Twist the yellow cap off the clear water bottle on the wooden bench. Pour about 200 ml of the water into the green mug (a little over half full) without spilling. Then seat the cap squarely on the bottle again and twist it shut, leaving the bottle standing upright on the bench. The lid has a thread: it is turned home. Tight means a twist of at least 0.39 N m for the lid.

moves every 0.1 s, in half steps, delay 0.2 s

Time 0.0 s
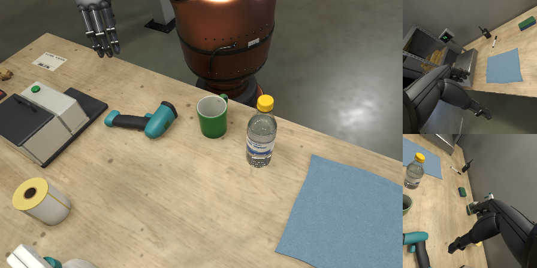C554 R449569361500600500522500403080t513490603i518589604m503590605r489590602e437493455 L574550363500600500478500598080t513510603i518411604m503411605r489410602e573496465

hold
Rm500499500
Ri498500500m500484499r500491501
Ri496500500m500463488r500464495
R500500500i496500500m501452468r502446473 L500500500
Ri497500500m502463463r502455456
Rm502483472r502479462
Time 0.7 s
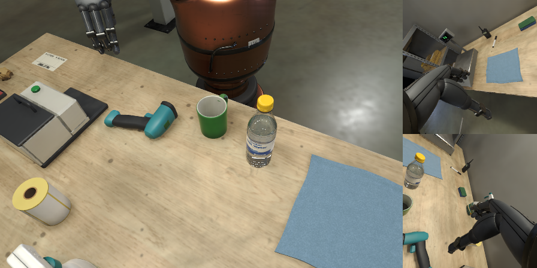C554 R449569361500600500522501403074t513490603i515589604m503563600r489567602e437493456 L574550364500600500478500598080t513510603i518411604m503411605r489410602e573496465

Rr501496480
Rm500498494r500499494
Rt500501500i500499500m500500496r500500495
R512502495497500497500t500511501i500489501 L498508491496498501500
R531508486490500491500t500514501i500487501 L496522476487494503500
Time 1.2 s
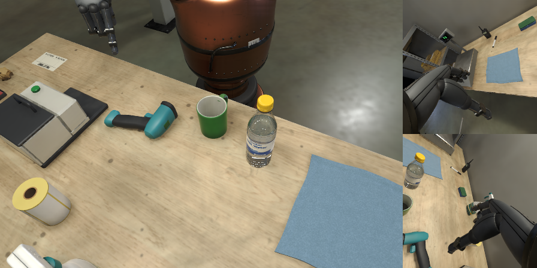C554 R449569361500600500522501403060t513489603i513589604m505536565r492533559e437493456 L574550364500600500478500598080t513510603i518411604m503411605r489410602e573496465

R555516474483500481500t500515501i500485501m500500499 L493542457478490506500
R576522465477500471500t500506501i500493501 L489558441470488510500
R580522466476502468500t501524498i501476498m500500498r500500498 L487562442469490514500
R570520473479504471500t500511500i500490500m500500499r500500499 L484556452473496515500
R559516481483506472500t502529494i502474494m500500498r500500498 L486548461475498514500
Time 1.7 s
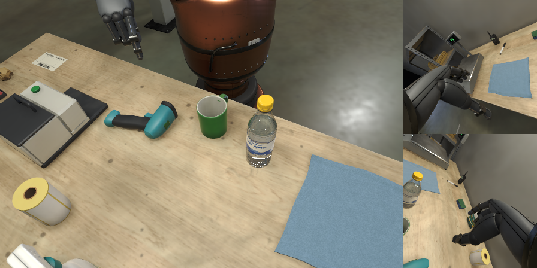C554 R463573355516598486521483404037t513505605i513572606m505537562r491534555e436494451 L572560353495598483470515594080t513510603i518411604m503410605r489410602e571498460

R561514482483508470500t499491500i499511500m500500501r500500501 L483552462477498516500
R578516480480512459500e443566449 L474568458472502526500
R593518480477518448500 L468588452469508537500
R592518484480524443500 L465598455471512544500
R584516488484528444500 L462604465476516549500e534592429
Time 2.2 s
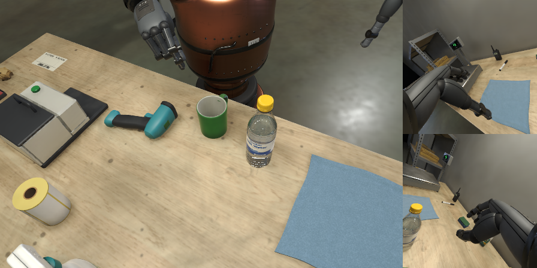C554 R483578348543584467503462408026t512513604i513567605m505537562r491534555e424507441 L566577341476588460465531589080t513510603i518411604m503410605r489410602e563504448

R574516495486532446500 L459602476481520553500e547604436
R565518499490536447500 L456600488487522556500e554614446
R555520503495540449500 L457596497493524556500e551620456
R548522505499542452500 L458590503497526555500e539624463
R540524511502546455500 L458586511501528556500
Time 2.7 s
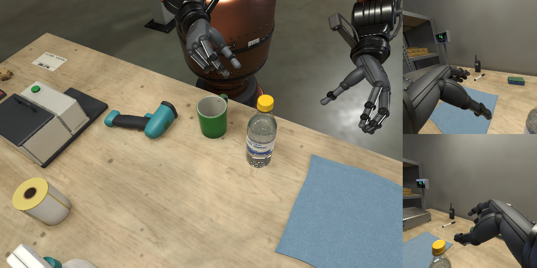C554 R504582345564550442456461419033t512508604i513570605m505537562r491534555e420534420 L553604333432559455465528589080t513510603i518411604m503410605r489410602e571529431

R534524513505550460500e577586445 L460582518505528555500
R527524516505548466500e581578456 L465574521508526548500
R520522518507544473500e573564468 L469562521509524542500
R514518518508538479500 L474548520509522536500
R510516515508532486500 L481538517509518527500
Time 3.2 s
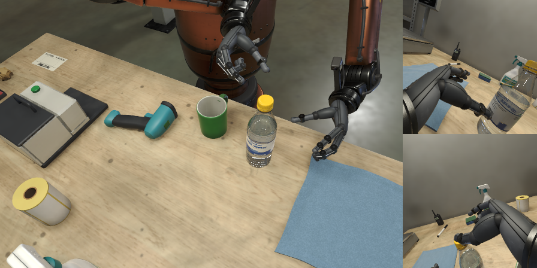C554 R513587348548530418417488446033t512508604i513570605m505537562r491534555e438558404 L541624337404519478479510597080t513510603i518411604m503410605r489410602e577562424

R507510512507524491500 L486526513507512519500
R504506509504516495500 L491518510505508512500
R501502504501508496500 L495508505502504507500
hold
hold
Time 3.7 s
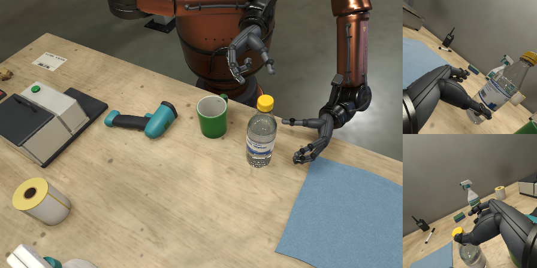C554 R515591351532531410406500467033t512508604i513570605m505537562r491534555e451567400 L537632341400501491491500600080t513510603i518411604m503410605r489410602e575581424

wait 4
R500498500
hold
hold
hold
R503504497500504500500e513488497 L489492501
R507508491500512500500 L475488501
R509510488500518500500e553456496 L459486499
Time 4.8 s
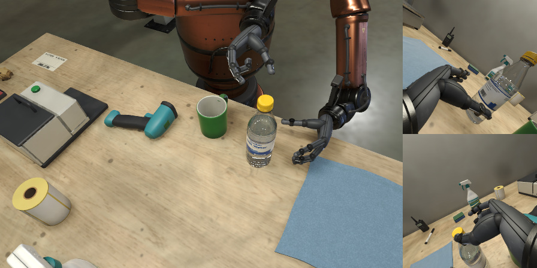C554 R515591351531531410406500467033t512508604i513570605m505537562r491534555e451567400 L537632341400500491491500600080t513510603i518411604m503410605r489410602e574582425

R511514484500522500500e563446497 L447490498
R512512480500524500500e568458500 L443490497
R511514482502524499500e562476502 L443496497
R508510486501522498500e551488504 L453500497
R507510489500516500500e541500503 L461500498
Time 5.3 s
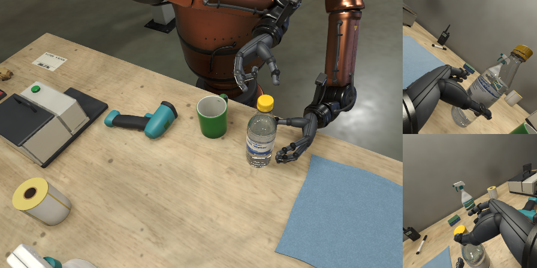C554 R517594346514531406401500485033t512508604i513570605m505537562r491534555e468557399 L524629341400500491491500600080t513510603i518411604m503410605r489410602e569577422

R507508491502512501500e526502503 L473498499
R504504495500508500500e516500502 L481498501
L489500501
hold
R500500500
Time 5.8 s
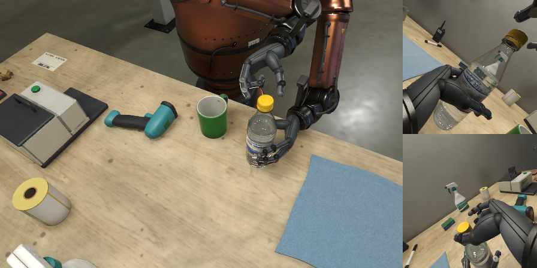C554 R518597343503531405400500497033t512508604i513570605m505537562r491534555e475557400 L516629340400500491491500600080t513510603i518411604m503410605r489410602e566577421

hold
Lt500496501i500505501m500505500r500505500
R500500500
Re506490502 Li500506501m500505500r500505500
R499502498 L500498500t500493500i500505500m500505500r500505500
R499504496e510488503 Lt500494500i500505500m500505500r500505500
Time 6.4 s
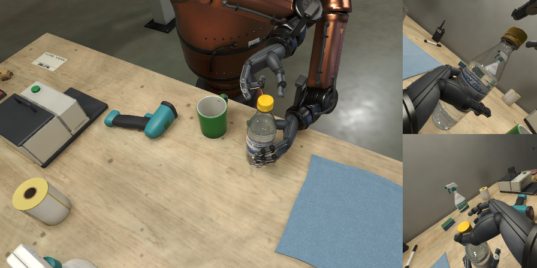C554 R518597343502531405400500497033t512508604i513570605m505537562r491534555e476556400 L516629340400500491491500600078t513507604i518416605m503415605r490415602e566577421

R499506496e510490503 Lt500495500i500504500m500505500r500505500
R499504496e508492502 Lt500495500i500504500m500505500r500505500
R499504498e508492502 Lt500494500i500505500m500505500r500505500
R501504498e508492502 L498500499m500505500r500505500
R501504496e508494502 Lt500495500i500504500m500505500r500505500
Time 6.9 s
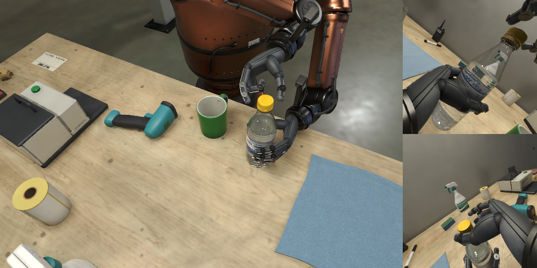C554 R518598342502530405400500497033t512508604i513570605m505537562r491534555e477554401 L516629340400500491491500600064t513499604i518423605m503422605r490422602e566577421

R499506496e508494502 Lt499500500i500505500m500505500r500505500
R499504496e510492503 L498498499m500505500r500505500
R499502498e510490503 L498498499i500505500m500505500r500505500
R501502498e507488504 Li500499500m500505500r500505500
R499502498e505490504 L498500501t500499500m500505500r500505500
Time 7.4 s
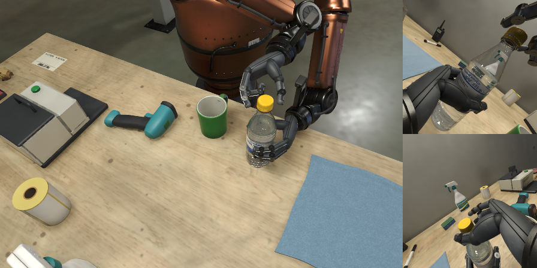C554 R518600341502530405400500497033t512508604i513570605m505537562r491534555e480551401 L516629340400500491491500600054t512497604i517430605m504430605r490430602e566577421

R500502500e507490504 L496500501i501500500m499500500r499500500
R500500500e505490504 Lt501479499i500512499m500505499r500502500
Lt503459492i499523496m500510498r500505499
L498500499t505448482i499529492m501516495r501508499
Lt504453483m501516495r501509499
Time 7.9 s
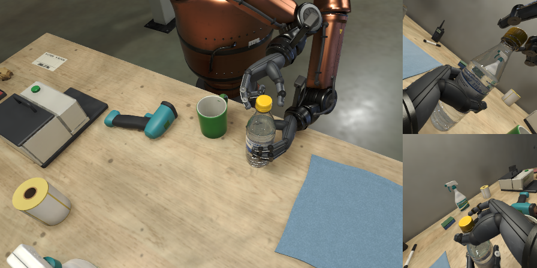C554 R518600340503530405400500497033t512508604i513570605m505537562r491534555e481549402 L515629340400500491491500600049t513493604i518431605m503432605r489431602e565577421

L498500499t504453481i500531491m501520494r501510499
L498500499t503455482
Li499531491r500510499
L500500500
L500500500
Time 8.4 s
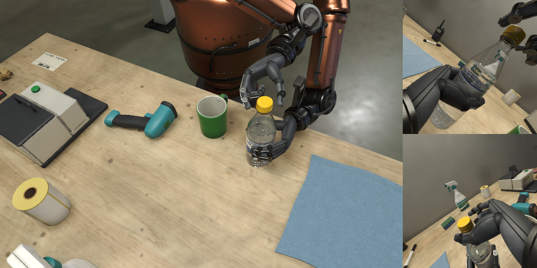C554 R518600340502530405400500497033t512508604i513570605m505537562r491534555e481549402 L515629340400500491491500600041t514488604i519433605m504434605r490432602e565578421

hold
hold
R498500493t500506500i500494500
R497500487e508496502
R497500487e511488505
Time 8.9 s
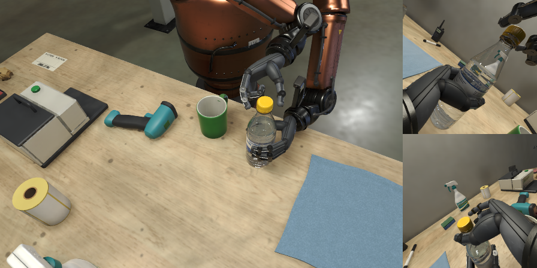C554 R518600340503530405400500497033t512508604i513570605m505537562r491534555e481549402 L515629340400500491491500600041t514488604i519434605m504434605r490433602e565578421

R501498490t500504500i500495500e511488505
Rt500504500i500496500
Ri500496500
R500500500t500504500i500496500
Rt500504500i500496500
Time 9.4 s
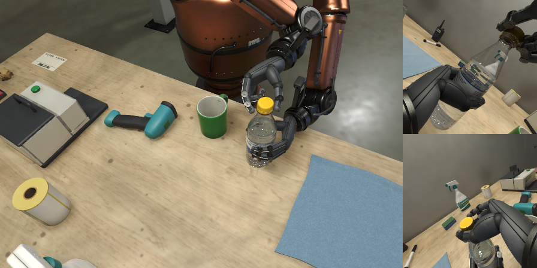C554 R518600337502530405400500497021t512516605i513562605m505537562r491534555e483548403 L515629340400500491491500600041t514488604i518433605m504434605r490433602e565578421

Rt500499500i500496500
Rt500499500i500496500
Ri500496500 Lt501455481r501510498
Ri500496500
Ri500496500
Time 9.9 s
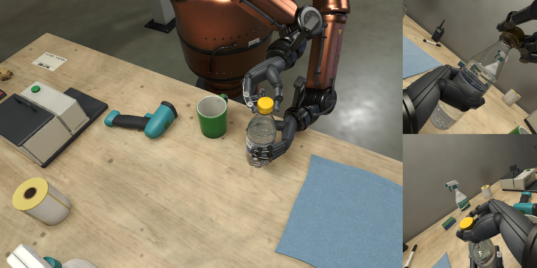C554 R518600338503530405400500497018t512516605i513556605m505537562r491534555e483548403 L515629340400500491491500600041t514488604i518433605m504434605r490433602e565578421

R500500500500498500500i500496500
R499500498500484500500i500496500
R497500497500466500500t501510498i501493498
R495498495500444500500t503529491i505476489m500500499r500500498
R497498495500424500500t505544479i508463475m500500497
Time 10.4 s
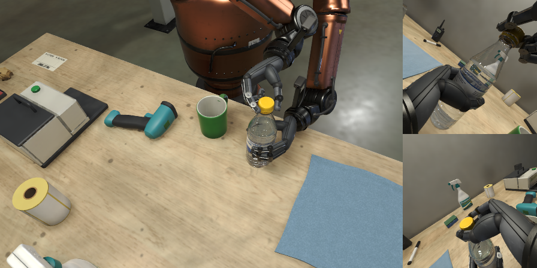C554 R518600337510531405401500489016t512516605i513552606m505537561r491534555e482546403 L515629340400500491491500600041t514488604i518434605m504434605r490433602e565578421

R497498495500414500500t506546474i510461469m500500498r500500497
R499496498500412500500t505545474i510462470m500500498
R499494498498412499500i509463472m500501499r500500498
R500492500498412499500t502541476r500500498e389498519
R499494502502418501500t502541475m500500502r500500498e381530517
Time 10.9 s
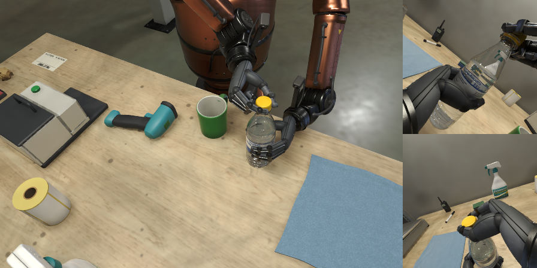C554 R519601337570530435432500427006t517524603i514547603m505538551r491534552e459535405 L515629340400500491491500600041t513488604i519434605m504435605r490433602e565578421

R499494502501426502500e377568516 Lt502459483m500513495r500509499
R499494502499436502500t501541475r500501498e386602516 Li498526494
R496494499498450499500
R497494497500462500500 Lt503459484r500509498
R502494499500468500500r500501498
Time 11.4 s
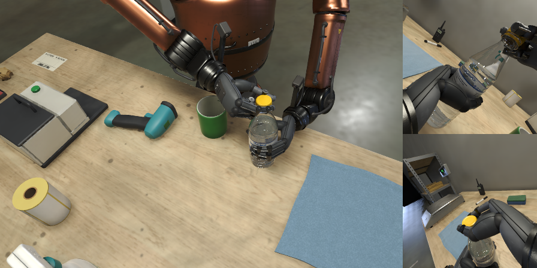C554 R521601339595531493493500400005t517524603i514547603m505538549r491535549e427552409 L514629340401500489489500599034t512485603i518437604m504439604r490437602e565577421

R497494497500470500500e473690530
R489494495500472500500 L501502502500504500500
R492494498501468498500
R497494497502454501500e555560488
R499494498502438501500e581514462
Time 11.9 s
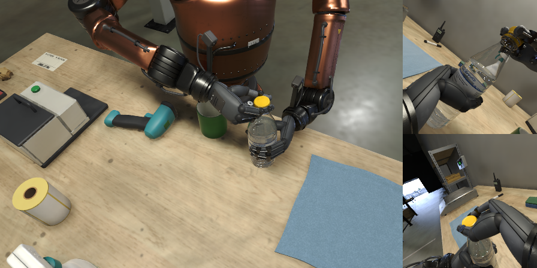C554 R520601339594532515516500401006t517523603i514546603m505538549r491536547e421583414 L514629339401500489489500599033t512484603i517437604m504439604r490438601e565577421

R499494498501436496500
R499492498501446496500
R499492498501458498500
R498492499501478498500t501542475i507465473r500501500
hold
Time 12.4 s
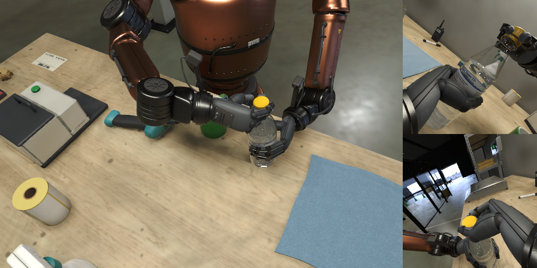C554 R520601340575531558561500421006t515523603i515546603m505538550r491536547e442588406 L514629340400501491491500600033t512484603i517437604m504440604r490438601e565577421

L503502503
R497494497500500500500
hold
hold
Rt501532485i505473483m500500502
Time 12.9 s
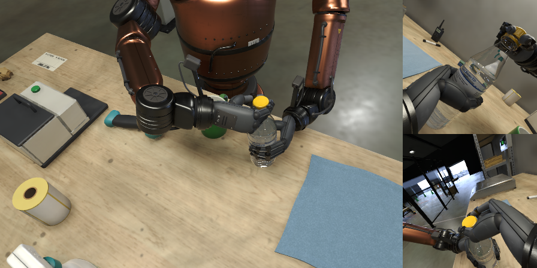C554 R520601341571531563566500425006t514523603i515546603m505539550r491537547e450585403 L514629340400501491491500600033t512485603i517437604m504440604r490438601e565577421

Rt500510497i501491496m500500501
Rt500499500i500501500
Rt500497500i500503500
Rt500496500i500506500
Rt499484500i499522501m500498506r500499504
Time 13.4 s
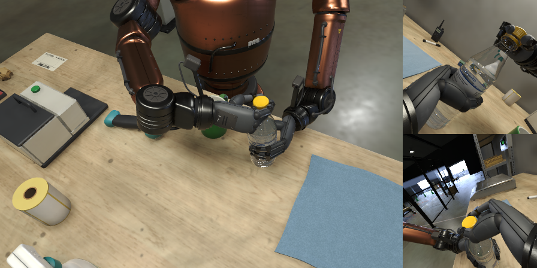C554 R520601341571531563566500425010t514520604i515548604m505539551r491537547e450585403 L514629340400501491491500600033t512485603i517437604m504440604r490438601e565577421

Rt499484500i499525500m500497508
Rt499491501i498522500m500499506r500499504
Rt499499500i499507500m500500505r500499504
Ri499498500m500500504r500499504
Rr500499503
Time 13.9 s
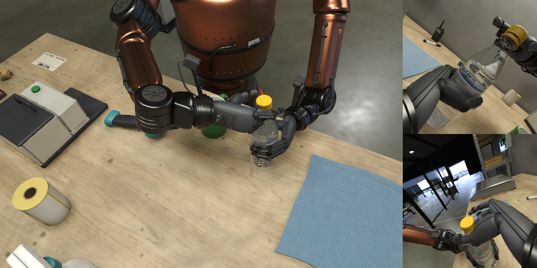C554 R520600340571531563566500425037t513506604i513575605m505537558r491535552e450584403 L515629340400500491491500600033t512485603i517437604m504440604r490438601e565577421

R499498498t500501500i500497500m500500502r500499502
R497498497 L500502500
R495500495
R493500494500502500500
R493500496500512500500
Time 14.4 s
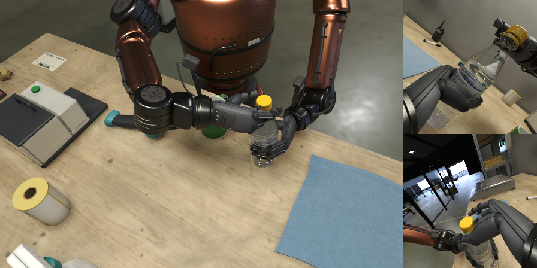C554 R519600340572531563566500425033t513508604i513570605m505536562r491534555e450584402 L515629340400500491491500600033t512485603i517437604m504440604r490438601e565578421

R490500497500524500500
R490500499502536501500
R489500501500546500500e404530546 Lt504459484i500526493m499512496r501509498
R490500506500550500500e408518547
R492500506500550500500e422498541
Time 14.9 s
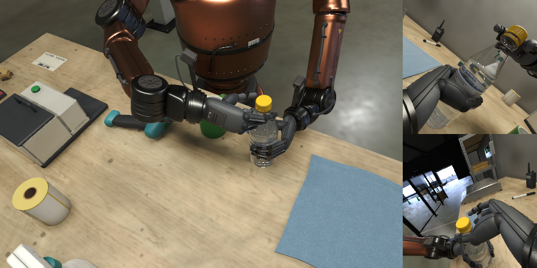C554 R517600338583531547549501413033t513508604i513570605m505537562r491534555e439588407 L515629340400500491491500600033t512485603i517437604m504440604r490438601e565578421

R496498505500542500500e441476527
R501496504501532498500
R503500505501526498500
R505500505500524500500
R507502506500524500500
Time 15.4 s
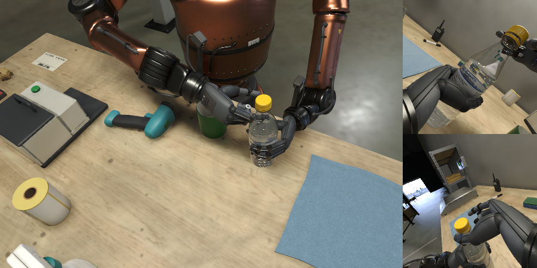C554 R516600339594531512513500401033t513508604i513570605m505537562r491534555e420585415 L515629340400500491491500600033t512485603i519438604m503440604r490438601e565578421

R502498507501524498500e540336476
R495496503501526498500
R496498501500530500500e559400487
R501500504500542500500e582402487
R502498507500554500500e605408487
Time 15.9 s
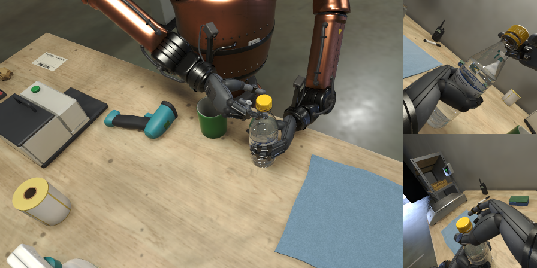C554 R517600340595530490490501401033t513508604i513570605m505537562r491534555e424550411 L515629340400500491491500600033t512485603i519438604m503440604r490438602e565578421

R502498507499562502500
R506500508499572502500
R508502510502584501500
R513502512502592501500
R520502512502598501500e640536481
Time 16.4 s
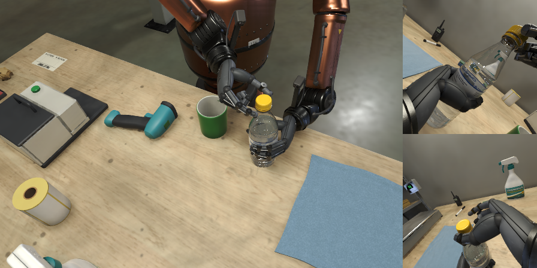C554 R516599339575530441438500422032t513508604i513570605m505537562r491534555e448532408 L515629340400500491491500600033t512485603i519438604m503440604r490438602e565578421

R522504512502596501500
R520502510502580501500
R513504506502558499500
R507504504502528499500
hold
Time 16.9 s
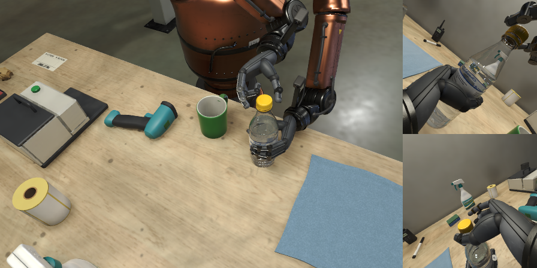C554 R517599341509530405400499490032t513508604i513570605m505537562r491534555e479541404 L515629340400500491491500600033t512485603i519438604m503440604r490438602e565578421

hold
hold
hold
hold
R502502499
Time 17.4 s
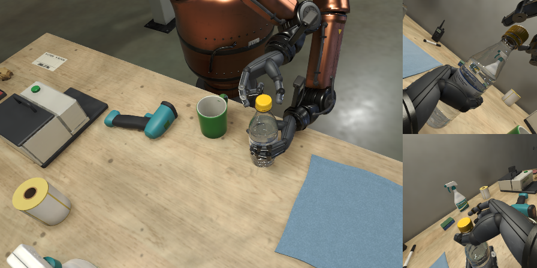C554 R518599341502531405400500497032t513508604i513570605m505537562r491534555e484544404 L515629340400500491491500600033t512485603i519438604m503440604r490438602e565578421

hold
hold
hold
R500500494t500505500i500494500
R499500487
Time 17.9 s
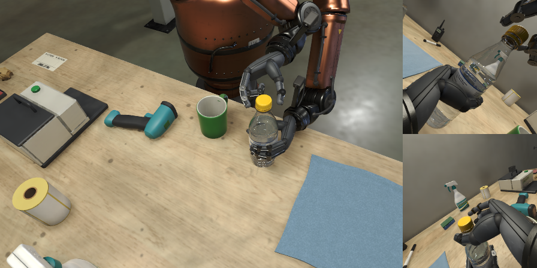C554 R518600341502531405400500497032t513508604i513570605m505537562r491534555e484545404 L515629340400500491491500600033t512485603i519438604m503440604r490438602e565578421

R501500488t500505500
R500500492t500504500i500495500
Rt500504500i500496500
R499500498t500504500i500496500
Rt500504500i500496500m500500501
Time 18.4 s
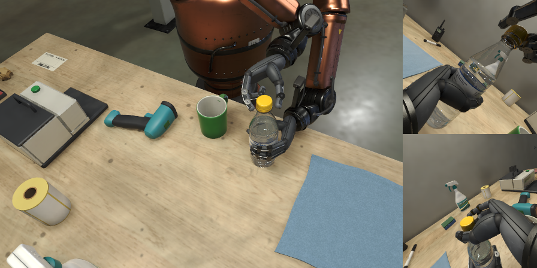C554 R518600339502531405400500497023t513514604i513563605m505536561r491534555e485545404 L515629340400500491491500600033t513485603i519438604m503440604r490439602e565578421

R501500498t500504500i500496500
Rt500504500i500496500 Lt504459484i498525493m501511496r500510497
Rt500504500i500496500
Rt500501500i500496500
Rt500499500i500496500
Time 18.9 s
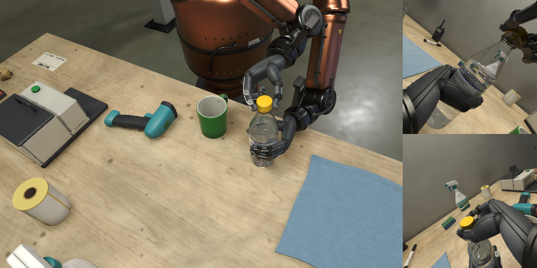C554 R518600338503531405400500497015t513519604i513557605m505536561r491534555e485545404 L515629340400500491491499600033t513485603i518438604m503440604r490439601e565578421

Rt500508498i500493498
R500500500500498500500t502528490i503476490m500500499r500500498
R498498499500484500500t505543478i507463477m500500497
R497498497498466499500t506545474i505460472r500500497
R495496496498444499500i497465474m500500498
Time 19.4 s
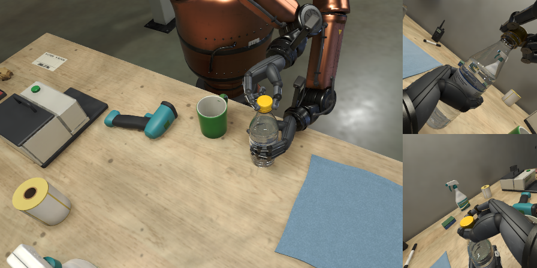C554 R518600338505531405400500495010t514522604i521552605m505537560r491534554e485545404 L515629340400500491491500600033t513485603i518438604m504440604r490439601e565578421

R495496496500424500500t505542474i503465475m500501498r500500498
R496496499500414500500i506465475r500500498
R498496499500412500500m501499499r500500498e392464514
R500496500500414500500
R499496502502416501500r500501498
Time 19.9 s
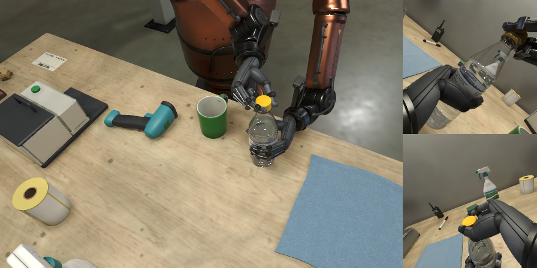C554 R519600338559530425422500438007t515525603i515550603m505540553r491534551e466534405 L515629340400500491491500600033t513485603i518438604m504440604r490439601e565578421

R499496502501422502500e394520514
R498498501501430502500e385558512
R498496501500438500500i507466476m500499501r500501498e387590512
R494496498500454500500
R498498499502468501500
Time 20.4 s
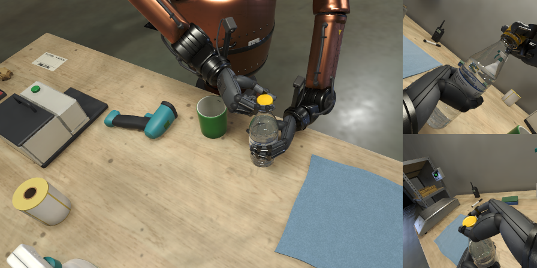C554 R521600339593530481481500402007t514524603i514550603m506539551r491535549e438538408 L515629340400500491491500600033t513485603i518438604m504440604r490439601e565578421

R502500499501476502500e449612511
R501500498501478502500e452660522
R491498495500478500500
R490498497500476500500
R495498496500476500500
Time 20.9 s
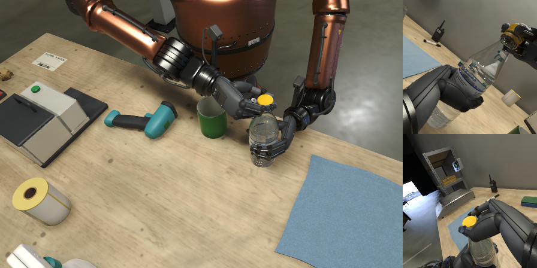C554 R521600340595531510511500401007t513524604i514549603m505539551r491536547e420578413 L514629340400500491491500600033t513485603i518438604m504440604r490439601e565578421

R499498498502462501500e543544487
R499498498501446502500e566508464
R499496496500438500500
R501496498500444500500
R502494501502456501500
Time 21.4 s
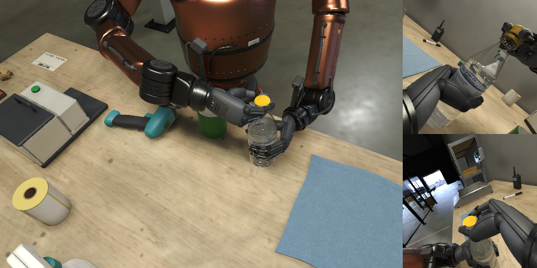C554 R520600340586531541543500410007t513524603i515549603m505539551r491536547e429590411 L514629340400500491491500600033t513485603i518438604m503440604r490439601e565578421

R500494500501474502500
R500494500499490502500
hold
Lt502459484m501512495
R499498502500500500500
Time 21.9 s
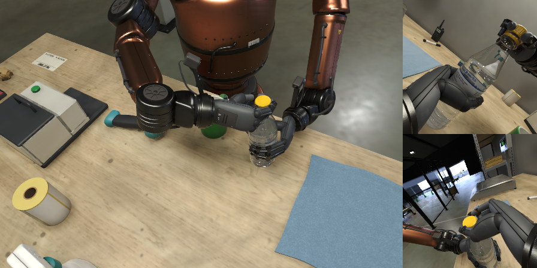C554 R520600341572530563566499425007t513524603i515549603m505539552r491536547e449585403 L514629340400500491491500600033t513485603i518438604m503440604r490439601e565578421

Rt508541474r500501500
R500498500
hold
R500500500500500500500
hold
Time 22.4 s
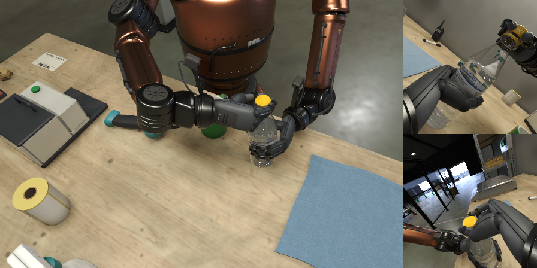C554 R520600341572530563566499425007t513524603i515549603m505539552r491536547e449585403 L514629340400500491491500600033t513485603i518438604m504440604r490439601e565578421

hold
hold
R500500500500500500500
hold
hold
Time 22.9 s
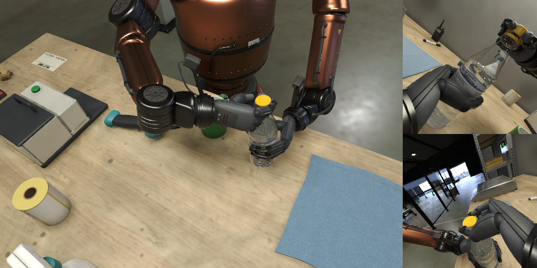C554 R520600341572530563566498425007t513524603i515549603m505539551r491536547e449585403 L514629340400500491491500600033t513485603i518438604m504440604r490439601e565578421

Rt508542473i507467477
hold
R498498499501500502500t504526489i503479490
R496496499503500505500t500503499i500498499m500500501
R497494497502500507500t500498500i500502500
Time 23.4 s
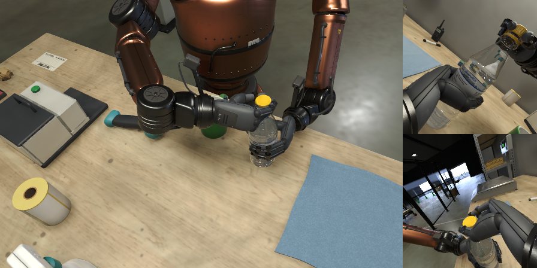C554 R520600341572529563566497425007t513524604i514549603m506539551r491536547e449585403 L514629340400500491491500600033t513485603i518438604m504440604r490439601e565578421

Rt501497500i500503500
Rt502491500i500509501m500500501r500499502
R498500501500500500500t501484500i499520501m500498506r500499504
Ri499523500m500499505r500499504
R500500500t499493500i499511500m500498507r500499505
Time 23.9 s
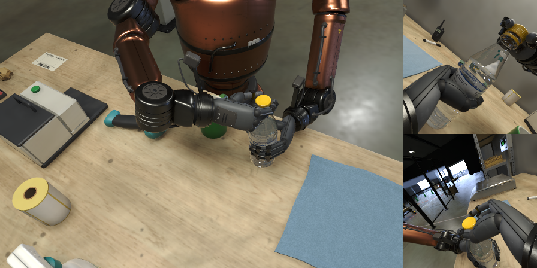C554 R520599341571531563566500425018t513517604i514557604m505539553r491536548e449584403 L514629340400500491491500600033t513485603i518438604m504440604r490439601e565578421

Ri499501500m500499505r500499504
Rr500499504
hold
R500500500m500500502 Li498524494r501511496
R497500497
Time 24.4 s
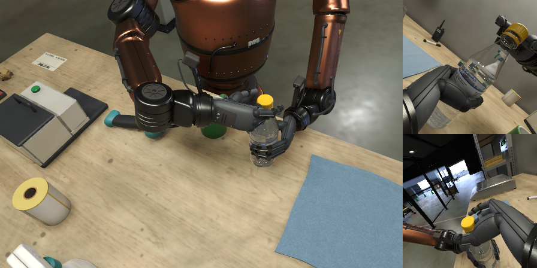C554 R520599341571531563566500425034t512507604i513571605m505537561r491534555e449584403 L515629340400500491491500600033t513485603i518438604m505440604r490439601e565578421

R495500495m499500502
R493500494500506500500
R493500496500516500500m499500500
R490500499500528500500m500500499
R489500501500542500500
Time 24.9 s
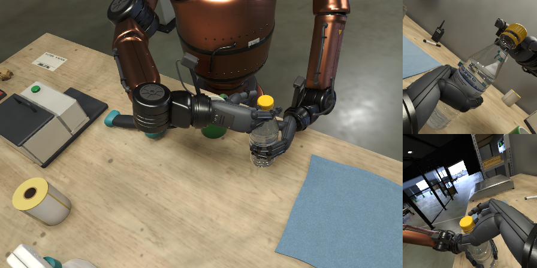C554 R519600340573531561564500423033t512507604i512570605m505537563r491534555e449584403 L515629340400500491491500600033t513485603i516438604m504440604r490439601e565578421

R491500504500550500500
R490500506500554500500e413506545
R494498507500550500500e430482535
R498496508500542500500e447448519
R504498507500534500500e466408501
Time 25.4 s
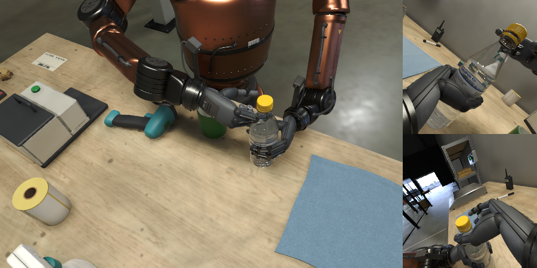C554 R516600339592532522523500403033t512507604i512570605m505537562r491534556e422586414 L515629340400500491491500600033t513485603i516438604m504440604r490439601e565578421

R506500508501532498500
R504500507501532498500
R498496506499534498500
R497496503498540499500e575372485
R499500504500554500500e602388484
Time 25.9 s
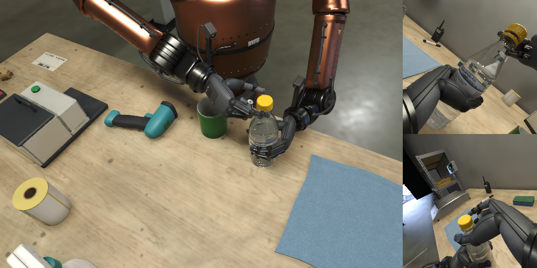C554 R517600340595531496496500400033t512507604i512570605m505537562r491534556e421558412 L515629340400500491491500600033t513485603i516438604m504440604r490439601e565578421

R500500506500566500500e620408485
R504498507500576500500
R508500510502584501500
R511504511502590501500
R516504511501596502500
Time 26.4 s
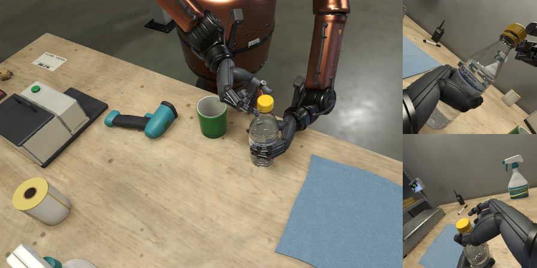C554 R516599340578529444442500419033t512507604i512570605m505537562r491534556e446532408 L515629340400500491491500600033t513485603i516438604m504440604r490439601e565578421

R522502512504600501500
R522504512504586499500
R516506509502564501500
R507504504502536501500e557526503
Lt502459485i501524494r500510496
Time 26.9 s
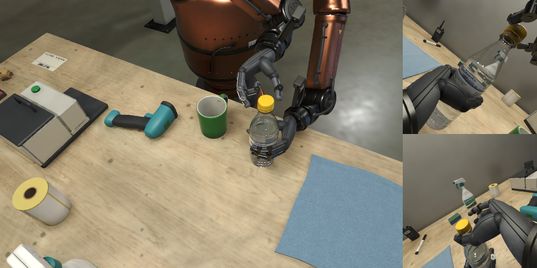C554 R518599341512531406401500487033t512507604i512570605m505537562r491534556e477541403 L515629340400500491491500600033t513485603i516438604m504440604r490439601e565578421

R502500501501502498500
hold
Rt500506500i500494500
R502502494
R501502488
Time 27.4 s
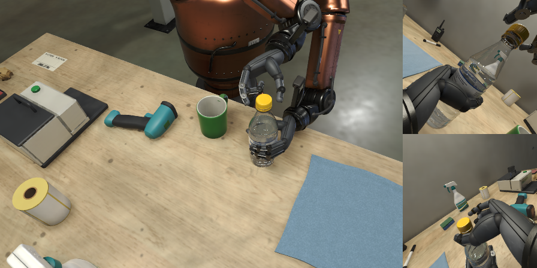C554 R518599342502531405400500498033t512508604i512570605m505537562r491534556e484544404 L514629340400500491491500600033t512485603i519438604m505440604r490439601e565578421

R500502485t500505500i500495500
R502502486i500495500
R501502490t500504500
R500500492t500503500i500495500
Rt500503500i500495500
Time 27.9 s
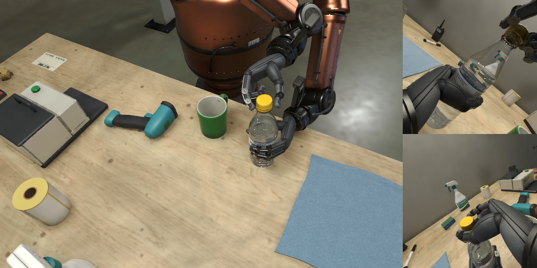C554 R518600339502531405400500498020t513516604i513561605m505536561r491534556e484546404 L515629340400500491491499600033t513485603i519438604m505440604r490439601e565578421

Rt500503500
Rt500503500i500495500
Rt500499500i500495500
Ri500495500
Rt501508499i501492498
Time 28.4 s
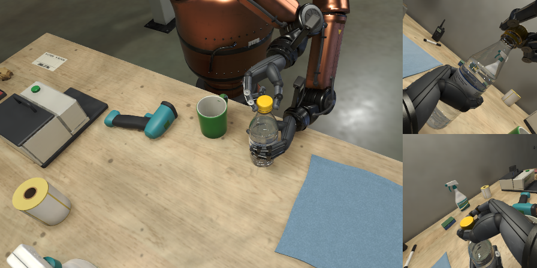C554 R518600338502531405400500498015t513518604i513556605m505536561r491534556e484546404 L515629340400500491491499600033t513485603i519438604m505440604r490439601e565578421

Rt502528492i504475489m500500499r500500498
R501500498500498500500t505542479i508462475m500500498
R501498498500484500500t506545474i509460470m500500498r500500497
R499498498498468499500t505542478i506465476m500500498
R497496497498446499500t503537482i506469481m501501498r500500498
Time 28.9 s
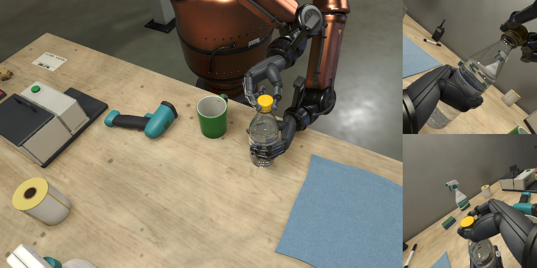C554 R518600338507531405400500493009t514522604i514550604m505537556r491534554e483545404 L515629340400500491491499600033t513485603i519438604m505440604r490439601e565578421

R497496497500428500500t504540478i507466477m501501498r500500498
R496496499500420500500t505543474i509463473m500500499r500500498
R496496499500418500500m500499499r500500498
R499496498500418500500r500500498
R499496498499418502500r500501498
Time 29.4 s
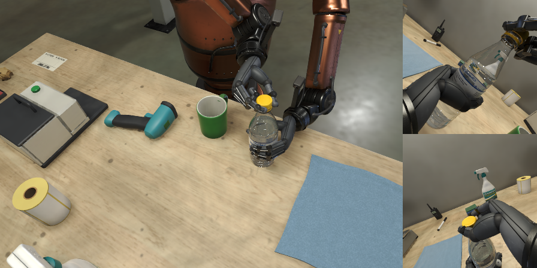C554 R520600337562530428424500435008t514524603i514549604m505540553r491534550e462533405 L515629340400500491491499600033t513485603i519438604m505440604r490439601e565578421

R498496499499422502500e401512514
R498496499502428501500e387550510
R499498498502436501500i509463473r500501498e385582510
R499498498500446500500e399602512
R493498496500466500500e426600511
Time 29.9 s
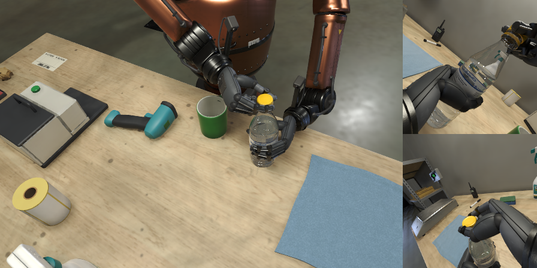C554 R521600339593531479478501403008t514524603i514549604m505540552r491535549e440536408 L515629340400500491491500600033t512485603i519438604m505440604r490439601e565578421

R491498493500486500500e463560506
Re489518503
hold
hold
Rt502524491i504479490m500499500
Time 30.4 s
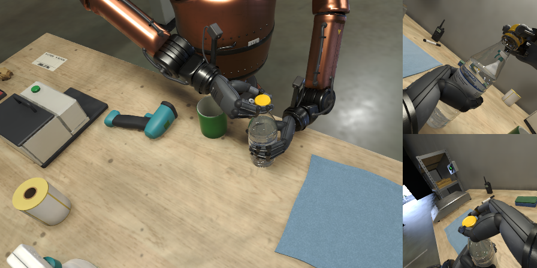C554 R520600339595531499499500400008t514524603i514549604m505540552r491536547e425554410 L514629340400500491491499600033t512485603i519438604m505440604r490439601e565578421

R498498499t501500500i500499500m500500501
Rt500498500i500502500
R500500500499500502500t501497500i501504500
R500500500t500492500i500511501m500500502r500499502
Rt500486500i499520501m500498505r500499504
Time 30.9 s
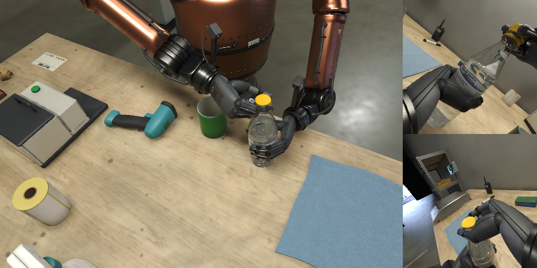C554 R520600339595531498498500400013t513519604i514552604m505539553r491536547e425554410 L514629340400500491491499600033t512485603i519438604m505440604r490439601e565578421

Rt500485500i499516501m500499505r500500505 Lt504459484m499512495r501510497
Rt499493500m500499504r500499505
Rt500499500m500499504r500499504
Rt500503500r500499503
Rt500502500m500499503
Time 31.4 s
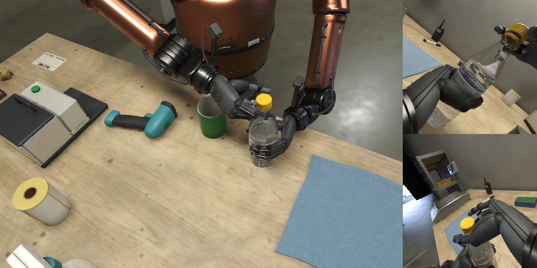C554 R520600339595531498498500400036t513505604i513570605m505538558r492535552e425553410 L515629340400500491491500600033t512485603i519438604m503441604r490439601e565578421

R498500501m500500502r500500502
R494500500m500500502r500500501
R492500500m500500502
R491500502500506500500m500500501
R491498504500516500500
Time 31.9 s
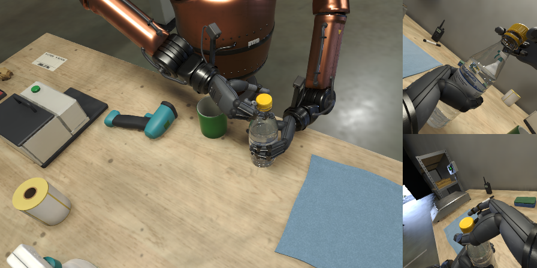C554 R519600339595531498498500400033t513508604i513570605m505537562r492534555e425554411 L515629340400500491491500600033t512485603i519438604m503441604r490439601e565578421

R496496507501530498500
R498498508501546498500
R496500507500556500500
R498500508499562502500
R504500509500574500500
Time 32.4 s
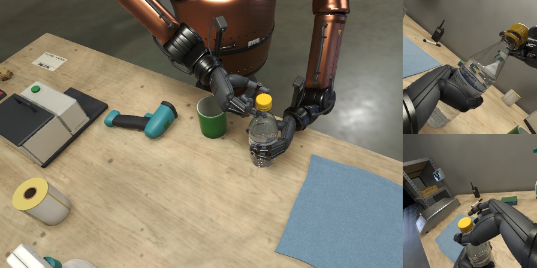C554 R517599340590530468467500406033t513508604i513570605m505537563r492534555e436537409 L515629340400500491491500600033t513485603i519438604m503441604r490439601e565578421

R509500513502588501500e615498474
R511502513502586501500e623512476
R511500511502570501500e600524482
R509500507502544501500
R503500503500520500500
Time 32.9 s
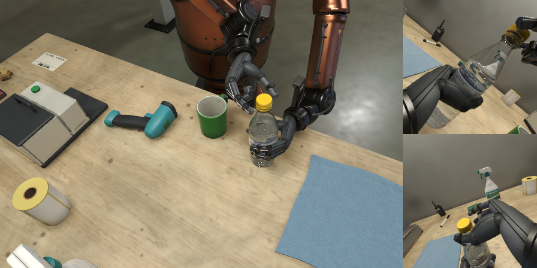C554 R517599341552530420416500445033t513508604i513570605m505537563r492534555e458535405 L515629340400500491491500600033t513485603i519438604m503441604r490439601e565578421

hold
hold
hold
hold
R504500493t500506500i500495500
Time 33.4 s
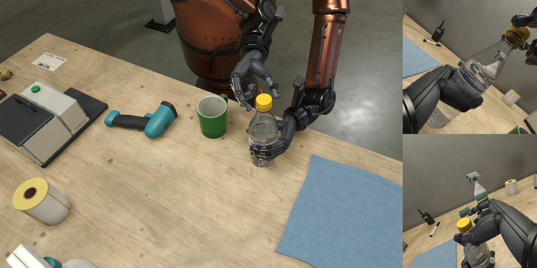C554 R517599341540531414409500457033t513508604i513570605m505537563r492534555e466538403 L515629340400500491491500600033t513485603i519438604m503441604r490439601e565578421

R508502486
R509502484i500495500
R507500489t500504500i500495500
R504498495t500504500i500495500
Ri500495500
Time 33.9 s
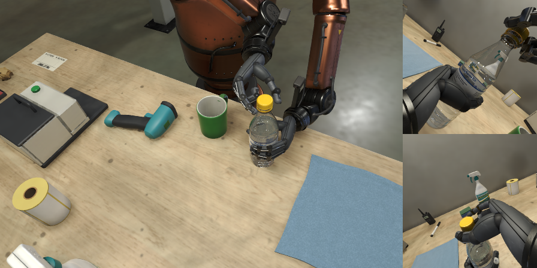C554 R518600338540531414409500457025t513513604i513565605m505537562r492534555e467539403 L515629340400500491491500600033t513485603i519438604m503440604r490439601e565578421

Rt500504500i500495500
Rt500504500i500495500
Ri500495500
Rt500499500i500495500
Ri500495500
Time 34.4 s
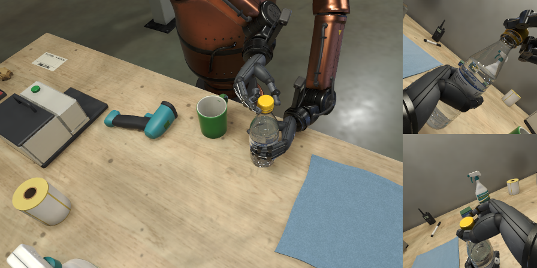C554 R519600338540531414410500457017t513517604i513557605m505537562r492534555e467540403 L515629340400500491491499600033t513485603i519438604m503440604r490439601e565578421

Ri500495500
Rt500507499i500494498
R501498498500496500500t501520495i503482493m500500498r500500498
R501498498500484500500t503532489i506472486m500500497
R499498498500468500500t503531489r500500497
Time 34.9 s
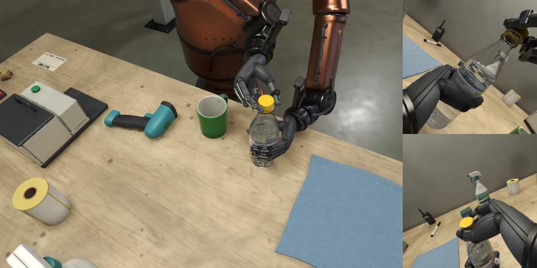C554 R519600338541531414410500457014t513518604i513552605m505537561r492534555e467539403 L515629340400499491491499600033t513485603i519438604m503440604r490439601e565578421

R497496495498446499500t501524493i503481492m500500498
R499496496498426499500t501526491i504479490m500500498r500500498
R499494498500418500500t501529489i504477488m500500498r500500498
R500494500500418500500t502532487i502474485m500500498r500500498e399506520
R500500500502426501500t503531487m500500498r500500498e392544516
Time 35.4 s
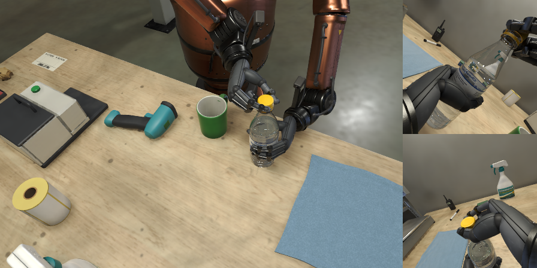C554 R520599338579530447444500417009t514521604i515549604m505538555r492534552e450534407 L515629340400500491491500600033t513485603i519438604m503441604r490439601e565578421

R500502500501434502500i504475486r500500498e391582513
R500502500500440500500m500499499r500501498e392630516
R498498499500448500500r500501498
R493498496499460502500e446692524
R490498491498466501500e490680522
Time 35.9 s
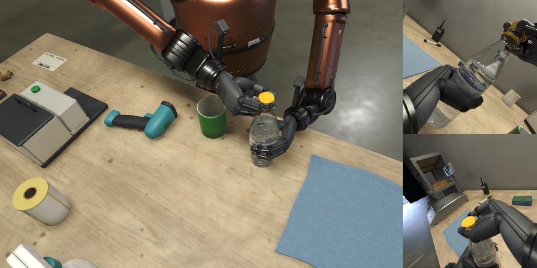C554 R522600340595531497497501400008t514522603i515548604m505539553r492535549e427550410 L515629340400500491491500600032t513485603i519438604m503441604r490439601e565578421

R491500493500462500500i504476487r500501499e524630511
R497500497500450500500e553568488
R501498498500440500500
R502494499499438498500i503481489
R504494499499446498500
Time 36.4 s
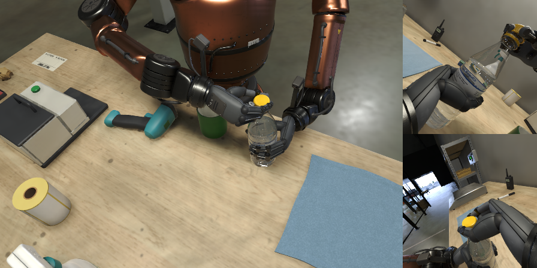C554 R520600340586532539541501409005t515523603i515544602m505539551r491536547e431588410 L514629340400500491491500600032t513485603i519438604m503441604r490439601e565578421

R504492501501460498500
R501486502500480500500
R499484502t500524491i501486493
R500484500500498500500t500520493i501490495
R502488501i500489495
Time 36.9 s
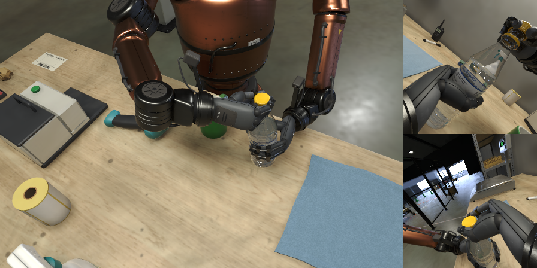C554 R520598340572531562566500425006t515523603i515545603m505539551r491536547e448584403 L514629340400500491491500600032t513485603i519438604m503441604r490439601e565577421

hold
R500496500
R500498500
hold
R501494498
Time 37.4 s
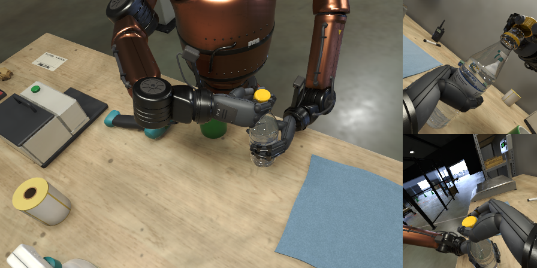C554 R520596341571531563566500425007t515523603i514547604m505539551r491536547e449582402 L515629340400500491491500600032t513485603i519438604m503441604r490439601e565578421

R493478494500504500500
R478468488500508500500
R455472475500510500500
R434478469500512500500 L500496500t503460485i497524494m501512495
R418486473500514500500 L500482500496500499500
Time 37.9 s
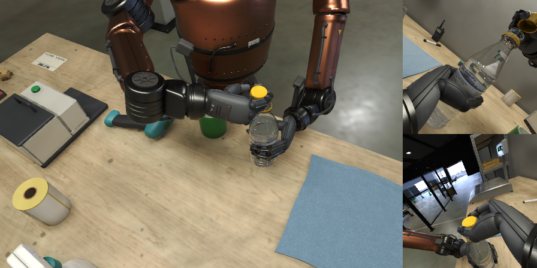C554 R517592338574531560563500423007t515523603i514548604m505539551r491536547e447580402 L515629340400500491491500600032t513485603i519438604m503441604r490439601e565578421

R405494482500514500500t499520493i503485493 L496472501493500496500
R404498496500514500500 L494472500484500489500
R402500508500514500500 L493482502478502482500
R402504519500514500500 L494490500475502479500
R409504523500514500500e423518545 L496494501475502477500
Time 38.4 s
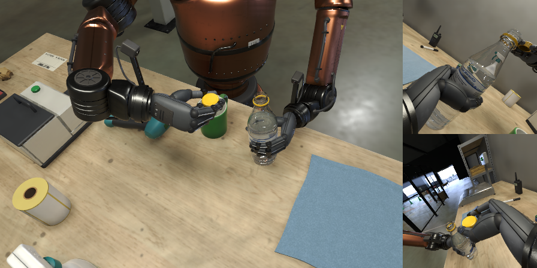C554 R490590333581531549551500414007t515523603i516547604m505539551r491536547e431578407 L514626340401506491492511599032t512484603i516438604m503441604r490439601e566574421

R416502525500512500500e434514544 L497498503476500475500
R426500521500510500500e448508540 L499500504476500473500
R439500518500508500500e460506531 L499504504476500473500
R453500514500506500500 L499502504476500473500
R468500510500504500500 L497504503478500473500
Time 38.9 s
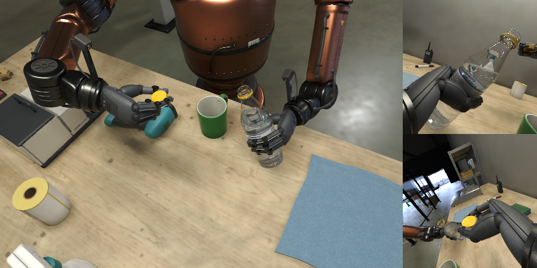C554 R471590338586531540542500409007t515523603i516547604m505539551r491536547e416581417 L513627340404525488497532595032t512485603i516438604m503441604r490439601e565571420

R479500507 L496506505478502473500
L496510507476502473500
L496510507476500475500
L495510509480500476500
R499498502i500487494 L495508509481500478500
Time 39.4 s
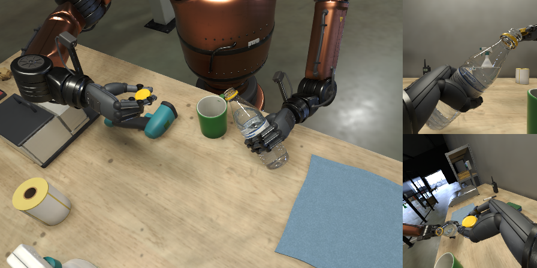C554 R464591340587531538540500408007t515523603i516547604m505539551r491536547e412581421 L512630341412544481508551585032t512485603i516438604m503441604r490439601e564568420

L495506509483500481500
L495506509484500483500
L496504507488502484500
L496502507491500487500
L496500505492500492500
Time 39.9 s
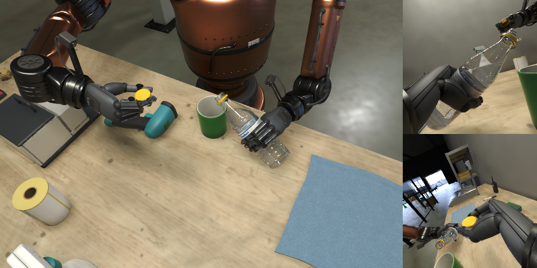C554 R464591340587531538540500408007t515523603i514548604m505539551r491536547e412581421 L511633343421555473518563576032t512485603i516438604m503441604r490439601e563566420

L497500503495500495500
R501500502500502500500 L499498502
hold
R499498502
hold
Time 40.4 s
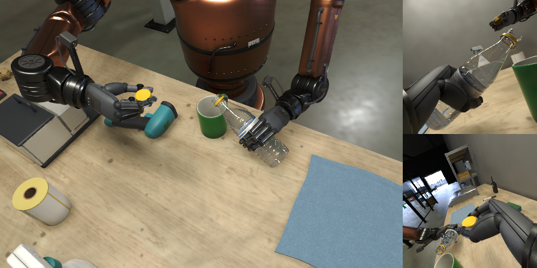C554 R464591340587531537539500408007t515523603i514548604m505539551r491536547e411581421 L511634344424558470521565573032t512485603i516438604m503441604r490439601e562565420

hold
hold
R499498504
L501496502
R499498502 Lt503460485i501524494r500509497
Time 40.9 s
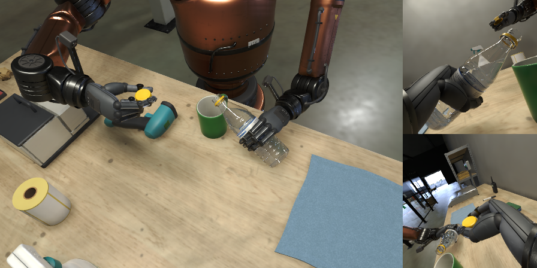C554 R464591340587531537539500408007t515523603i514548604m505539551r491536547e411581421 L511634344424558470521565573032t512485603i516438604m503441604r490439601e562565420

hold
Rt498521493
hold
L501490502493500494500
L503482503487500486500
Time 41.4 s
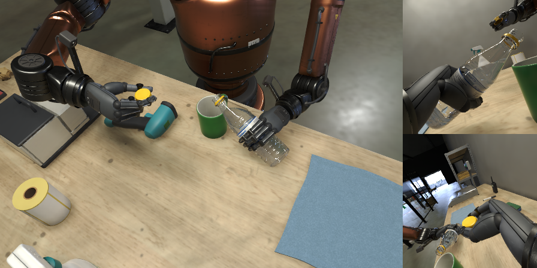C554 R464590340587531537539500408007t515523603i514548604m505539551r491536547e411581421 L511633344424558470521565573032t511485603i518438604m504441604r489439601e562565420

L506480502484500481500
L506482500484500481500t507455479i499529491m500514496r501505500
L505484497486500484500
L505486497486500484500
L504486499488500484500
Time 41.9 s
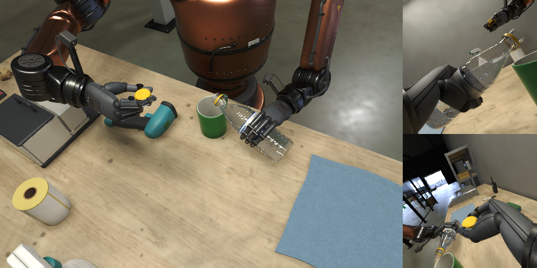C554 R464590340587531537539500408008t514523604i514548604m505539551r491536547e411581421 L512630343432564463530570565032t512484602i518438604m503441604r490439601e562560420

L502484499489500487500
L502486501491500489500t506455479m501515495r500506499
L502488501490500491500
L502490501492500492500
L502490501496500493500i499530490
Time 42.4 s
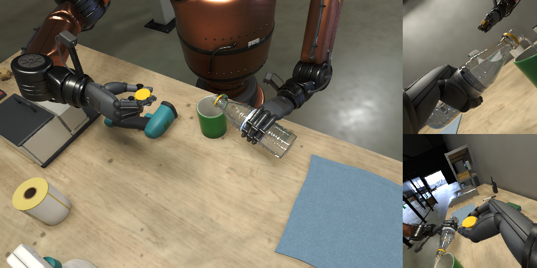C554 R464590340587531537539500408008t514523604i514548604m505539551r491536547e411581421 L513627343440567456538572557031t512484602i518439604m503442605r490439602e561556420

L500490500497500495500
L499492502497500497500
Lt506454478r501506499
hold
hold
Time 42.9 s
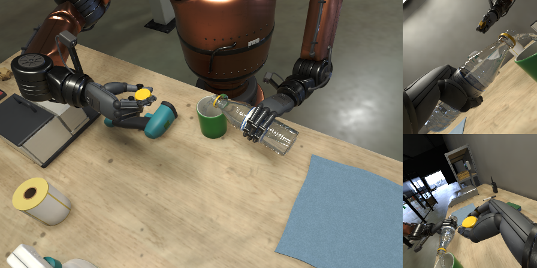C554 R464590340587531537539500408008t514523604i514548604m505539551r491536547e411581421 L513626342443567453542573554030t513484602i514439603m503443605r489440602e561553420

Lm501514494r500507499
hold
hold
hold
hold
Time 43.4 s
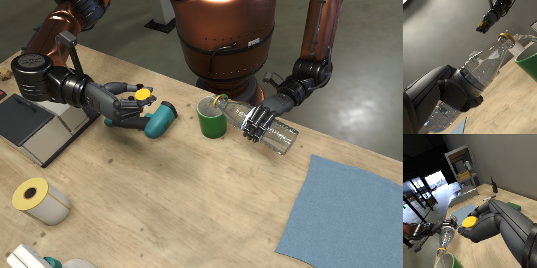C554 R464590340587531537539500408008t514523604i514548604m505539551r491536547e411581421 L513626342443567453542573554030t513484602i514439603m503443605r489441602e561553420

Lr501507498
hold
hold
hold
hold
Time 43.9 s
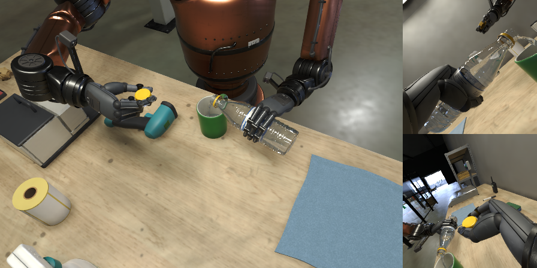C554 R464590340587531537539500408008t514523604i514548604m505539551r491536547e411581421 L513626342443567453542573554030t514484602i514439603m503443605r489441602e561553420

hold
L502494501497500497500
L502490501495500495500
Rt499522492i502488495 L499486502494500492500
L499486502494500492500
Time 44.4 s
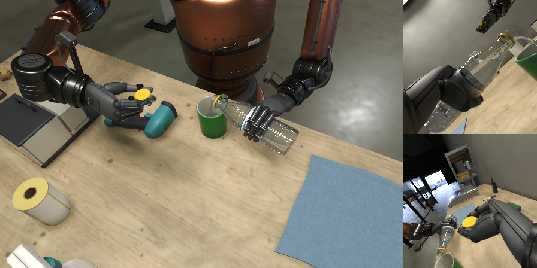C554 R464590340587531537539500408008t514523604i514548604m505539551r491536547e411581421 L513625342444567452543573553030t514484602i514439603m503443605r489441602e561553420

L499488502494500492500
L502490501494500492500
L502492501
hold
hold
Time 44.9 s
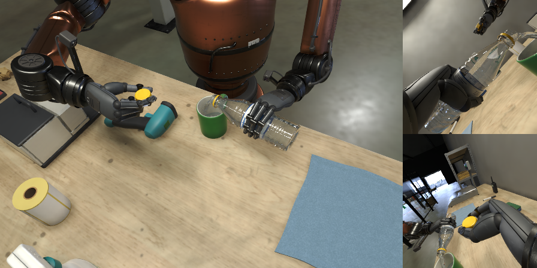C554 R464590340587531537539500408008t513523604i514548604m505539551r491536547e411581421 L514623342448568448547573549030t514484602i514439603m503443605r489441602e560550421

hold
hold
hold
hold
hold
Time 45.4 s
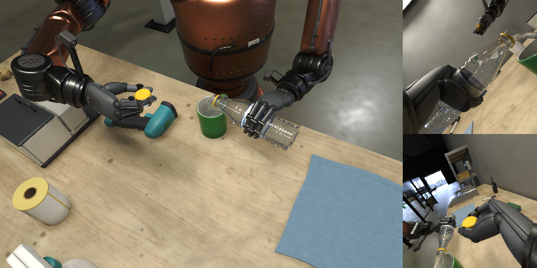C554 R464590340587531537539500408008t513523604i514548604m505539551r491536547e411581421 L514623342448568448548573549030t514484602i514439603m503443605r489441602e560550421

hold
hold
hold
hold
hold
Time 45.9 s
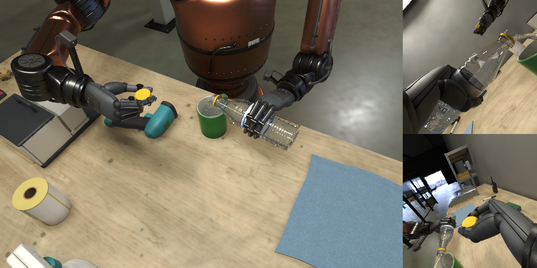C554 R464590340587531537539500408008t513523604i514548604m505539551r491536547e411581421 L514623342448568448548573549030t514484602i514439603m503443605r489441602e560550421

hold
hold
hold
hold
hold
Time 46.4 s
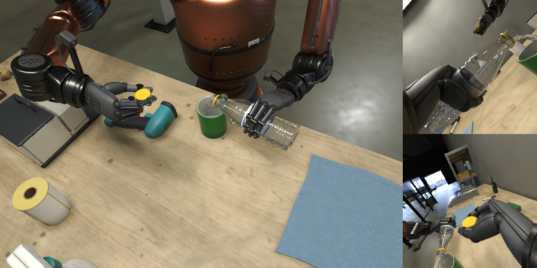C554 R464590340587531537539500408008t513523604i514548604m505539551r491536547e411581421 L514623342448568448548573549030t514484602i514439603m503443605r489441602e560550421

L499508502507500506500
L499518502515500514500
L499526502521500522500
L499528504524500527500
L496524505526500528500
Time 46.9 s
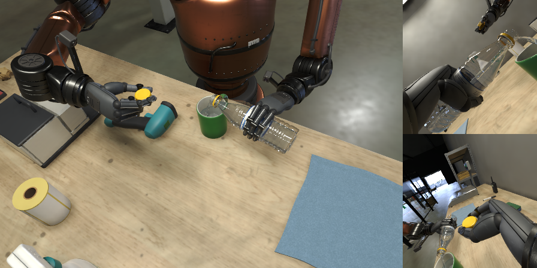C554 R464590340587531537539500408008t513523604i514548604m505539551r491536547e411581421 L513625342443568453542573554030t514484602i514439603m503443605r489441602e560552421

L494520507526500528500
L494516507526500528500
L495510505524500527500
L501498498524500527500
L507488491526500528500
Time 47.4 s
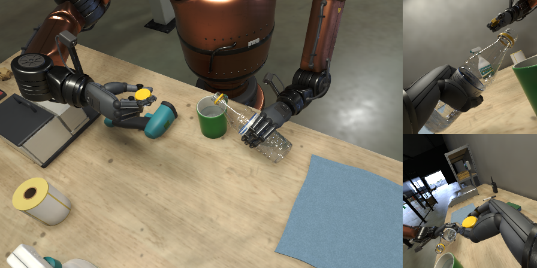C554 R464590340587531537539500408008t513523604i514548604m505539551r491536547e411581421 L511631344426560469524566571030t514483602i514439603m503443605r489441602e563562420

L509484490526498528500
L509482490526498528500
Rt500522491 L507482491526500528500
R504498501 L506484493526500528500
R519498497 L506486493524500527500
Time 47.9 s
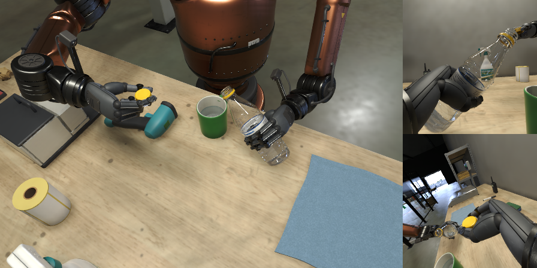C554 R464590340587531537539500408008t513523604i514548604m505539551r491536547e411581421 L512628342412544481507551586030t514483602i514439603m503443605r489441602e565566420

R539500492500498500500 L504488495524500527500
R561502488500496500500 L503492497526498528500
R580504482 L503494497526498528500
R591504479500498500500 L503496497526500528500
R597502479498496499500e553506467 L502496499524500527500
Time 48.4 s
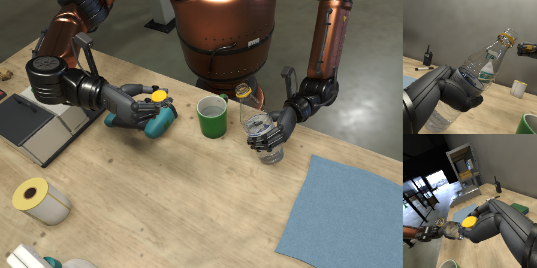C554 R474591338587531539541500409008t513523603i514548604m505539551r491536547e414581419 L513625341403523489496529596030t514483602i514439603m503443605r489441602e566569421

R597502479498496499500e560508465 L502502501522498527500
R597504479500496500500 L502504501520498524500
R590504481 L500510500517500519500
R581502483500498500500 L500512500513500514500
R566502485500498500500 L499514502508500508500
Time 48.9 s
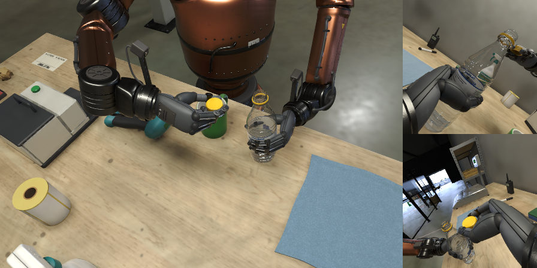C554 R500592332585531542544500410008t513523603i514548604m505539551r491536547e429582409 L513624340400501491491506599030t514483602i514439603m503443605r489441602e567574421

R553500490 L499518502
R539500494 L500516500502500501500
R526500497 L499512502
R513500497
L499504502
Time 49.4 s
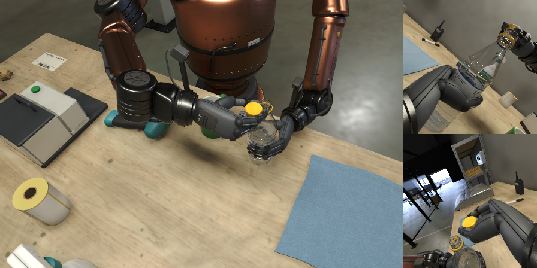C554 R516593329585531543545500411008t513523603i514548604m505539551r491536547e443580403 L513629340401495491491500600030t514483602i514439603m503443605r489441602e565580422

hold
R498498499500498500500 L500504500500500500500
hold
hold
R505502512500494500500
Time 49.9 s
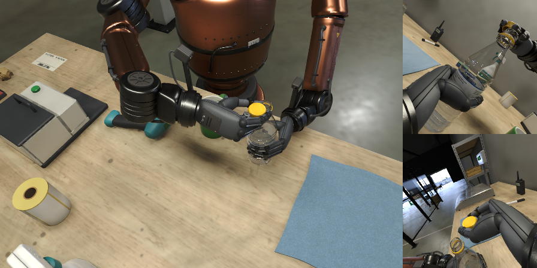C554 R516593328584531544546500411008t513523603i514548604m505539551r491536547e444580403 L513629340401495491491501600030t514483602i514439603m503443605r489442602e565580422

R509504521500486500500
R514506531500478500500
R521506537500474500500
R519506536500476500500
R514506531500480500500
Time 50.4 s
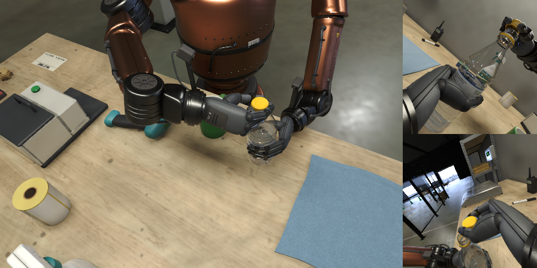C554 R518594334579531554556500417008t513523603i514548604m505539551r491536547e446580402 L513629340401495491491501600030t514483602i514439603m503443605r489442602e565580422

R509510521500488500500
R506514510
R501510504
hold
hold
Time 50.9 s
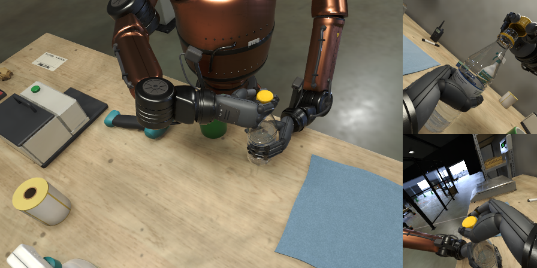C554 R521597340572531563566500425008t513523603i514548604m505539551r491536547e450581402 L513629340401495491491501600030t514483602i514439603m503443605r489442602e565580422

hold
hold
hold
R501500498
hold
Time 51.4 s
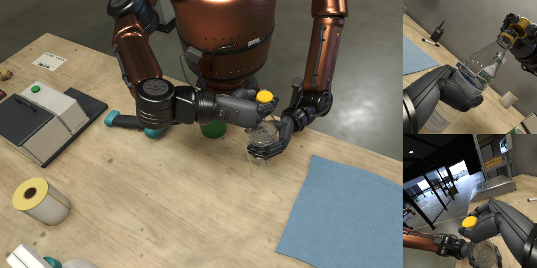C554 R521597340572531563566500425008t513523603i514548604m505539551r491536547e449581402 L513629340401495491491501600030t514483602i514439603m503443605r489442602e565580422

hold
hold
R502502499
hold
R502504499
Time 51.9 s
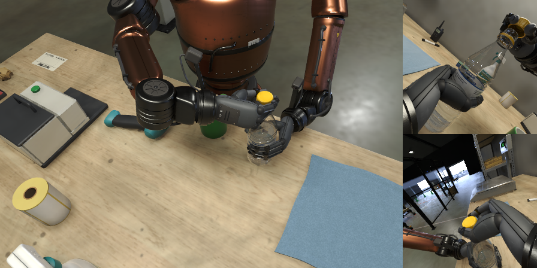C554 R521597340572531563566500425008t513523603i514548604m505539551r491536547e450581402 L513629340401495491491501600030t514483602i514439603m503443605r489442602e565580422

R500506500
R500508500
R500508500
R500508500
R500506500
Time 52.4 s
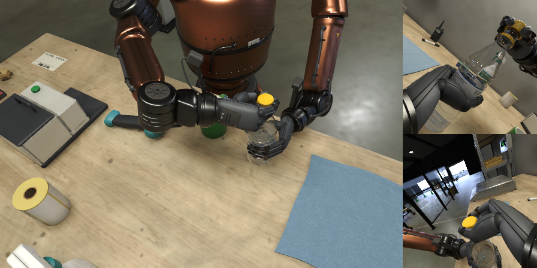C554 R521598340572531563566500425008t513523603i514548604m505539551r491536547e451582402 L513629340401495491491501600030t514483602i514439603m503443605r489442602e565580422

R501506498
hold
R500502500
Rt501523491i503486494
Rt500522492i502488495
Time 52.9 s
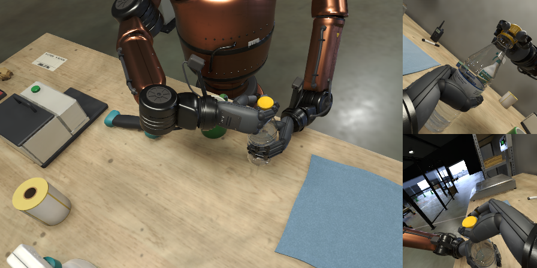C554 R522600340572531563566500425008t514523603i514548604m505539551r491536547e452582402 L514629340401495491491501600029t514483602i514439603m503443605r489442602e565580422

hold
R500500500500502500500
R500500500499514502500e457520513
R498500499499530502500
R496502501500546500500
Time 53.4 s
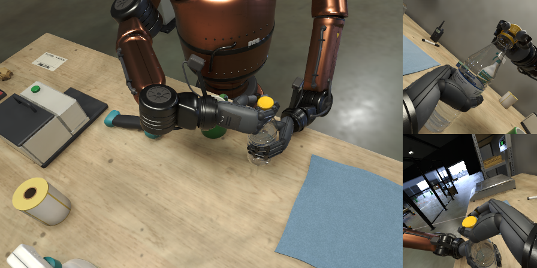C554 R522600339574531560563500422008t514523603i514548604m505539551r491536547e448584403 L514629340401495491491501600029t514483602i514439603m503443605r489442602e565580422

R495502503500556500500t501525490i503484493
R497504503500556500500t501528488i504481491e414502541
R499502502500546500500t501529486i504480490e443490528
R500502500500534500500
R502502499500530500500
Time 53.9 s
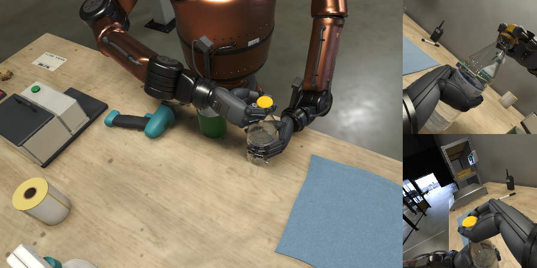C554 R522600339592532521522500403007t515523603i514547604m505539551r491536547e425586413 L513629340401495491491501600029t514483602i514439603m503443605r489441602e565580422

R505504504500526500500t500526489i503483492
R505504505501526498500t500528488i503482492e520348479 Le500502500
R501504502502526499500t501529487i503481491
R500502500502536499500i502481490e578354482
R501502498500550500500e604368485
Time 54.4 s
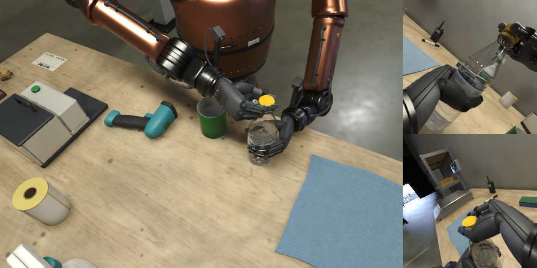C554 R522600339595531500500500400007t515523603i516548604m505539551r491536547e423563410 L514629340401495491491501600029t513483602i514439603m503443605r489441602e565580422

R499502498499560502500e615398490
R501502498500568500500e618432493
R501502498500580500500
R502502501502588501500
R503502503502590501500
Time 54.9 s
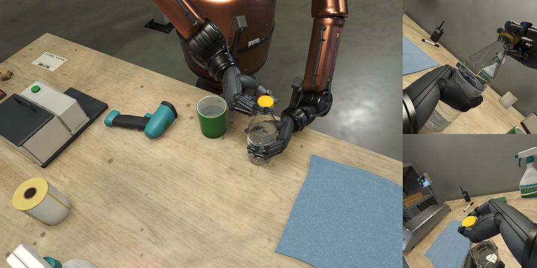C554 R520600337579529446444500417007t515523603i514548604m505539551r491536547e454532407 L513629340401495491491501600029t514483602i514439603m503443605r489441602e565580422

R505502504502588501500
R506502502502588501500
R508502502502576501500
R508502502502560499500
R506504502502538499500
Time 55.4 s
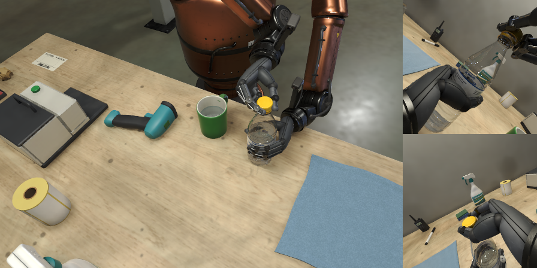C554 R518600336524530408403500475007t514523603i514547604m505539551r491536547e476539404 L513629340401495491491501600029t514483602i514439603m503443605r489441602e565580422

hold
hold
hold
R500500500500500500500
hold
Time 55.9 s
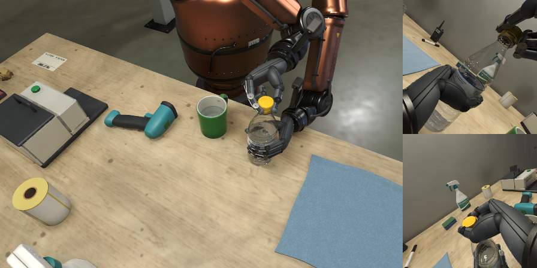C554 R518600336502531405400499498007t514523603i514547604m505539551r491536547e487545404 L514629340401495491491501600029t514483602i514439603m503443605r489441602e565580422

hold
Lt506455478
hold
Rt500516495i501490496m500500501
R504502501t501500500i500499500
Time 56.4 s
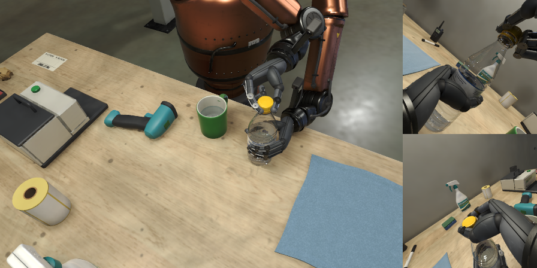C554 R518600336502531405400499498007t514523603i514547604m505539551r491536547e487545404 L514629340401495491491501600029t514483602i514439603m503443605r489441602e565580422

Rt500498500i500502500
Rt500496500i500504500
R502502501t499491500i500513500m500500502r500499502
Rt499484500i500522500m500498506r500499504
Rt499489501i500522500m500498508r500499504
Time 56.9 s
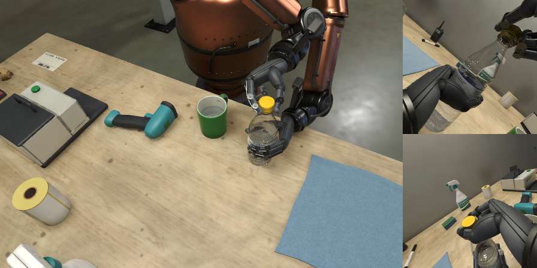C554 R519600336502531405400499498013t514519603i514551604m505539552r491536547e487546405 L514629340401495491491501600029t514483602i514439603m503443605r489441602e565580422

Rt499495501i499511501m500499505r500499505
Ri499502501m500498506r500499504
Rm500499506r500499504
Ri500498500m500499507
R499500502
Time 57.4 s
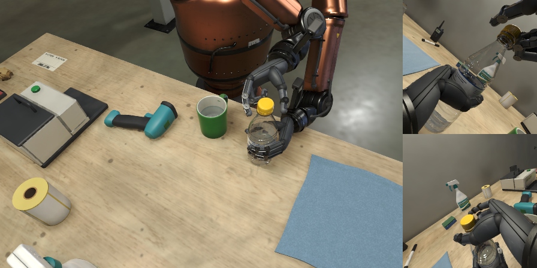C554 R519601336502531405400499498033t513508605i513572606m505536559r492534554e487546405 L514629340401495491491501600029t515483602i514439603m503443605r489442602e565580422

R499500504m499502505
R498500506
R498500508498494499500m499502504
R496498507498484499500
R490498506500460500500m500500499
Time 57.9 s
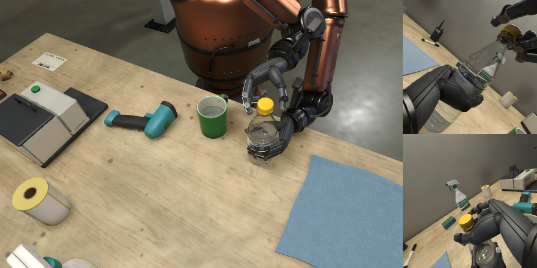C554 R519601338504531405400500496033t513508605i513570605m505537566r492534555e486545405 L514629340401495491491501600029t515483602i514439603m503443605r489442602e565580422

R484498504500428500500m500500497 L499502502
R483498502500408500500 L498502501
R486498498500404500500m501500497 L498502501500500500500
R491498493500406500500 L498500499
R494498492500414500500e392492514 L499500498499500502500
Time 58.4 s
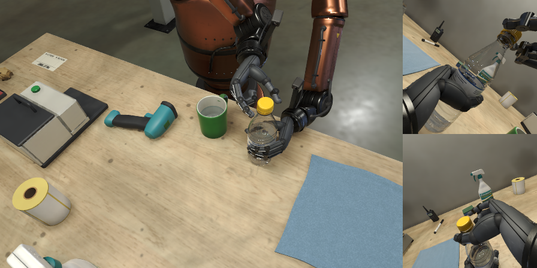C554 R518600339554530421417500444033t513508605i513571605m505537564r492534555e470534405 L513629340401495491491501600029t515483602i514439603m503443605r489442602e565580422

R496500493502422501500e387524510 L499500498498500501500
R496500493499434502500e390548507
R494500492499458502500
R496498493500478500500e455532504
R501496496500484500500 L501500498
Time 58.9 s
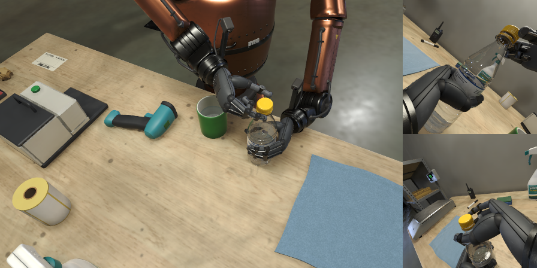C554 R518600339591531474473500404033t513508605i513571605m505537562r492534555e441535409 L513629340401495491491503600029t516483602i514439603m503444605r489442602e565582422

R499498496498486499500e468528504
R499498496498486499500
R501500498500486500500e468536504 L498500499498500501500
R501498498500486500500
R501498498501484498500
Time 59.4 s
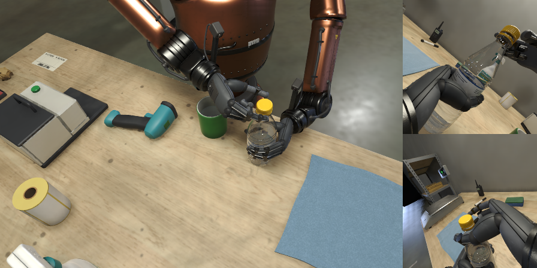C554 R518600338594531489488500401033t513508605i513571605m505537562r492534555e430544410 L513629339401495491491503600029t516483602i514439603m503444605r489443602e564582422

R501500498501484498500e465560507 Lt502455478
R517504507502482501500e462596508
R526502511500478500500e465656515
R493496494498488499500e473682530
R472498482499496502500e492636529 L496502499
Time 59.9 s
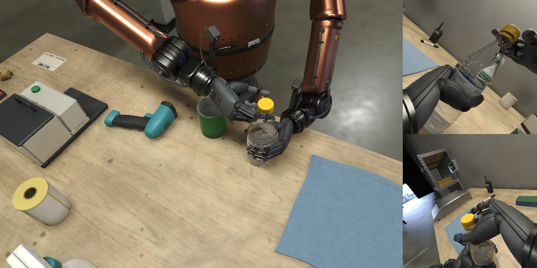C554 R521600340595531503503501400033t513508605i513571605m506537562r492534555e423559411 L513629339401494491491503599029t515483602i514439603m503444605r489442602e564582422

R481498486499492502500e508574515
R502496494500474500500e535564499 L500502500498500499500
R507496491500456500500 L501502498
R507498491499444498500
R505498495499442498500 L501502498498500501500
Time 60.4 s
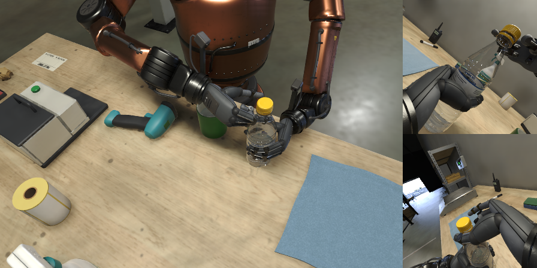C554 R518600337593532518519501402033t513508605i513571605m506537562r492534555e423590415 L513629339401494491491504599029t515483602i514439603m503444605r489442602e564583422

R507498498498454499500 L501502498
R504498499498468501500
R503498497499476502500
R502498494500476500500
R503500497500480500500
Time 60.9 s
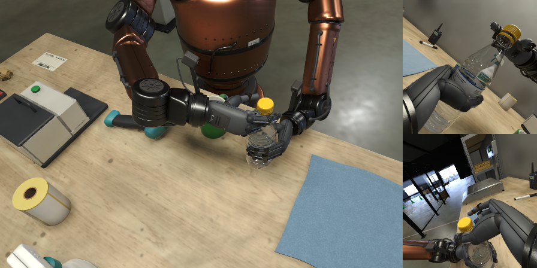C554 R518600337578531554557500418033t513508605i513571605m506537562r492534555e444590405 L513629339401494491491505599029t515483602i514439603m503444605r489442602e563584422

R502500501500490500500 L500504500
hold
hold
hold
hold
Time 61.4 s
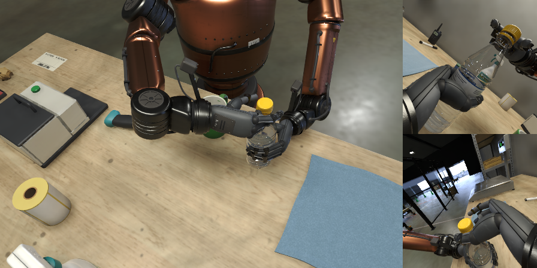C554 R519599337572531563566499425033t513508605i513571605m506537562r492534555e458581401 L513629339401494491491506599029t515483602i514439603m503444605r489442602e563585422

hold
R505502505t500504500i500495500
R511504511
R511504513t500504500
R508502508t500504500i500495500
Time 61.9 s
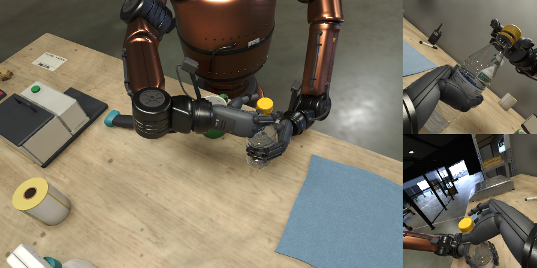C554 R520600338572531563566500425029t513510605i513567605m506537562r492534555e455584402 L513629339401494491491506599029t515483602i514439603m503444605r489442602e563585422

R505502505t500504500i500495500
Rt500504500i500495500
Rt500504500i500495500
Rt500504500i500495500
Rt500505500i500495500
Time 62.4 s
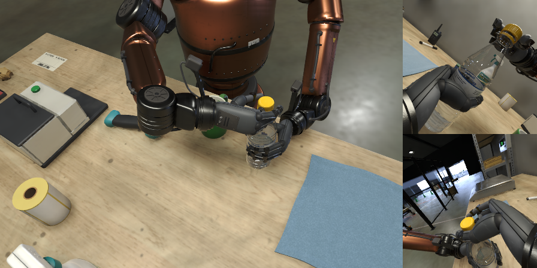C554 R521600339572531562566500425021t513515605i513561605m506537561r492534555e453585402 L513629339401493491490506599029t514483602i514439603m503444605r489442602e563585422

Rt500505500i500494500
Rt500501500i500494500
Ri500494500
Rt500510498i501491498
Rt503530490i505474488m500499499r500500498
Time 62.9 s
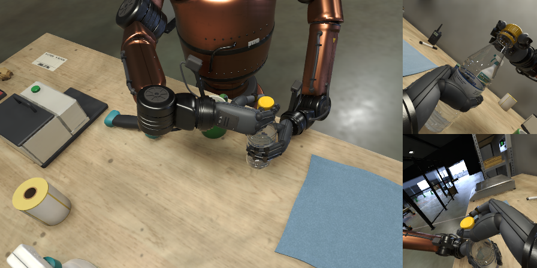C554 R521600339572531562566500425015t513518605i513554606m506537561r492534555e453585402 L513629339401493491490506599029t514483602i514439603m503444605r489442602e563585422

R500502500499514502500t505544477i509462474m500500497
R500502500501530502500t506547472i510460469r500500497
R496502501502546501500t506547471i510461470m500500498
R496502501500556500500i509462472m500500499r500500498
R495500503500558500500t505544473m500499500r500500498
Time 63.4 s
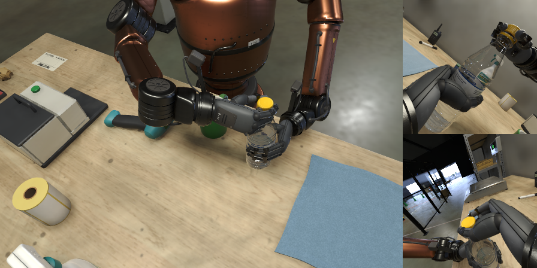C554 R521601339580532551554501416008t514522604i514549604m506539556r492534553e445589405 L513629338401493491490506599029t514483602i514439603m503444605r489442602e563585422

R497500503501544498500t504544473m500499500r500500498e436490528
R498500501501526498500
R501500498500520500500r500500498
R501500498500518500500
R500502500500518500500
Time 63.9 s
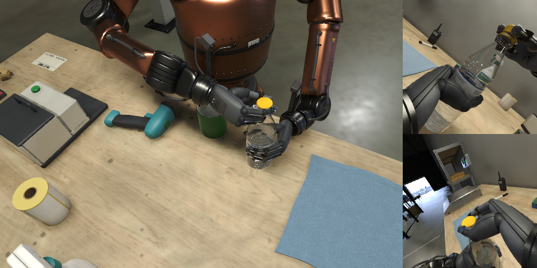C554 R521601338594531517518500402009t515523604i514549604m505541555r492534550e425591414 L513629338401493491491506599029t514483602i514439603m503444605r489442602e563585422

R509502507502516501500r500501498
R516506511502514501500e518346472 Le498502499
R503502503502516499500e542340474
R493500496502520501500
R497500497500524500500r500501499 L499504498
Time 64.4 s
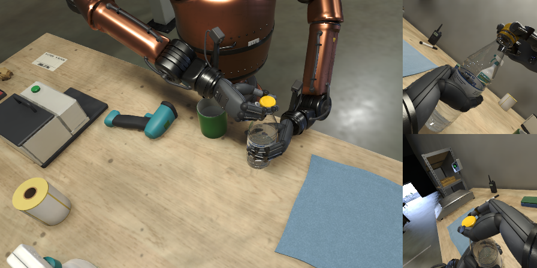C554 R522601339595531503503499400009t515523604i514549604m505541554r492535548e423567411 L513629339401493491490506599029t514483602i514439603m503444605r490442602e563585422

R500500500500536500500e573406491
R500500500502548501500e593406492
R501500498502554501500e601424495
R501500498502564501500
R500500500502574501500
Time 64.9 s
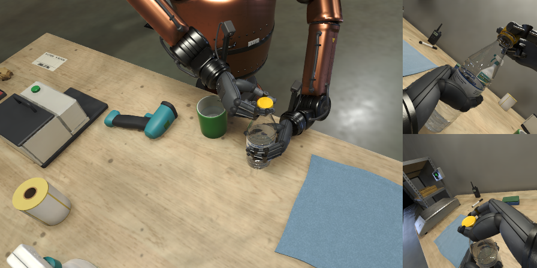C554 R521601337591530473471500404009t515523604i514549604m505541554r492536547e439538408 L513629339401493491491506599029t514483602i514439603m503444605r489442602e563585422

R501500502501582502500
R503502503501586502500
R505502504502588501500
R505502504502588501500
R505502504504576501500
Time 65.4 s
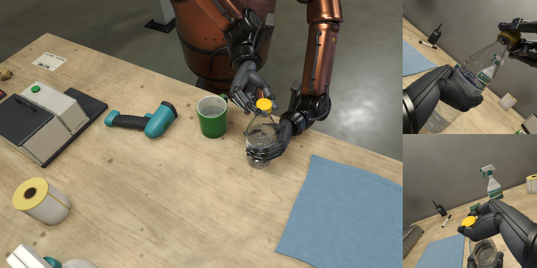C554 R519600335551530419416500446009t515523604i514549604m505541554r492536547e465534405 L513629338401494491491506599029t514483602i514439603m503444605r489442602e563585422

R507502504504560499500
R505502504502538499500
hold
hold
Rt503541477i507465476m500499500r500501500
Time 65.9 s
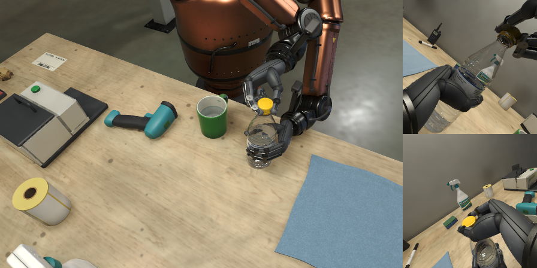C554 R518600336503531405400500497009t515523604i514548604m505541555r492536547e486545404 L513629338401494492491506599028t514483602i514439603m503444605r489442602e563585422

Rt501521493i503482492
R500502500t500499500i500501500m500500501r500499500
Rt500498500i500503500r500499500
Rt500496500i500504500
R500502500500502500500t500489500i500514501m500499501r500499503
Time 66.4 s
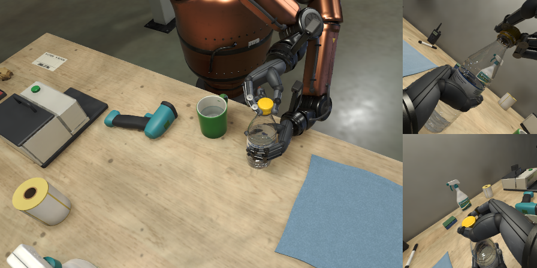C554 R518601336503531405400500497013t514520604i514551605m505542555r492535547e486545404 L513629339401493492491506599028t514483602i514439603m503444605r489442602e563585422

Rt498484500i499521501m500497504r500499504
Rt498488500i499517500m500496506r500499506
Rt498495500i499508500r500499505
Rm500499504r500500505
Rt500502500m500499504r500500503
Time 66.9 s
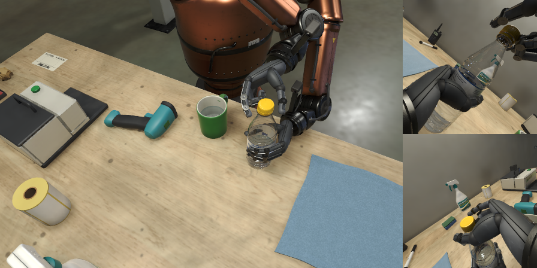C554 R518601336502531405400500498035t513506604i513570605m505538559r492534551e487545404 L513629338401493491491506599028t515483602i514439603m503444605r489442602e563585422

Rm500499505
R501500502
R501500504m499499505
R500498506
R498498508500494500500
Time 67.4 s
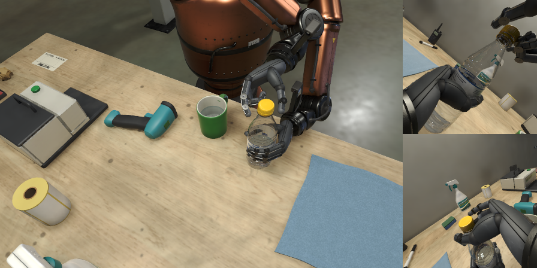C554 R518601336502531405400500498032t513508604i513571606m505536564r492534555e487545404 L513629338401493491491505599028t515483602i514439603m503444605r489442602e563585422

R497498510500484500500m500500502
R492500506498460499500m500501498
R487498503498432499500m501501497
R484498500500416500500m501501496e390442507
R487498496500412500500
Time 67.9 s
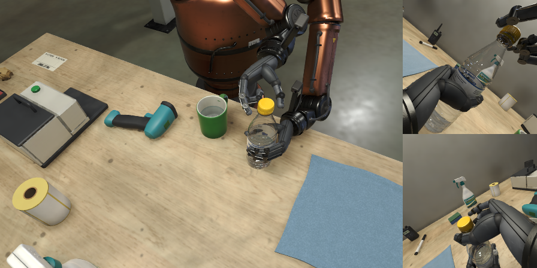C554 R518601338530530410405500468032t513508604i513570606m505536565r492534555e476537405 L513629338401493491491506599028t515483602i514439603m503444605r489442602e563585422

R491500493500414500500
R496498493500416500500 Lt503456479
R496498493499424502500
R494500492499438502500
R494500492499458502500
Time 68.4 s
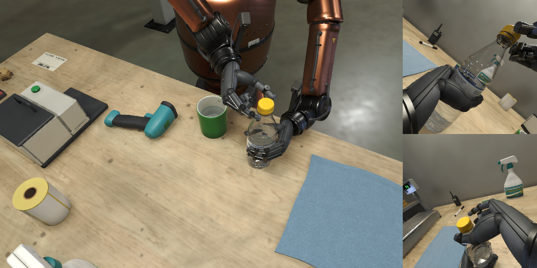C554 R518600338582530451448500414033t513508604i513570606m506537563r492534555e454530408 L513629338401493491491506599028t514483602i514439603m503444605r489442602e563585422

R497500495500480500500
hold
R501498498500500500500
hold
hold
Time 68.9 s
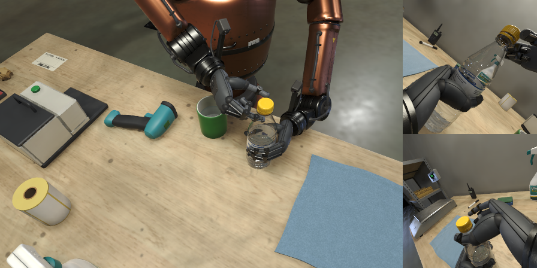C554 R517600338591531473471500404033t513508604i513570606m506537563r492534555e443533409 L513629338401493491491506599028t514483602i514439603m503444605r489442602e563585422

R507500498t500506500i500496500
R513502497
R514502495i500496500
R512500495t500504500i500495500
R509500496t500504500i500495500
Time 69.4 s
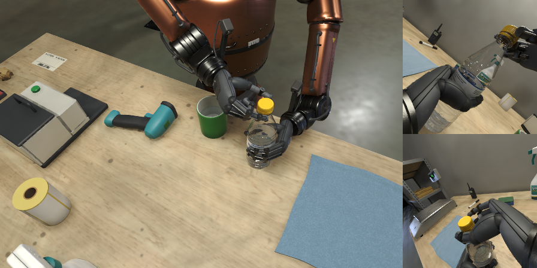C554 R519601338591531473471500404026t513513604i513567606m506537563r492534555e444533409 L513629338401493491491506599028t514483602i514439603m503444605r489442602e563585422

R507500498i500494500
R504500499t500503500i500494500
Rt500504500i500494500
Ri500494500
Rt499499500i500494500
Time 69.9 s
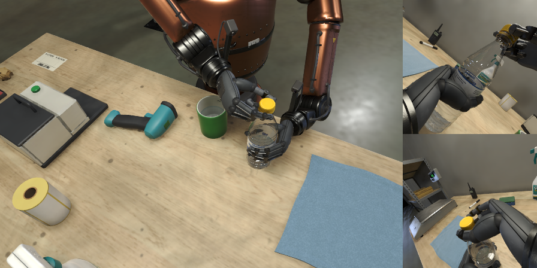C554 R520601337591531473471500404018t513517604i513559606m506536562r492534555e445534408 L513629338401493491490506599028t514483602i514439603m503444605r489442602e563585422

Rt500498500i501494500
Rt500501500i500497500
Rt501520495i503481493m500500499r500500499
R502500501500502500500t504538485i507466481m500500498r500500497
R504500501500514500500t506547474i510458468m500500497
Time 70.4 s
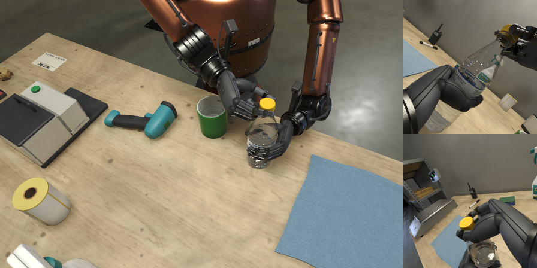C554 R520601337591531473471500404014t513518604i513553606m506537561r492534555e445534408 L513629338401493491490506599028t514483602i514439603m503444605r489442602e563585422

R504498501500532500500t505542478i508464475m500500498
R504498501500554500500t506545474i509464472m500500498r500500498
R502498501500574500500i508465473m500500499r500500498
R499498502500584500500r500500498
R499498502500586500500m500499500r500500498
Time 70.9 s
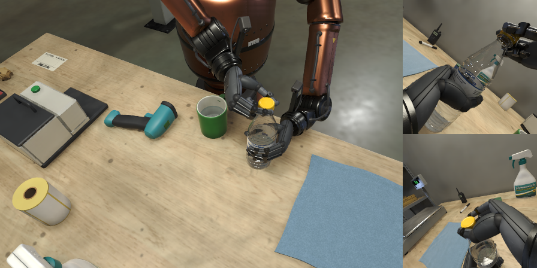C554 R521601336580530448446500416009t513522603i514547604m505540555r492534552e453532407 L513629338401493492491506599028t514483602i514439603m503444605r489442602e563585422

R499498502500588500500
R499498502502586501500i507467474m500498500r500501498
R501498502502572501500i507469475r500501498
R501498502500556500500
R499498502500536500500i506471477m500498500r500501499
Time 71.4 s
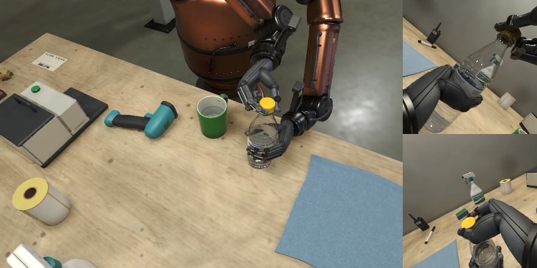C554 R519601335521531407402500479011t512519604i515543603m505542556r492535548e482540405 L513629339400493493493506600026t514482602i514440603m503445605r490443602e563585422

L496504499
hold
Rt508546474i506472478m500498500r500501499
L500498500500500500500
R500500500
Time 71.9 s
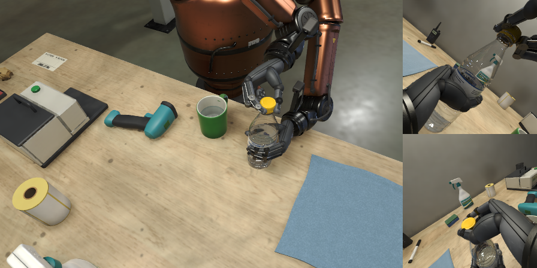C554 R518601336508531405400500491012t512519604i515543603m505543557r492536547e486542405 L513629339400493493493506600026t514482602i514441603m503445605r490443602e563586422

hold
hold
L500498500500500500500
hold
hold
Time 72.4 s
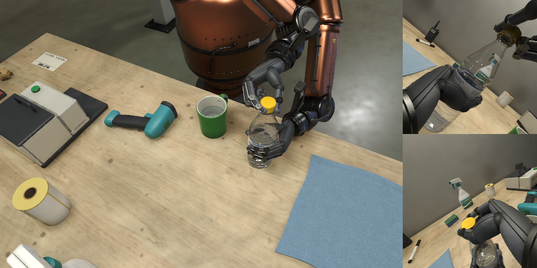C554 R519601336508532405400500492012t512519603i515544603m505543557r492536547e486543405 L513629339400493496495505600026t513482602i514441603m503445605r489443602e563586423

hold
Rt508545475i506473479m500499500 Lt504459482m501511495r500506498
Rt503524493i502485492 L499502498498492499500t502478495i502513498m500505498r500503499
Rt500499500i500501500m500500501 L497504497499488498500t500501500i500500501m500499500r500499500
R498500499t500498500i500502500 L497504497501488498500t500502500i499498500m500498500r500497500
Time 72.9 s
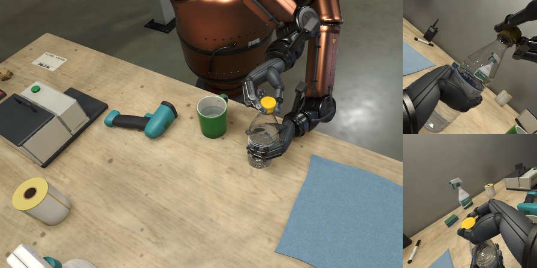C554 R519601336508532405400500492012t513519603i515544603m505543556r492536547e486543405 L513629339400492497497505600026t513482602i514441603m503445605r489443602e562587423

Rt500496500i499504500 Lt499502500i499497500m500496500r500495500
Rt501491500i499515501m500497501r500499502 L498504499t499509501i500490501m500484500r500487500
Rt501479500i499532501m500495504r500498505 Lt498523501i501475501m501472500r501477501
Rt500474499i499542499m500495503r500498506 Lt498527499i502475499m501470500r500474501
R500498500t500481499i499529498m500494505r500498505 Li504478494r500480500
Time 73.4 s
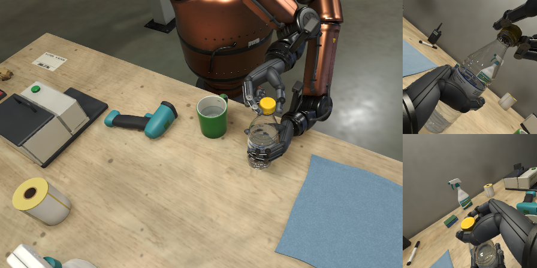C554 R518601336506531405400500494024t513511604i514554605m505542558r492536548e487543405 L513629338401493492491505599045t514491603i514430604m503435605r489434602e563585422

Rm500495503r500499504 Lt500506499i505490495m500492500
Rm500496503r500500503 Lt500499501m500498500
Li503497498
Rm501499502 Li502499499
Lt500498501i501500500
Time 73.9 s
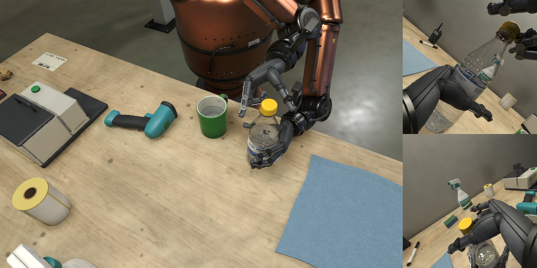C554 R518601336506531405400500494059t513489603i513586605m505535563r492534555e487543405 L513630338401493491491505599080t513512603i519405602m503410605r489410602e563585422

Li500501500
Rm500500502 Lt500498501i499502501
Li499503501
Rm499501501 Li499503501
Li499503501
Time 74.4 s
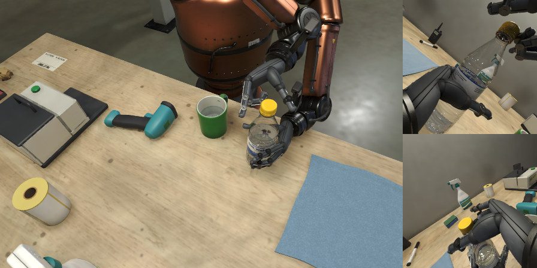C554 R518601336506531405400500494058t513489603i513586605m506534565r492534555e487543405 L513630338401493491491505599080t513511603i519407603m503410605r489410602e563585422

Rm500501499 Li499503501
Rm500501499
Rm500501499 Lt500501500i499503501
Rm500501498 Li500503501
Rm500501498 Li500504501
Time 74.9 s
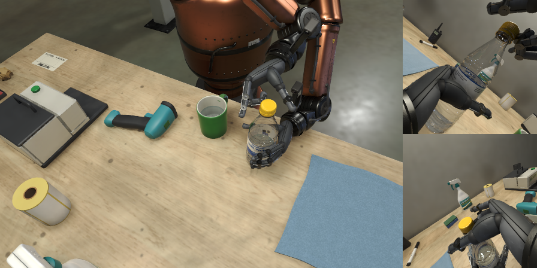C554 R518601336506531405400500494059t513489603i513586605m505536564r492534555e487543405 L513630338401493491491505599080t513510603i518410604m503410605r489410602e563585422

Rm500501498 Li500504501
Li500504501
Li500504501
Li499504501
Li499504501
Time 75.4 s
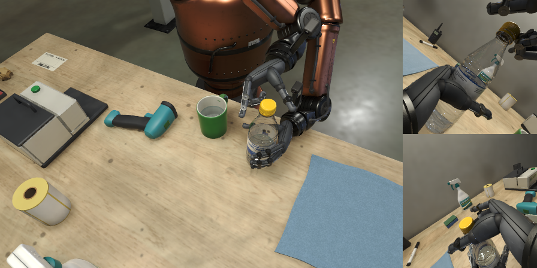C554 R518601336506531405400500494060t513489603i513586605m505537562r492534555e487543405 L513630338401493491491505599080t513511603i518415605m503410605r489410602e563585422

Li499504501
Li500504501
hold
hold
Rm500499501
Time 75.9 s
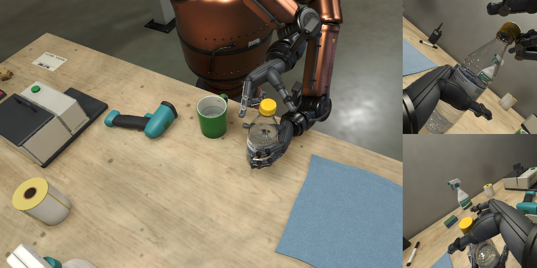C554 R518601336506531405400500494060t513489603i513586605m505537562r492534555e487543405 L513630338401493491491505599080t513511603i517419606m503410605r489410602e563585422

Li500502501
Lt500499501
hold
Rm500500501
Lt499497501i500503500
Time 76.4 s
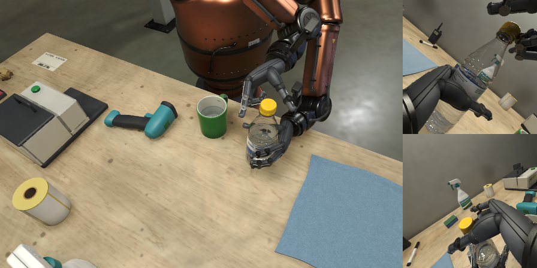C554 R518601336506531405400500494059t513489603i513586605m505536562r492534555e487543405 L513630338401493491491505599080t513512603i517418606m503410605r489410602e563585422

Li501502500
Li501501500
Li501500500
hold
hold
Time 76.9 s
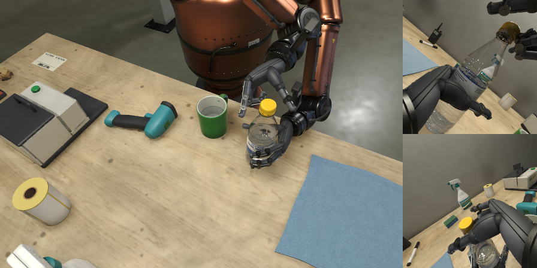C554 R518601336506531405400500494059t513489603i513586605m505536563r492534555e487543405 L513630338401493491491505599080t513510603i518419606m503410605r489410602e563585422

Li499501500
hold
Lt500499500
hold
hold
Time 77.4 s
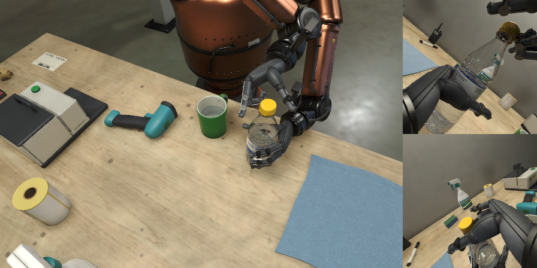C554 R518601336506531405400500494059t513489603i513586605m505536563r492534555e487543405 L513630338401493491491505599080t513510603i517419606m503410605r489410602e563585422

Lt500501500
Li500502501
Lt500501500
R499500502
R498498506
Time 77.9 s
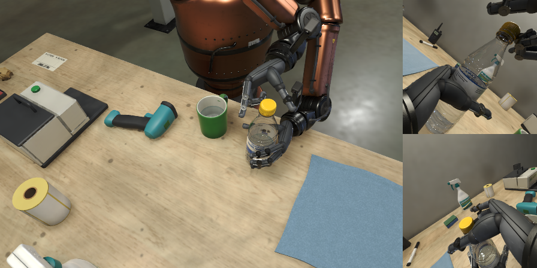C554 R518601336506531405400500494059t513489603i513586605m505536563r492534555e487543405 L513630338401493491491505599080t512510603i517419606m503410605r489410602e563585422

R500494508 L502498501
R499488512m500501500 Li500501500
R497484518 L504498501
R494482521500494500500m500500499 Li501499500
R491482518500486500500 L502496501
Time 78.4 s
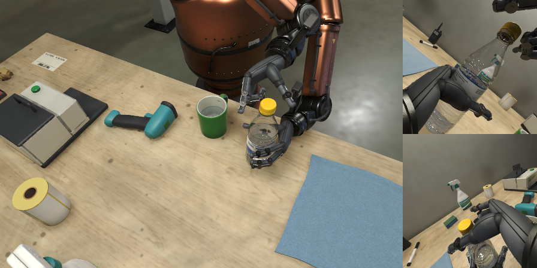C554 R518599338506531405400500494060t513489603i513586605m505537563r492534555e486542405 L513630338401493491491505599080t512511603i517420606m503410605r489410602e563585422

R486482515500476500500 L502496501i501499500
R482482512499468502500 Lt501498501
R478482511500466500500 L506498502
R476482510500466500500 L514498502i499500500
R477482508500464500500 L522498502i499499500
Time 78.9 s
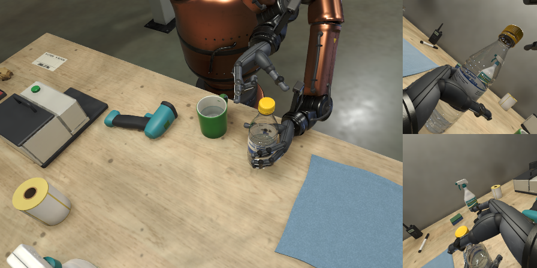C554 R515594342525531408403500474059t513489603i513586605m505537562r492534555e478532407 L514629339401493491491505599080t512511603i518417606m503410605r489410602e563585422

R477482508500464500500 L528498504
R477482508500464500500 L542498505i500500499
R477482508500464500500 L557498505
R478482506500464500500 L571496507i500500499
R478482506498464499500 L583492508i500498499
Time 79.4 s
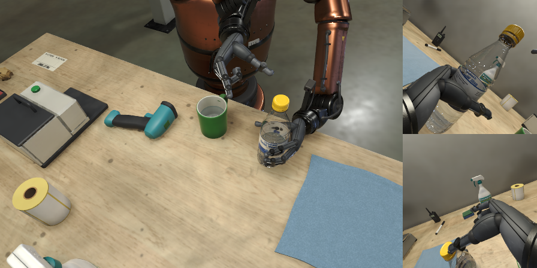C554 R510589345556531423419500441059t513489603i513586605m505537562r492534555e459520413 L524629339401493491491505599080t513511603i517416606m503410605r489410602e568585423

R478482506498466499500 L580490510i501496499
R479484507500470500500 L566488508i501495498
R484488506500474500500 L548490505i501495498
R487490503500478500500 L532494505
R489492501500484500500 L518496503t500501500
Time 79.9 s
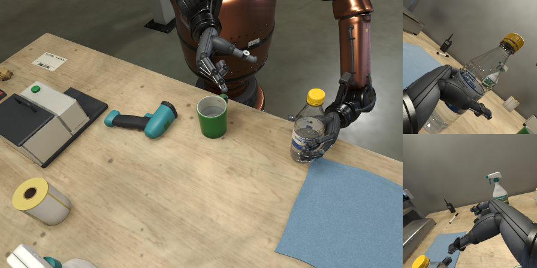C554 R505586347575531441438500422059t513489603i513586605m505537562r492534555e448515419 L542627341401493491491505599080t513510604i518414605m503410605r489410602e576585426

R493494502500488500500 Li500497499
R497494503 L502500501
R498496501500498500500
hold
hold
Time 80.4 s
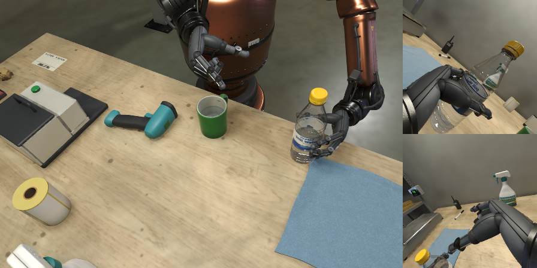C554 R504584348581531450447500415059t513489603i513586605m505537562r492534555e442513422 L545627341401493491491505599080t513510603i518413605m503410605r489410602e578585426

R500500500
hold
Lt499496501i500504501m500505500r500505500
L498500501501500498500t499495501i500505501
L494500500503500497500t500492501i500504500
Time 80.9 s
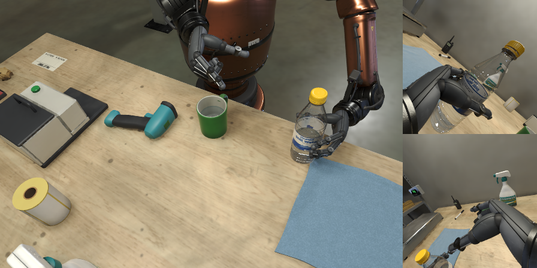C554 R503584348581531450448500415059t513489603i513586605m505537562r492534555e442513422 L545627341401493491491505599080t513510603i518412605m503410605r489410602e578585426

L492502500505500495500t500494500i500500499m500505500r500504500
L489504501506500493500t500495500i500498499m500505500r500504500
L487504501506500493500t500495500i500496499r500504500
L490502499506500493500t500494500i500492498m500505500r500504500
L494502500m500505500r500504500
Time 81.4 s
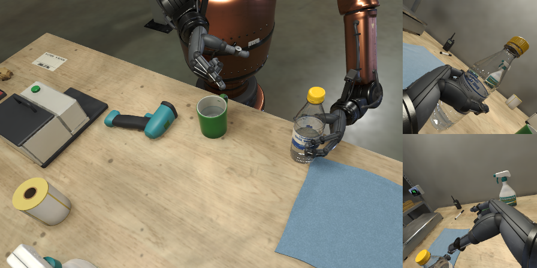C554 R504584348581531450448500415059t513489603i513586605m505537562r492534555e442513422 L543628341400498491491502600069t513501604i517421607m503419605r489418602e578581426

L496500501t500495500m500505500r500504500
Lt500495500m500505500r500504500
L498498499t500495500m500505500r500504500
Lt500495500m500505500r500504500
L498500499t500496500m500505500r500504500
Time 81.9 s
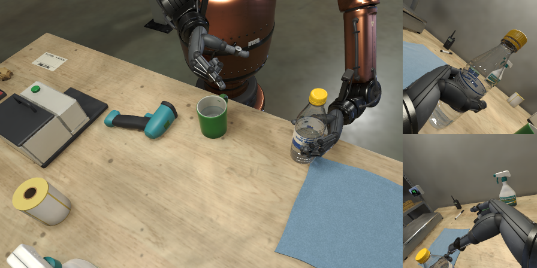C554 R504584348581531450448500415059t513489603i513586605m505537562r492534555e442513422 L542628341400500491491500600062t513494604i518413605m504426605r489424602e577579425

L498500499t500501500m500505500r500504500
Lm500505500r500505500
L498498499m500505500r500505500
Lm500505500r500505500
L498500499m500505500r500505500
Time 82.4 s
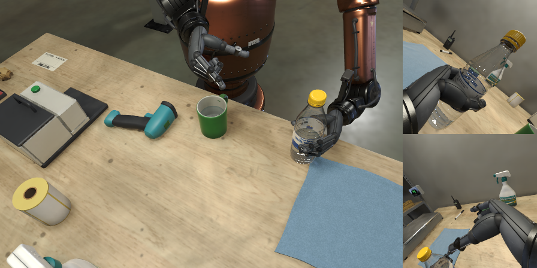C554 R504584348581531450448500415059t513489603i513586605m505537562r492534555e442513422 L542628341400500491491500600057t513493604i518412605m504433605r490430602e577579425

L498500499t500489499i500506501m500502499r500496500
Lt501476497i500513503m500504498
L498500501t502466492i500518503m500507497
Lt501473494i500515502m500511497r500501499
Lt501473493i499516501m500514497r500504499
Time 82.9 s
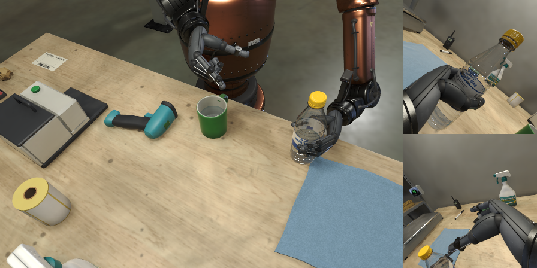C554 R504584348581531450448500415059t513489603i513586605m505537562r492534555e442513422 L541628341400500491491500600047t514487604i518419606m503434605r489429603e577580425

Lm500514497
Li499512501r500504500
Lt501473493i500509501r500504500
hold
L500498500
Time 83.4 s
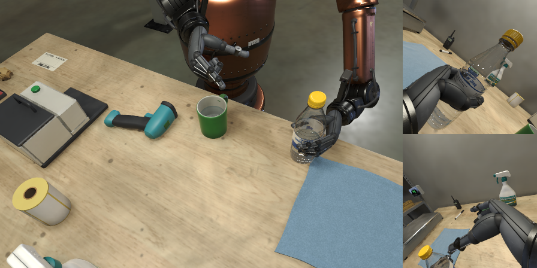C554 R503584348581531450448500415059t513489603i513586605m505537562r492534555e442513422 L541628341400500491491500600042t514485604i517424607m503436605r489432602e577579425

L496488501
L490476499
L469476498499500504500
L448484500
L434494500499500504500
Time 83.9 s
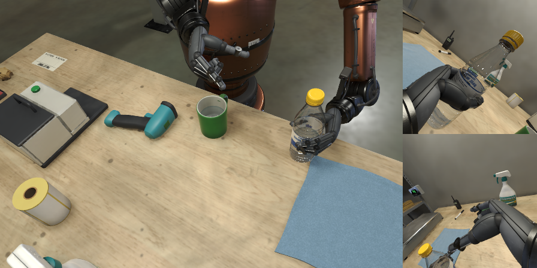C554 R504584348581531450448500415059t513489603i513586605m505537562r492534555e442513422 L539625341400500491491500600042t513485604i517424607m503436605r489432602e577577424

L430496499498500506500
L432500500498500506500
L438500500
L450504501499500502500
L463506500
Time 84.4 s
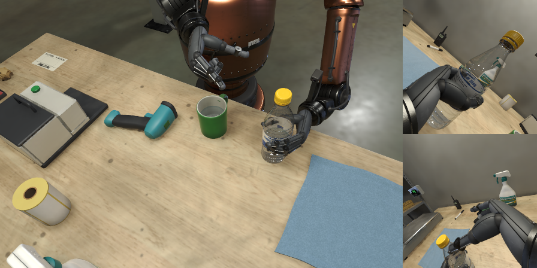C554 R503584348581531450448500415059t513489603i513586605m505537562r492534555e442513422 L522625341401495491491501600042t513485604i517424607m503436605r489432602e571575422

L477512500
L489516501
L498512501
L499508502
hold
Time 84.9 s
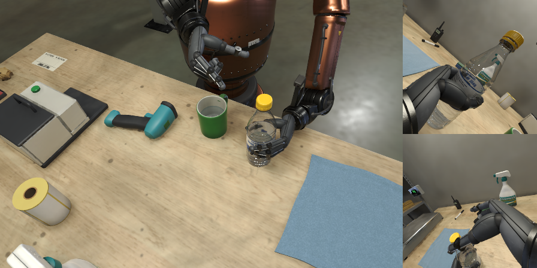C554 R503584348581531450448500415059t513489603i513586605m505537562r492534555e442513422 L514628341401494491491501600042t513485604i517424607m503436605r489432602e566578422

L500502500500500500500
hold
hold
L500498500
hold
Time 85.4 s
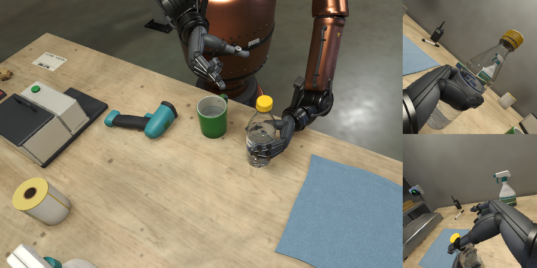C554 R503584348581531450448500415059t513489603i513586605m505537562r492534555e442513422 L514628340401494491491501600042t513485604i517424607m503436605r489432602e565580422

hold
hold
hold
hold
hold
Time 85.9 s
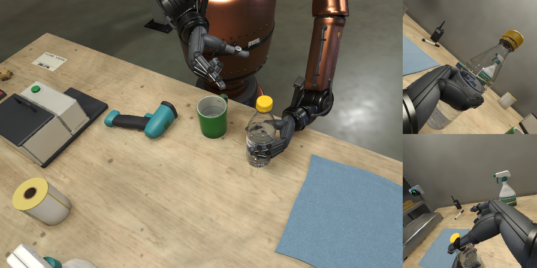C554 R503584348581531450448500415059t513489603i513586605m505537562r492534555e442513422 L514628340401494491491501600042t513485604i517424607m503436605r489432602e565580422

hold
hold
L499500502t500486498i500505501m501507499r500501500
Lt501500500i500501500m500501500r500501500
L499502502t500502500i500498500m500498500r500498500
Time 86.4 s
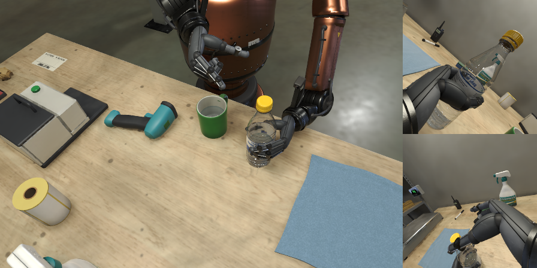C554 R503584348581531450448500415059t513489603i513586605m505537562r492534555e442513422 L514628340401494491491501600042t513485604i517424607m503436605r489432602e565580422

Lt500503500i500497500m500496500r500496500
Lt500513500i500494499m500484499r500488500
Lt500525498i500493498m500473499r500479500
Lt500526496i500493498m500479499
Lt499515497i500492497m500489499
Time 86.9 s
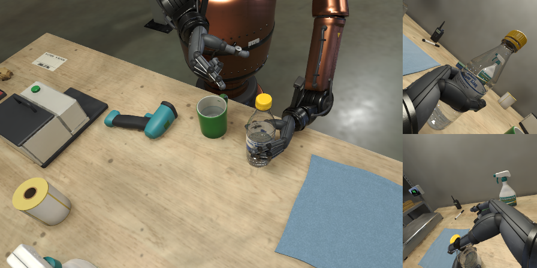C554 R504584348581531450448500415059t513489603i513586605m505537562r492534555e442513422 L514628341401494491491501600061t513495604i518416606m503426606r489425602e565580422

Lt499502500i500492497
Lt499496501
Lt500496502i500495498
hold
hold
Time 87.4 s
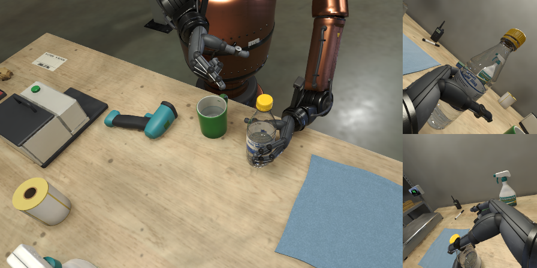C554 R504584348581531450448500415059t513489603i513586605m505537562r492534555e442513422 L514629341401494491491501600080t512513602i518409603m503410605r489410602e565580422

L502498501i500499500
Li500501500
L502498501i500502501
L502498501i500503501
L502498501
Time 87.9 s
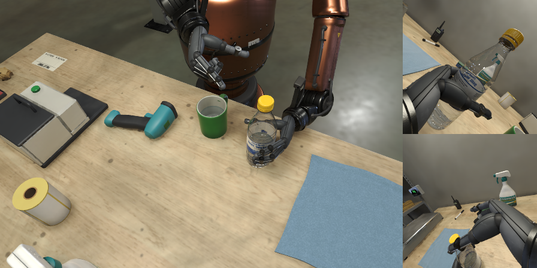C554 R503584348581531450448500415059t513489603i513586605m505537562r492534555e442513422 L514629341401494491491501600080t513510603i518408603m503410605r489410602e565580422

L502498501i500502501
L502498501
hold
L502498501
hold
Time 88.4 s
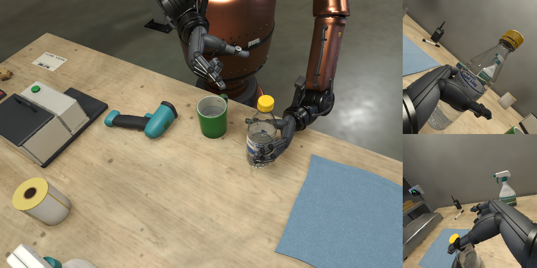C554 R503584348581531450448500415059t513489603i513586605m505537562r492534555e442513422 L515628341401494491491501600080t513510603i518410604m503410605r489410602e566580422

hold
hold
L512498503
L524498504
L536498504
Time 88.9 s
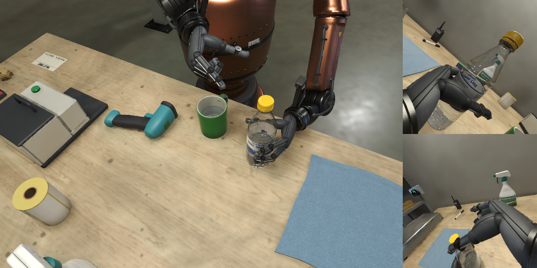C554 R503584348581531450448500415059t513489603i513586605m505537562r492534555e442513422 L515628341401494491491501600080t513510603i518411604m503410605r489410602e566579422

L546498506
L559494506
L567490506
L568484508
L562480507
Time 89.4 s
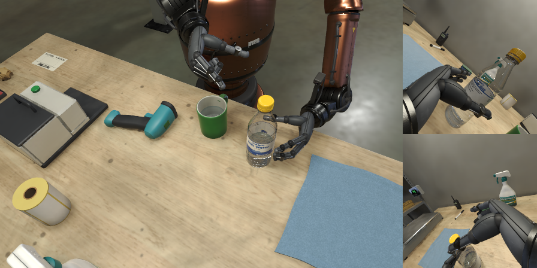C554 R503584348581531450448500415059t513489603i513586605m505537562r492534555e442513422 L530627342401494491491501600080t513510603i518411604m503410605r489410602e573578423

L552480506
L540484505
L528486504
L518490503
L510494503
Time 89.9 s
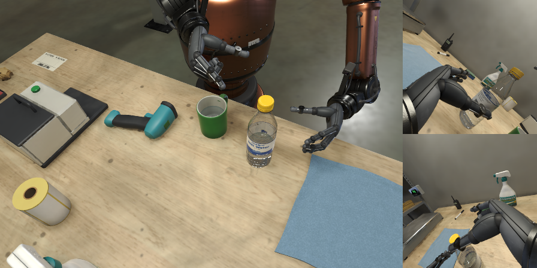C554 R504584348581531450448500415059t513489603i513586605m505537562r492534555e442513422 L543622343401494491491501600080t513510603i518411604m503410605r489410602e580574425

L504498501
hold
hold
hold
hold
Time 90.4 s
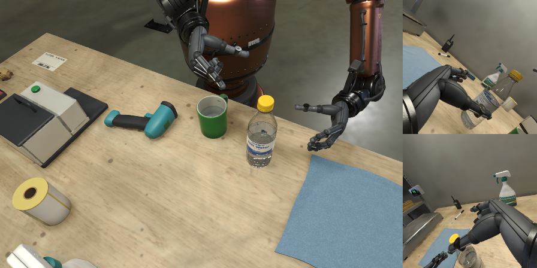C554 R504584348581531450448500415059t513489603i513586605m505537562r492534555e442513422 L544622343401494491491501600080t513510603i518411604m503410605r489410602e580574425

hold
hold
hold
hold
hold
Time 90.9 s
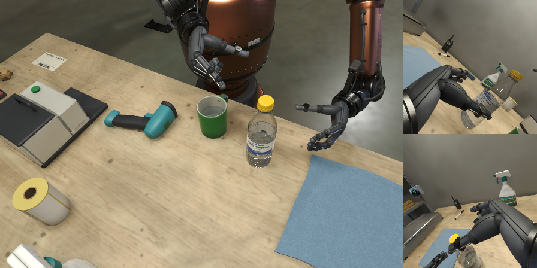C554 R504584348581531450448500415059t513489603i513586605m505537562r492534555e442513422 L544622343401494491491501600080t513510603i518411604m503410605r489410602e580574425

hold
hold
hold
hold
hold
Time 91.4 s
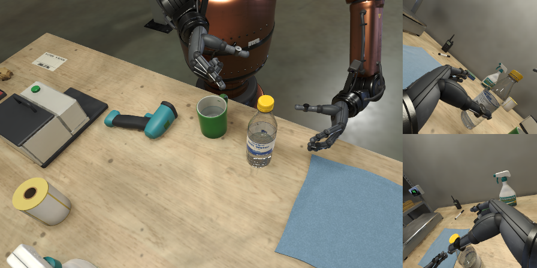C554 R504584348581531450448500415059t513489603i513586605m505537562r492534555e442513422 L544622343401494491491501600080t513510603i518411604m503410605r489410602e580574425

hold
hold
hold
hold
hold
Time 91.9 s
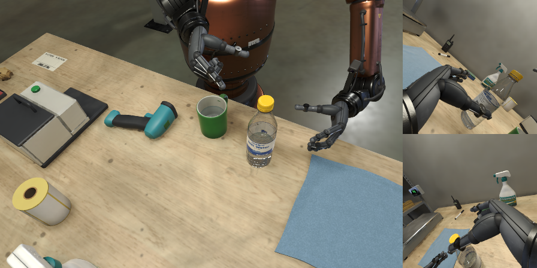C554 R504584348581531450448500415059t513489603i513586605m505537562r492534555e442513422 L544622343401494491491501600080t513510603i518411604m503410605r489410602e580574425

done
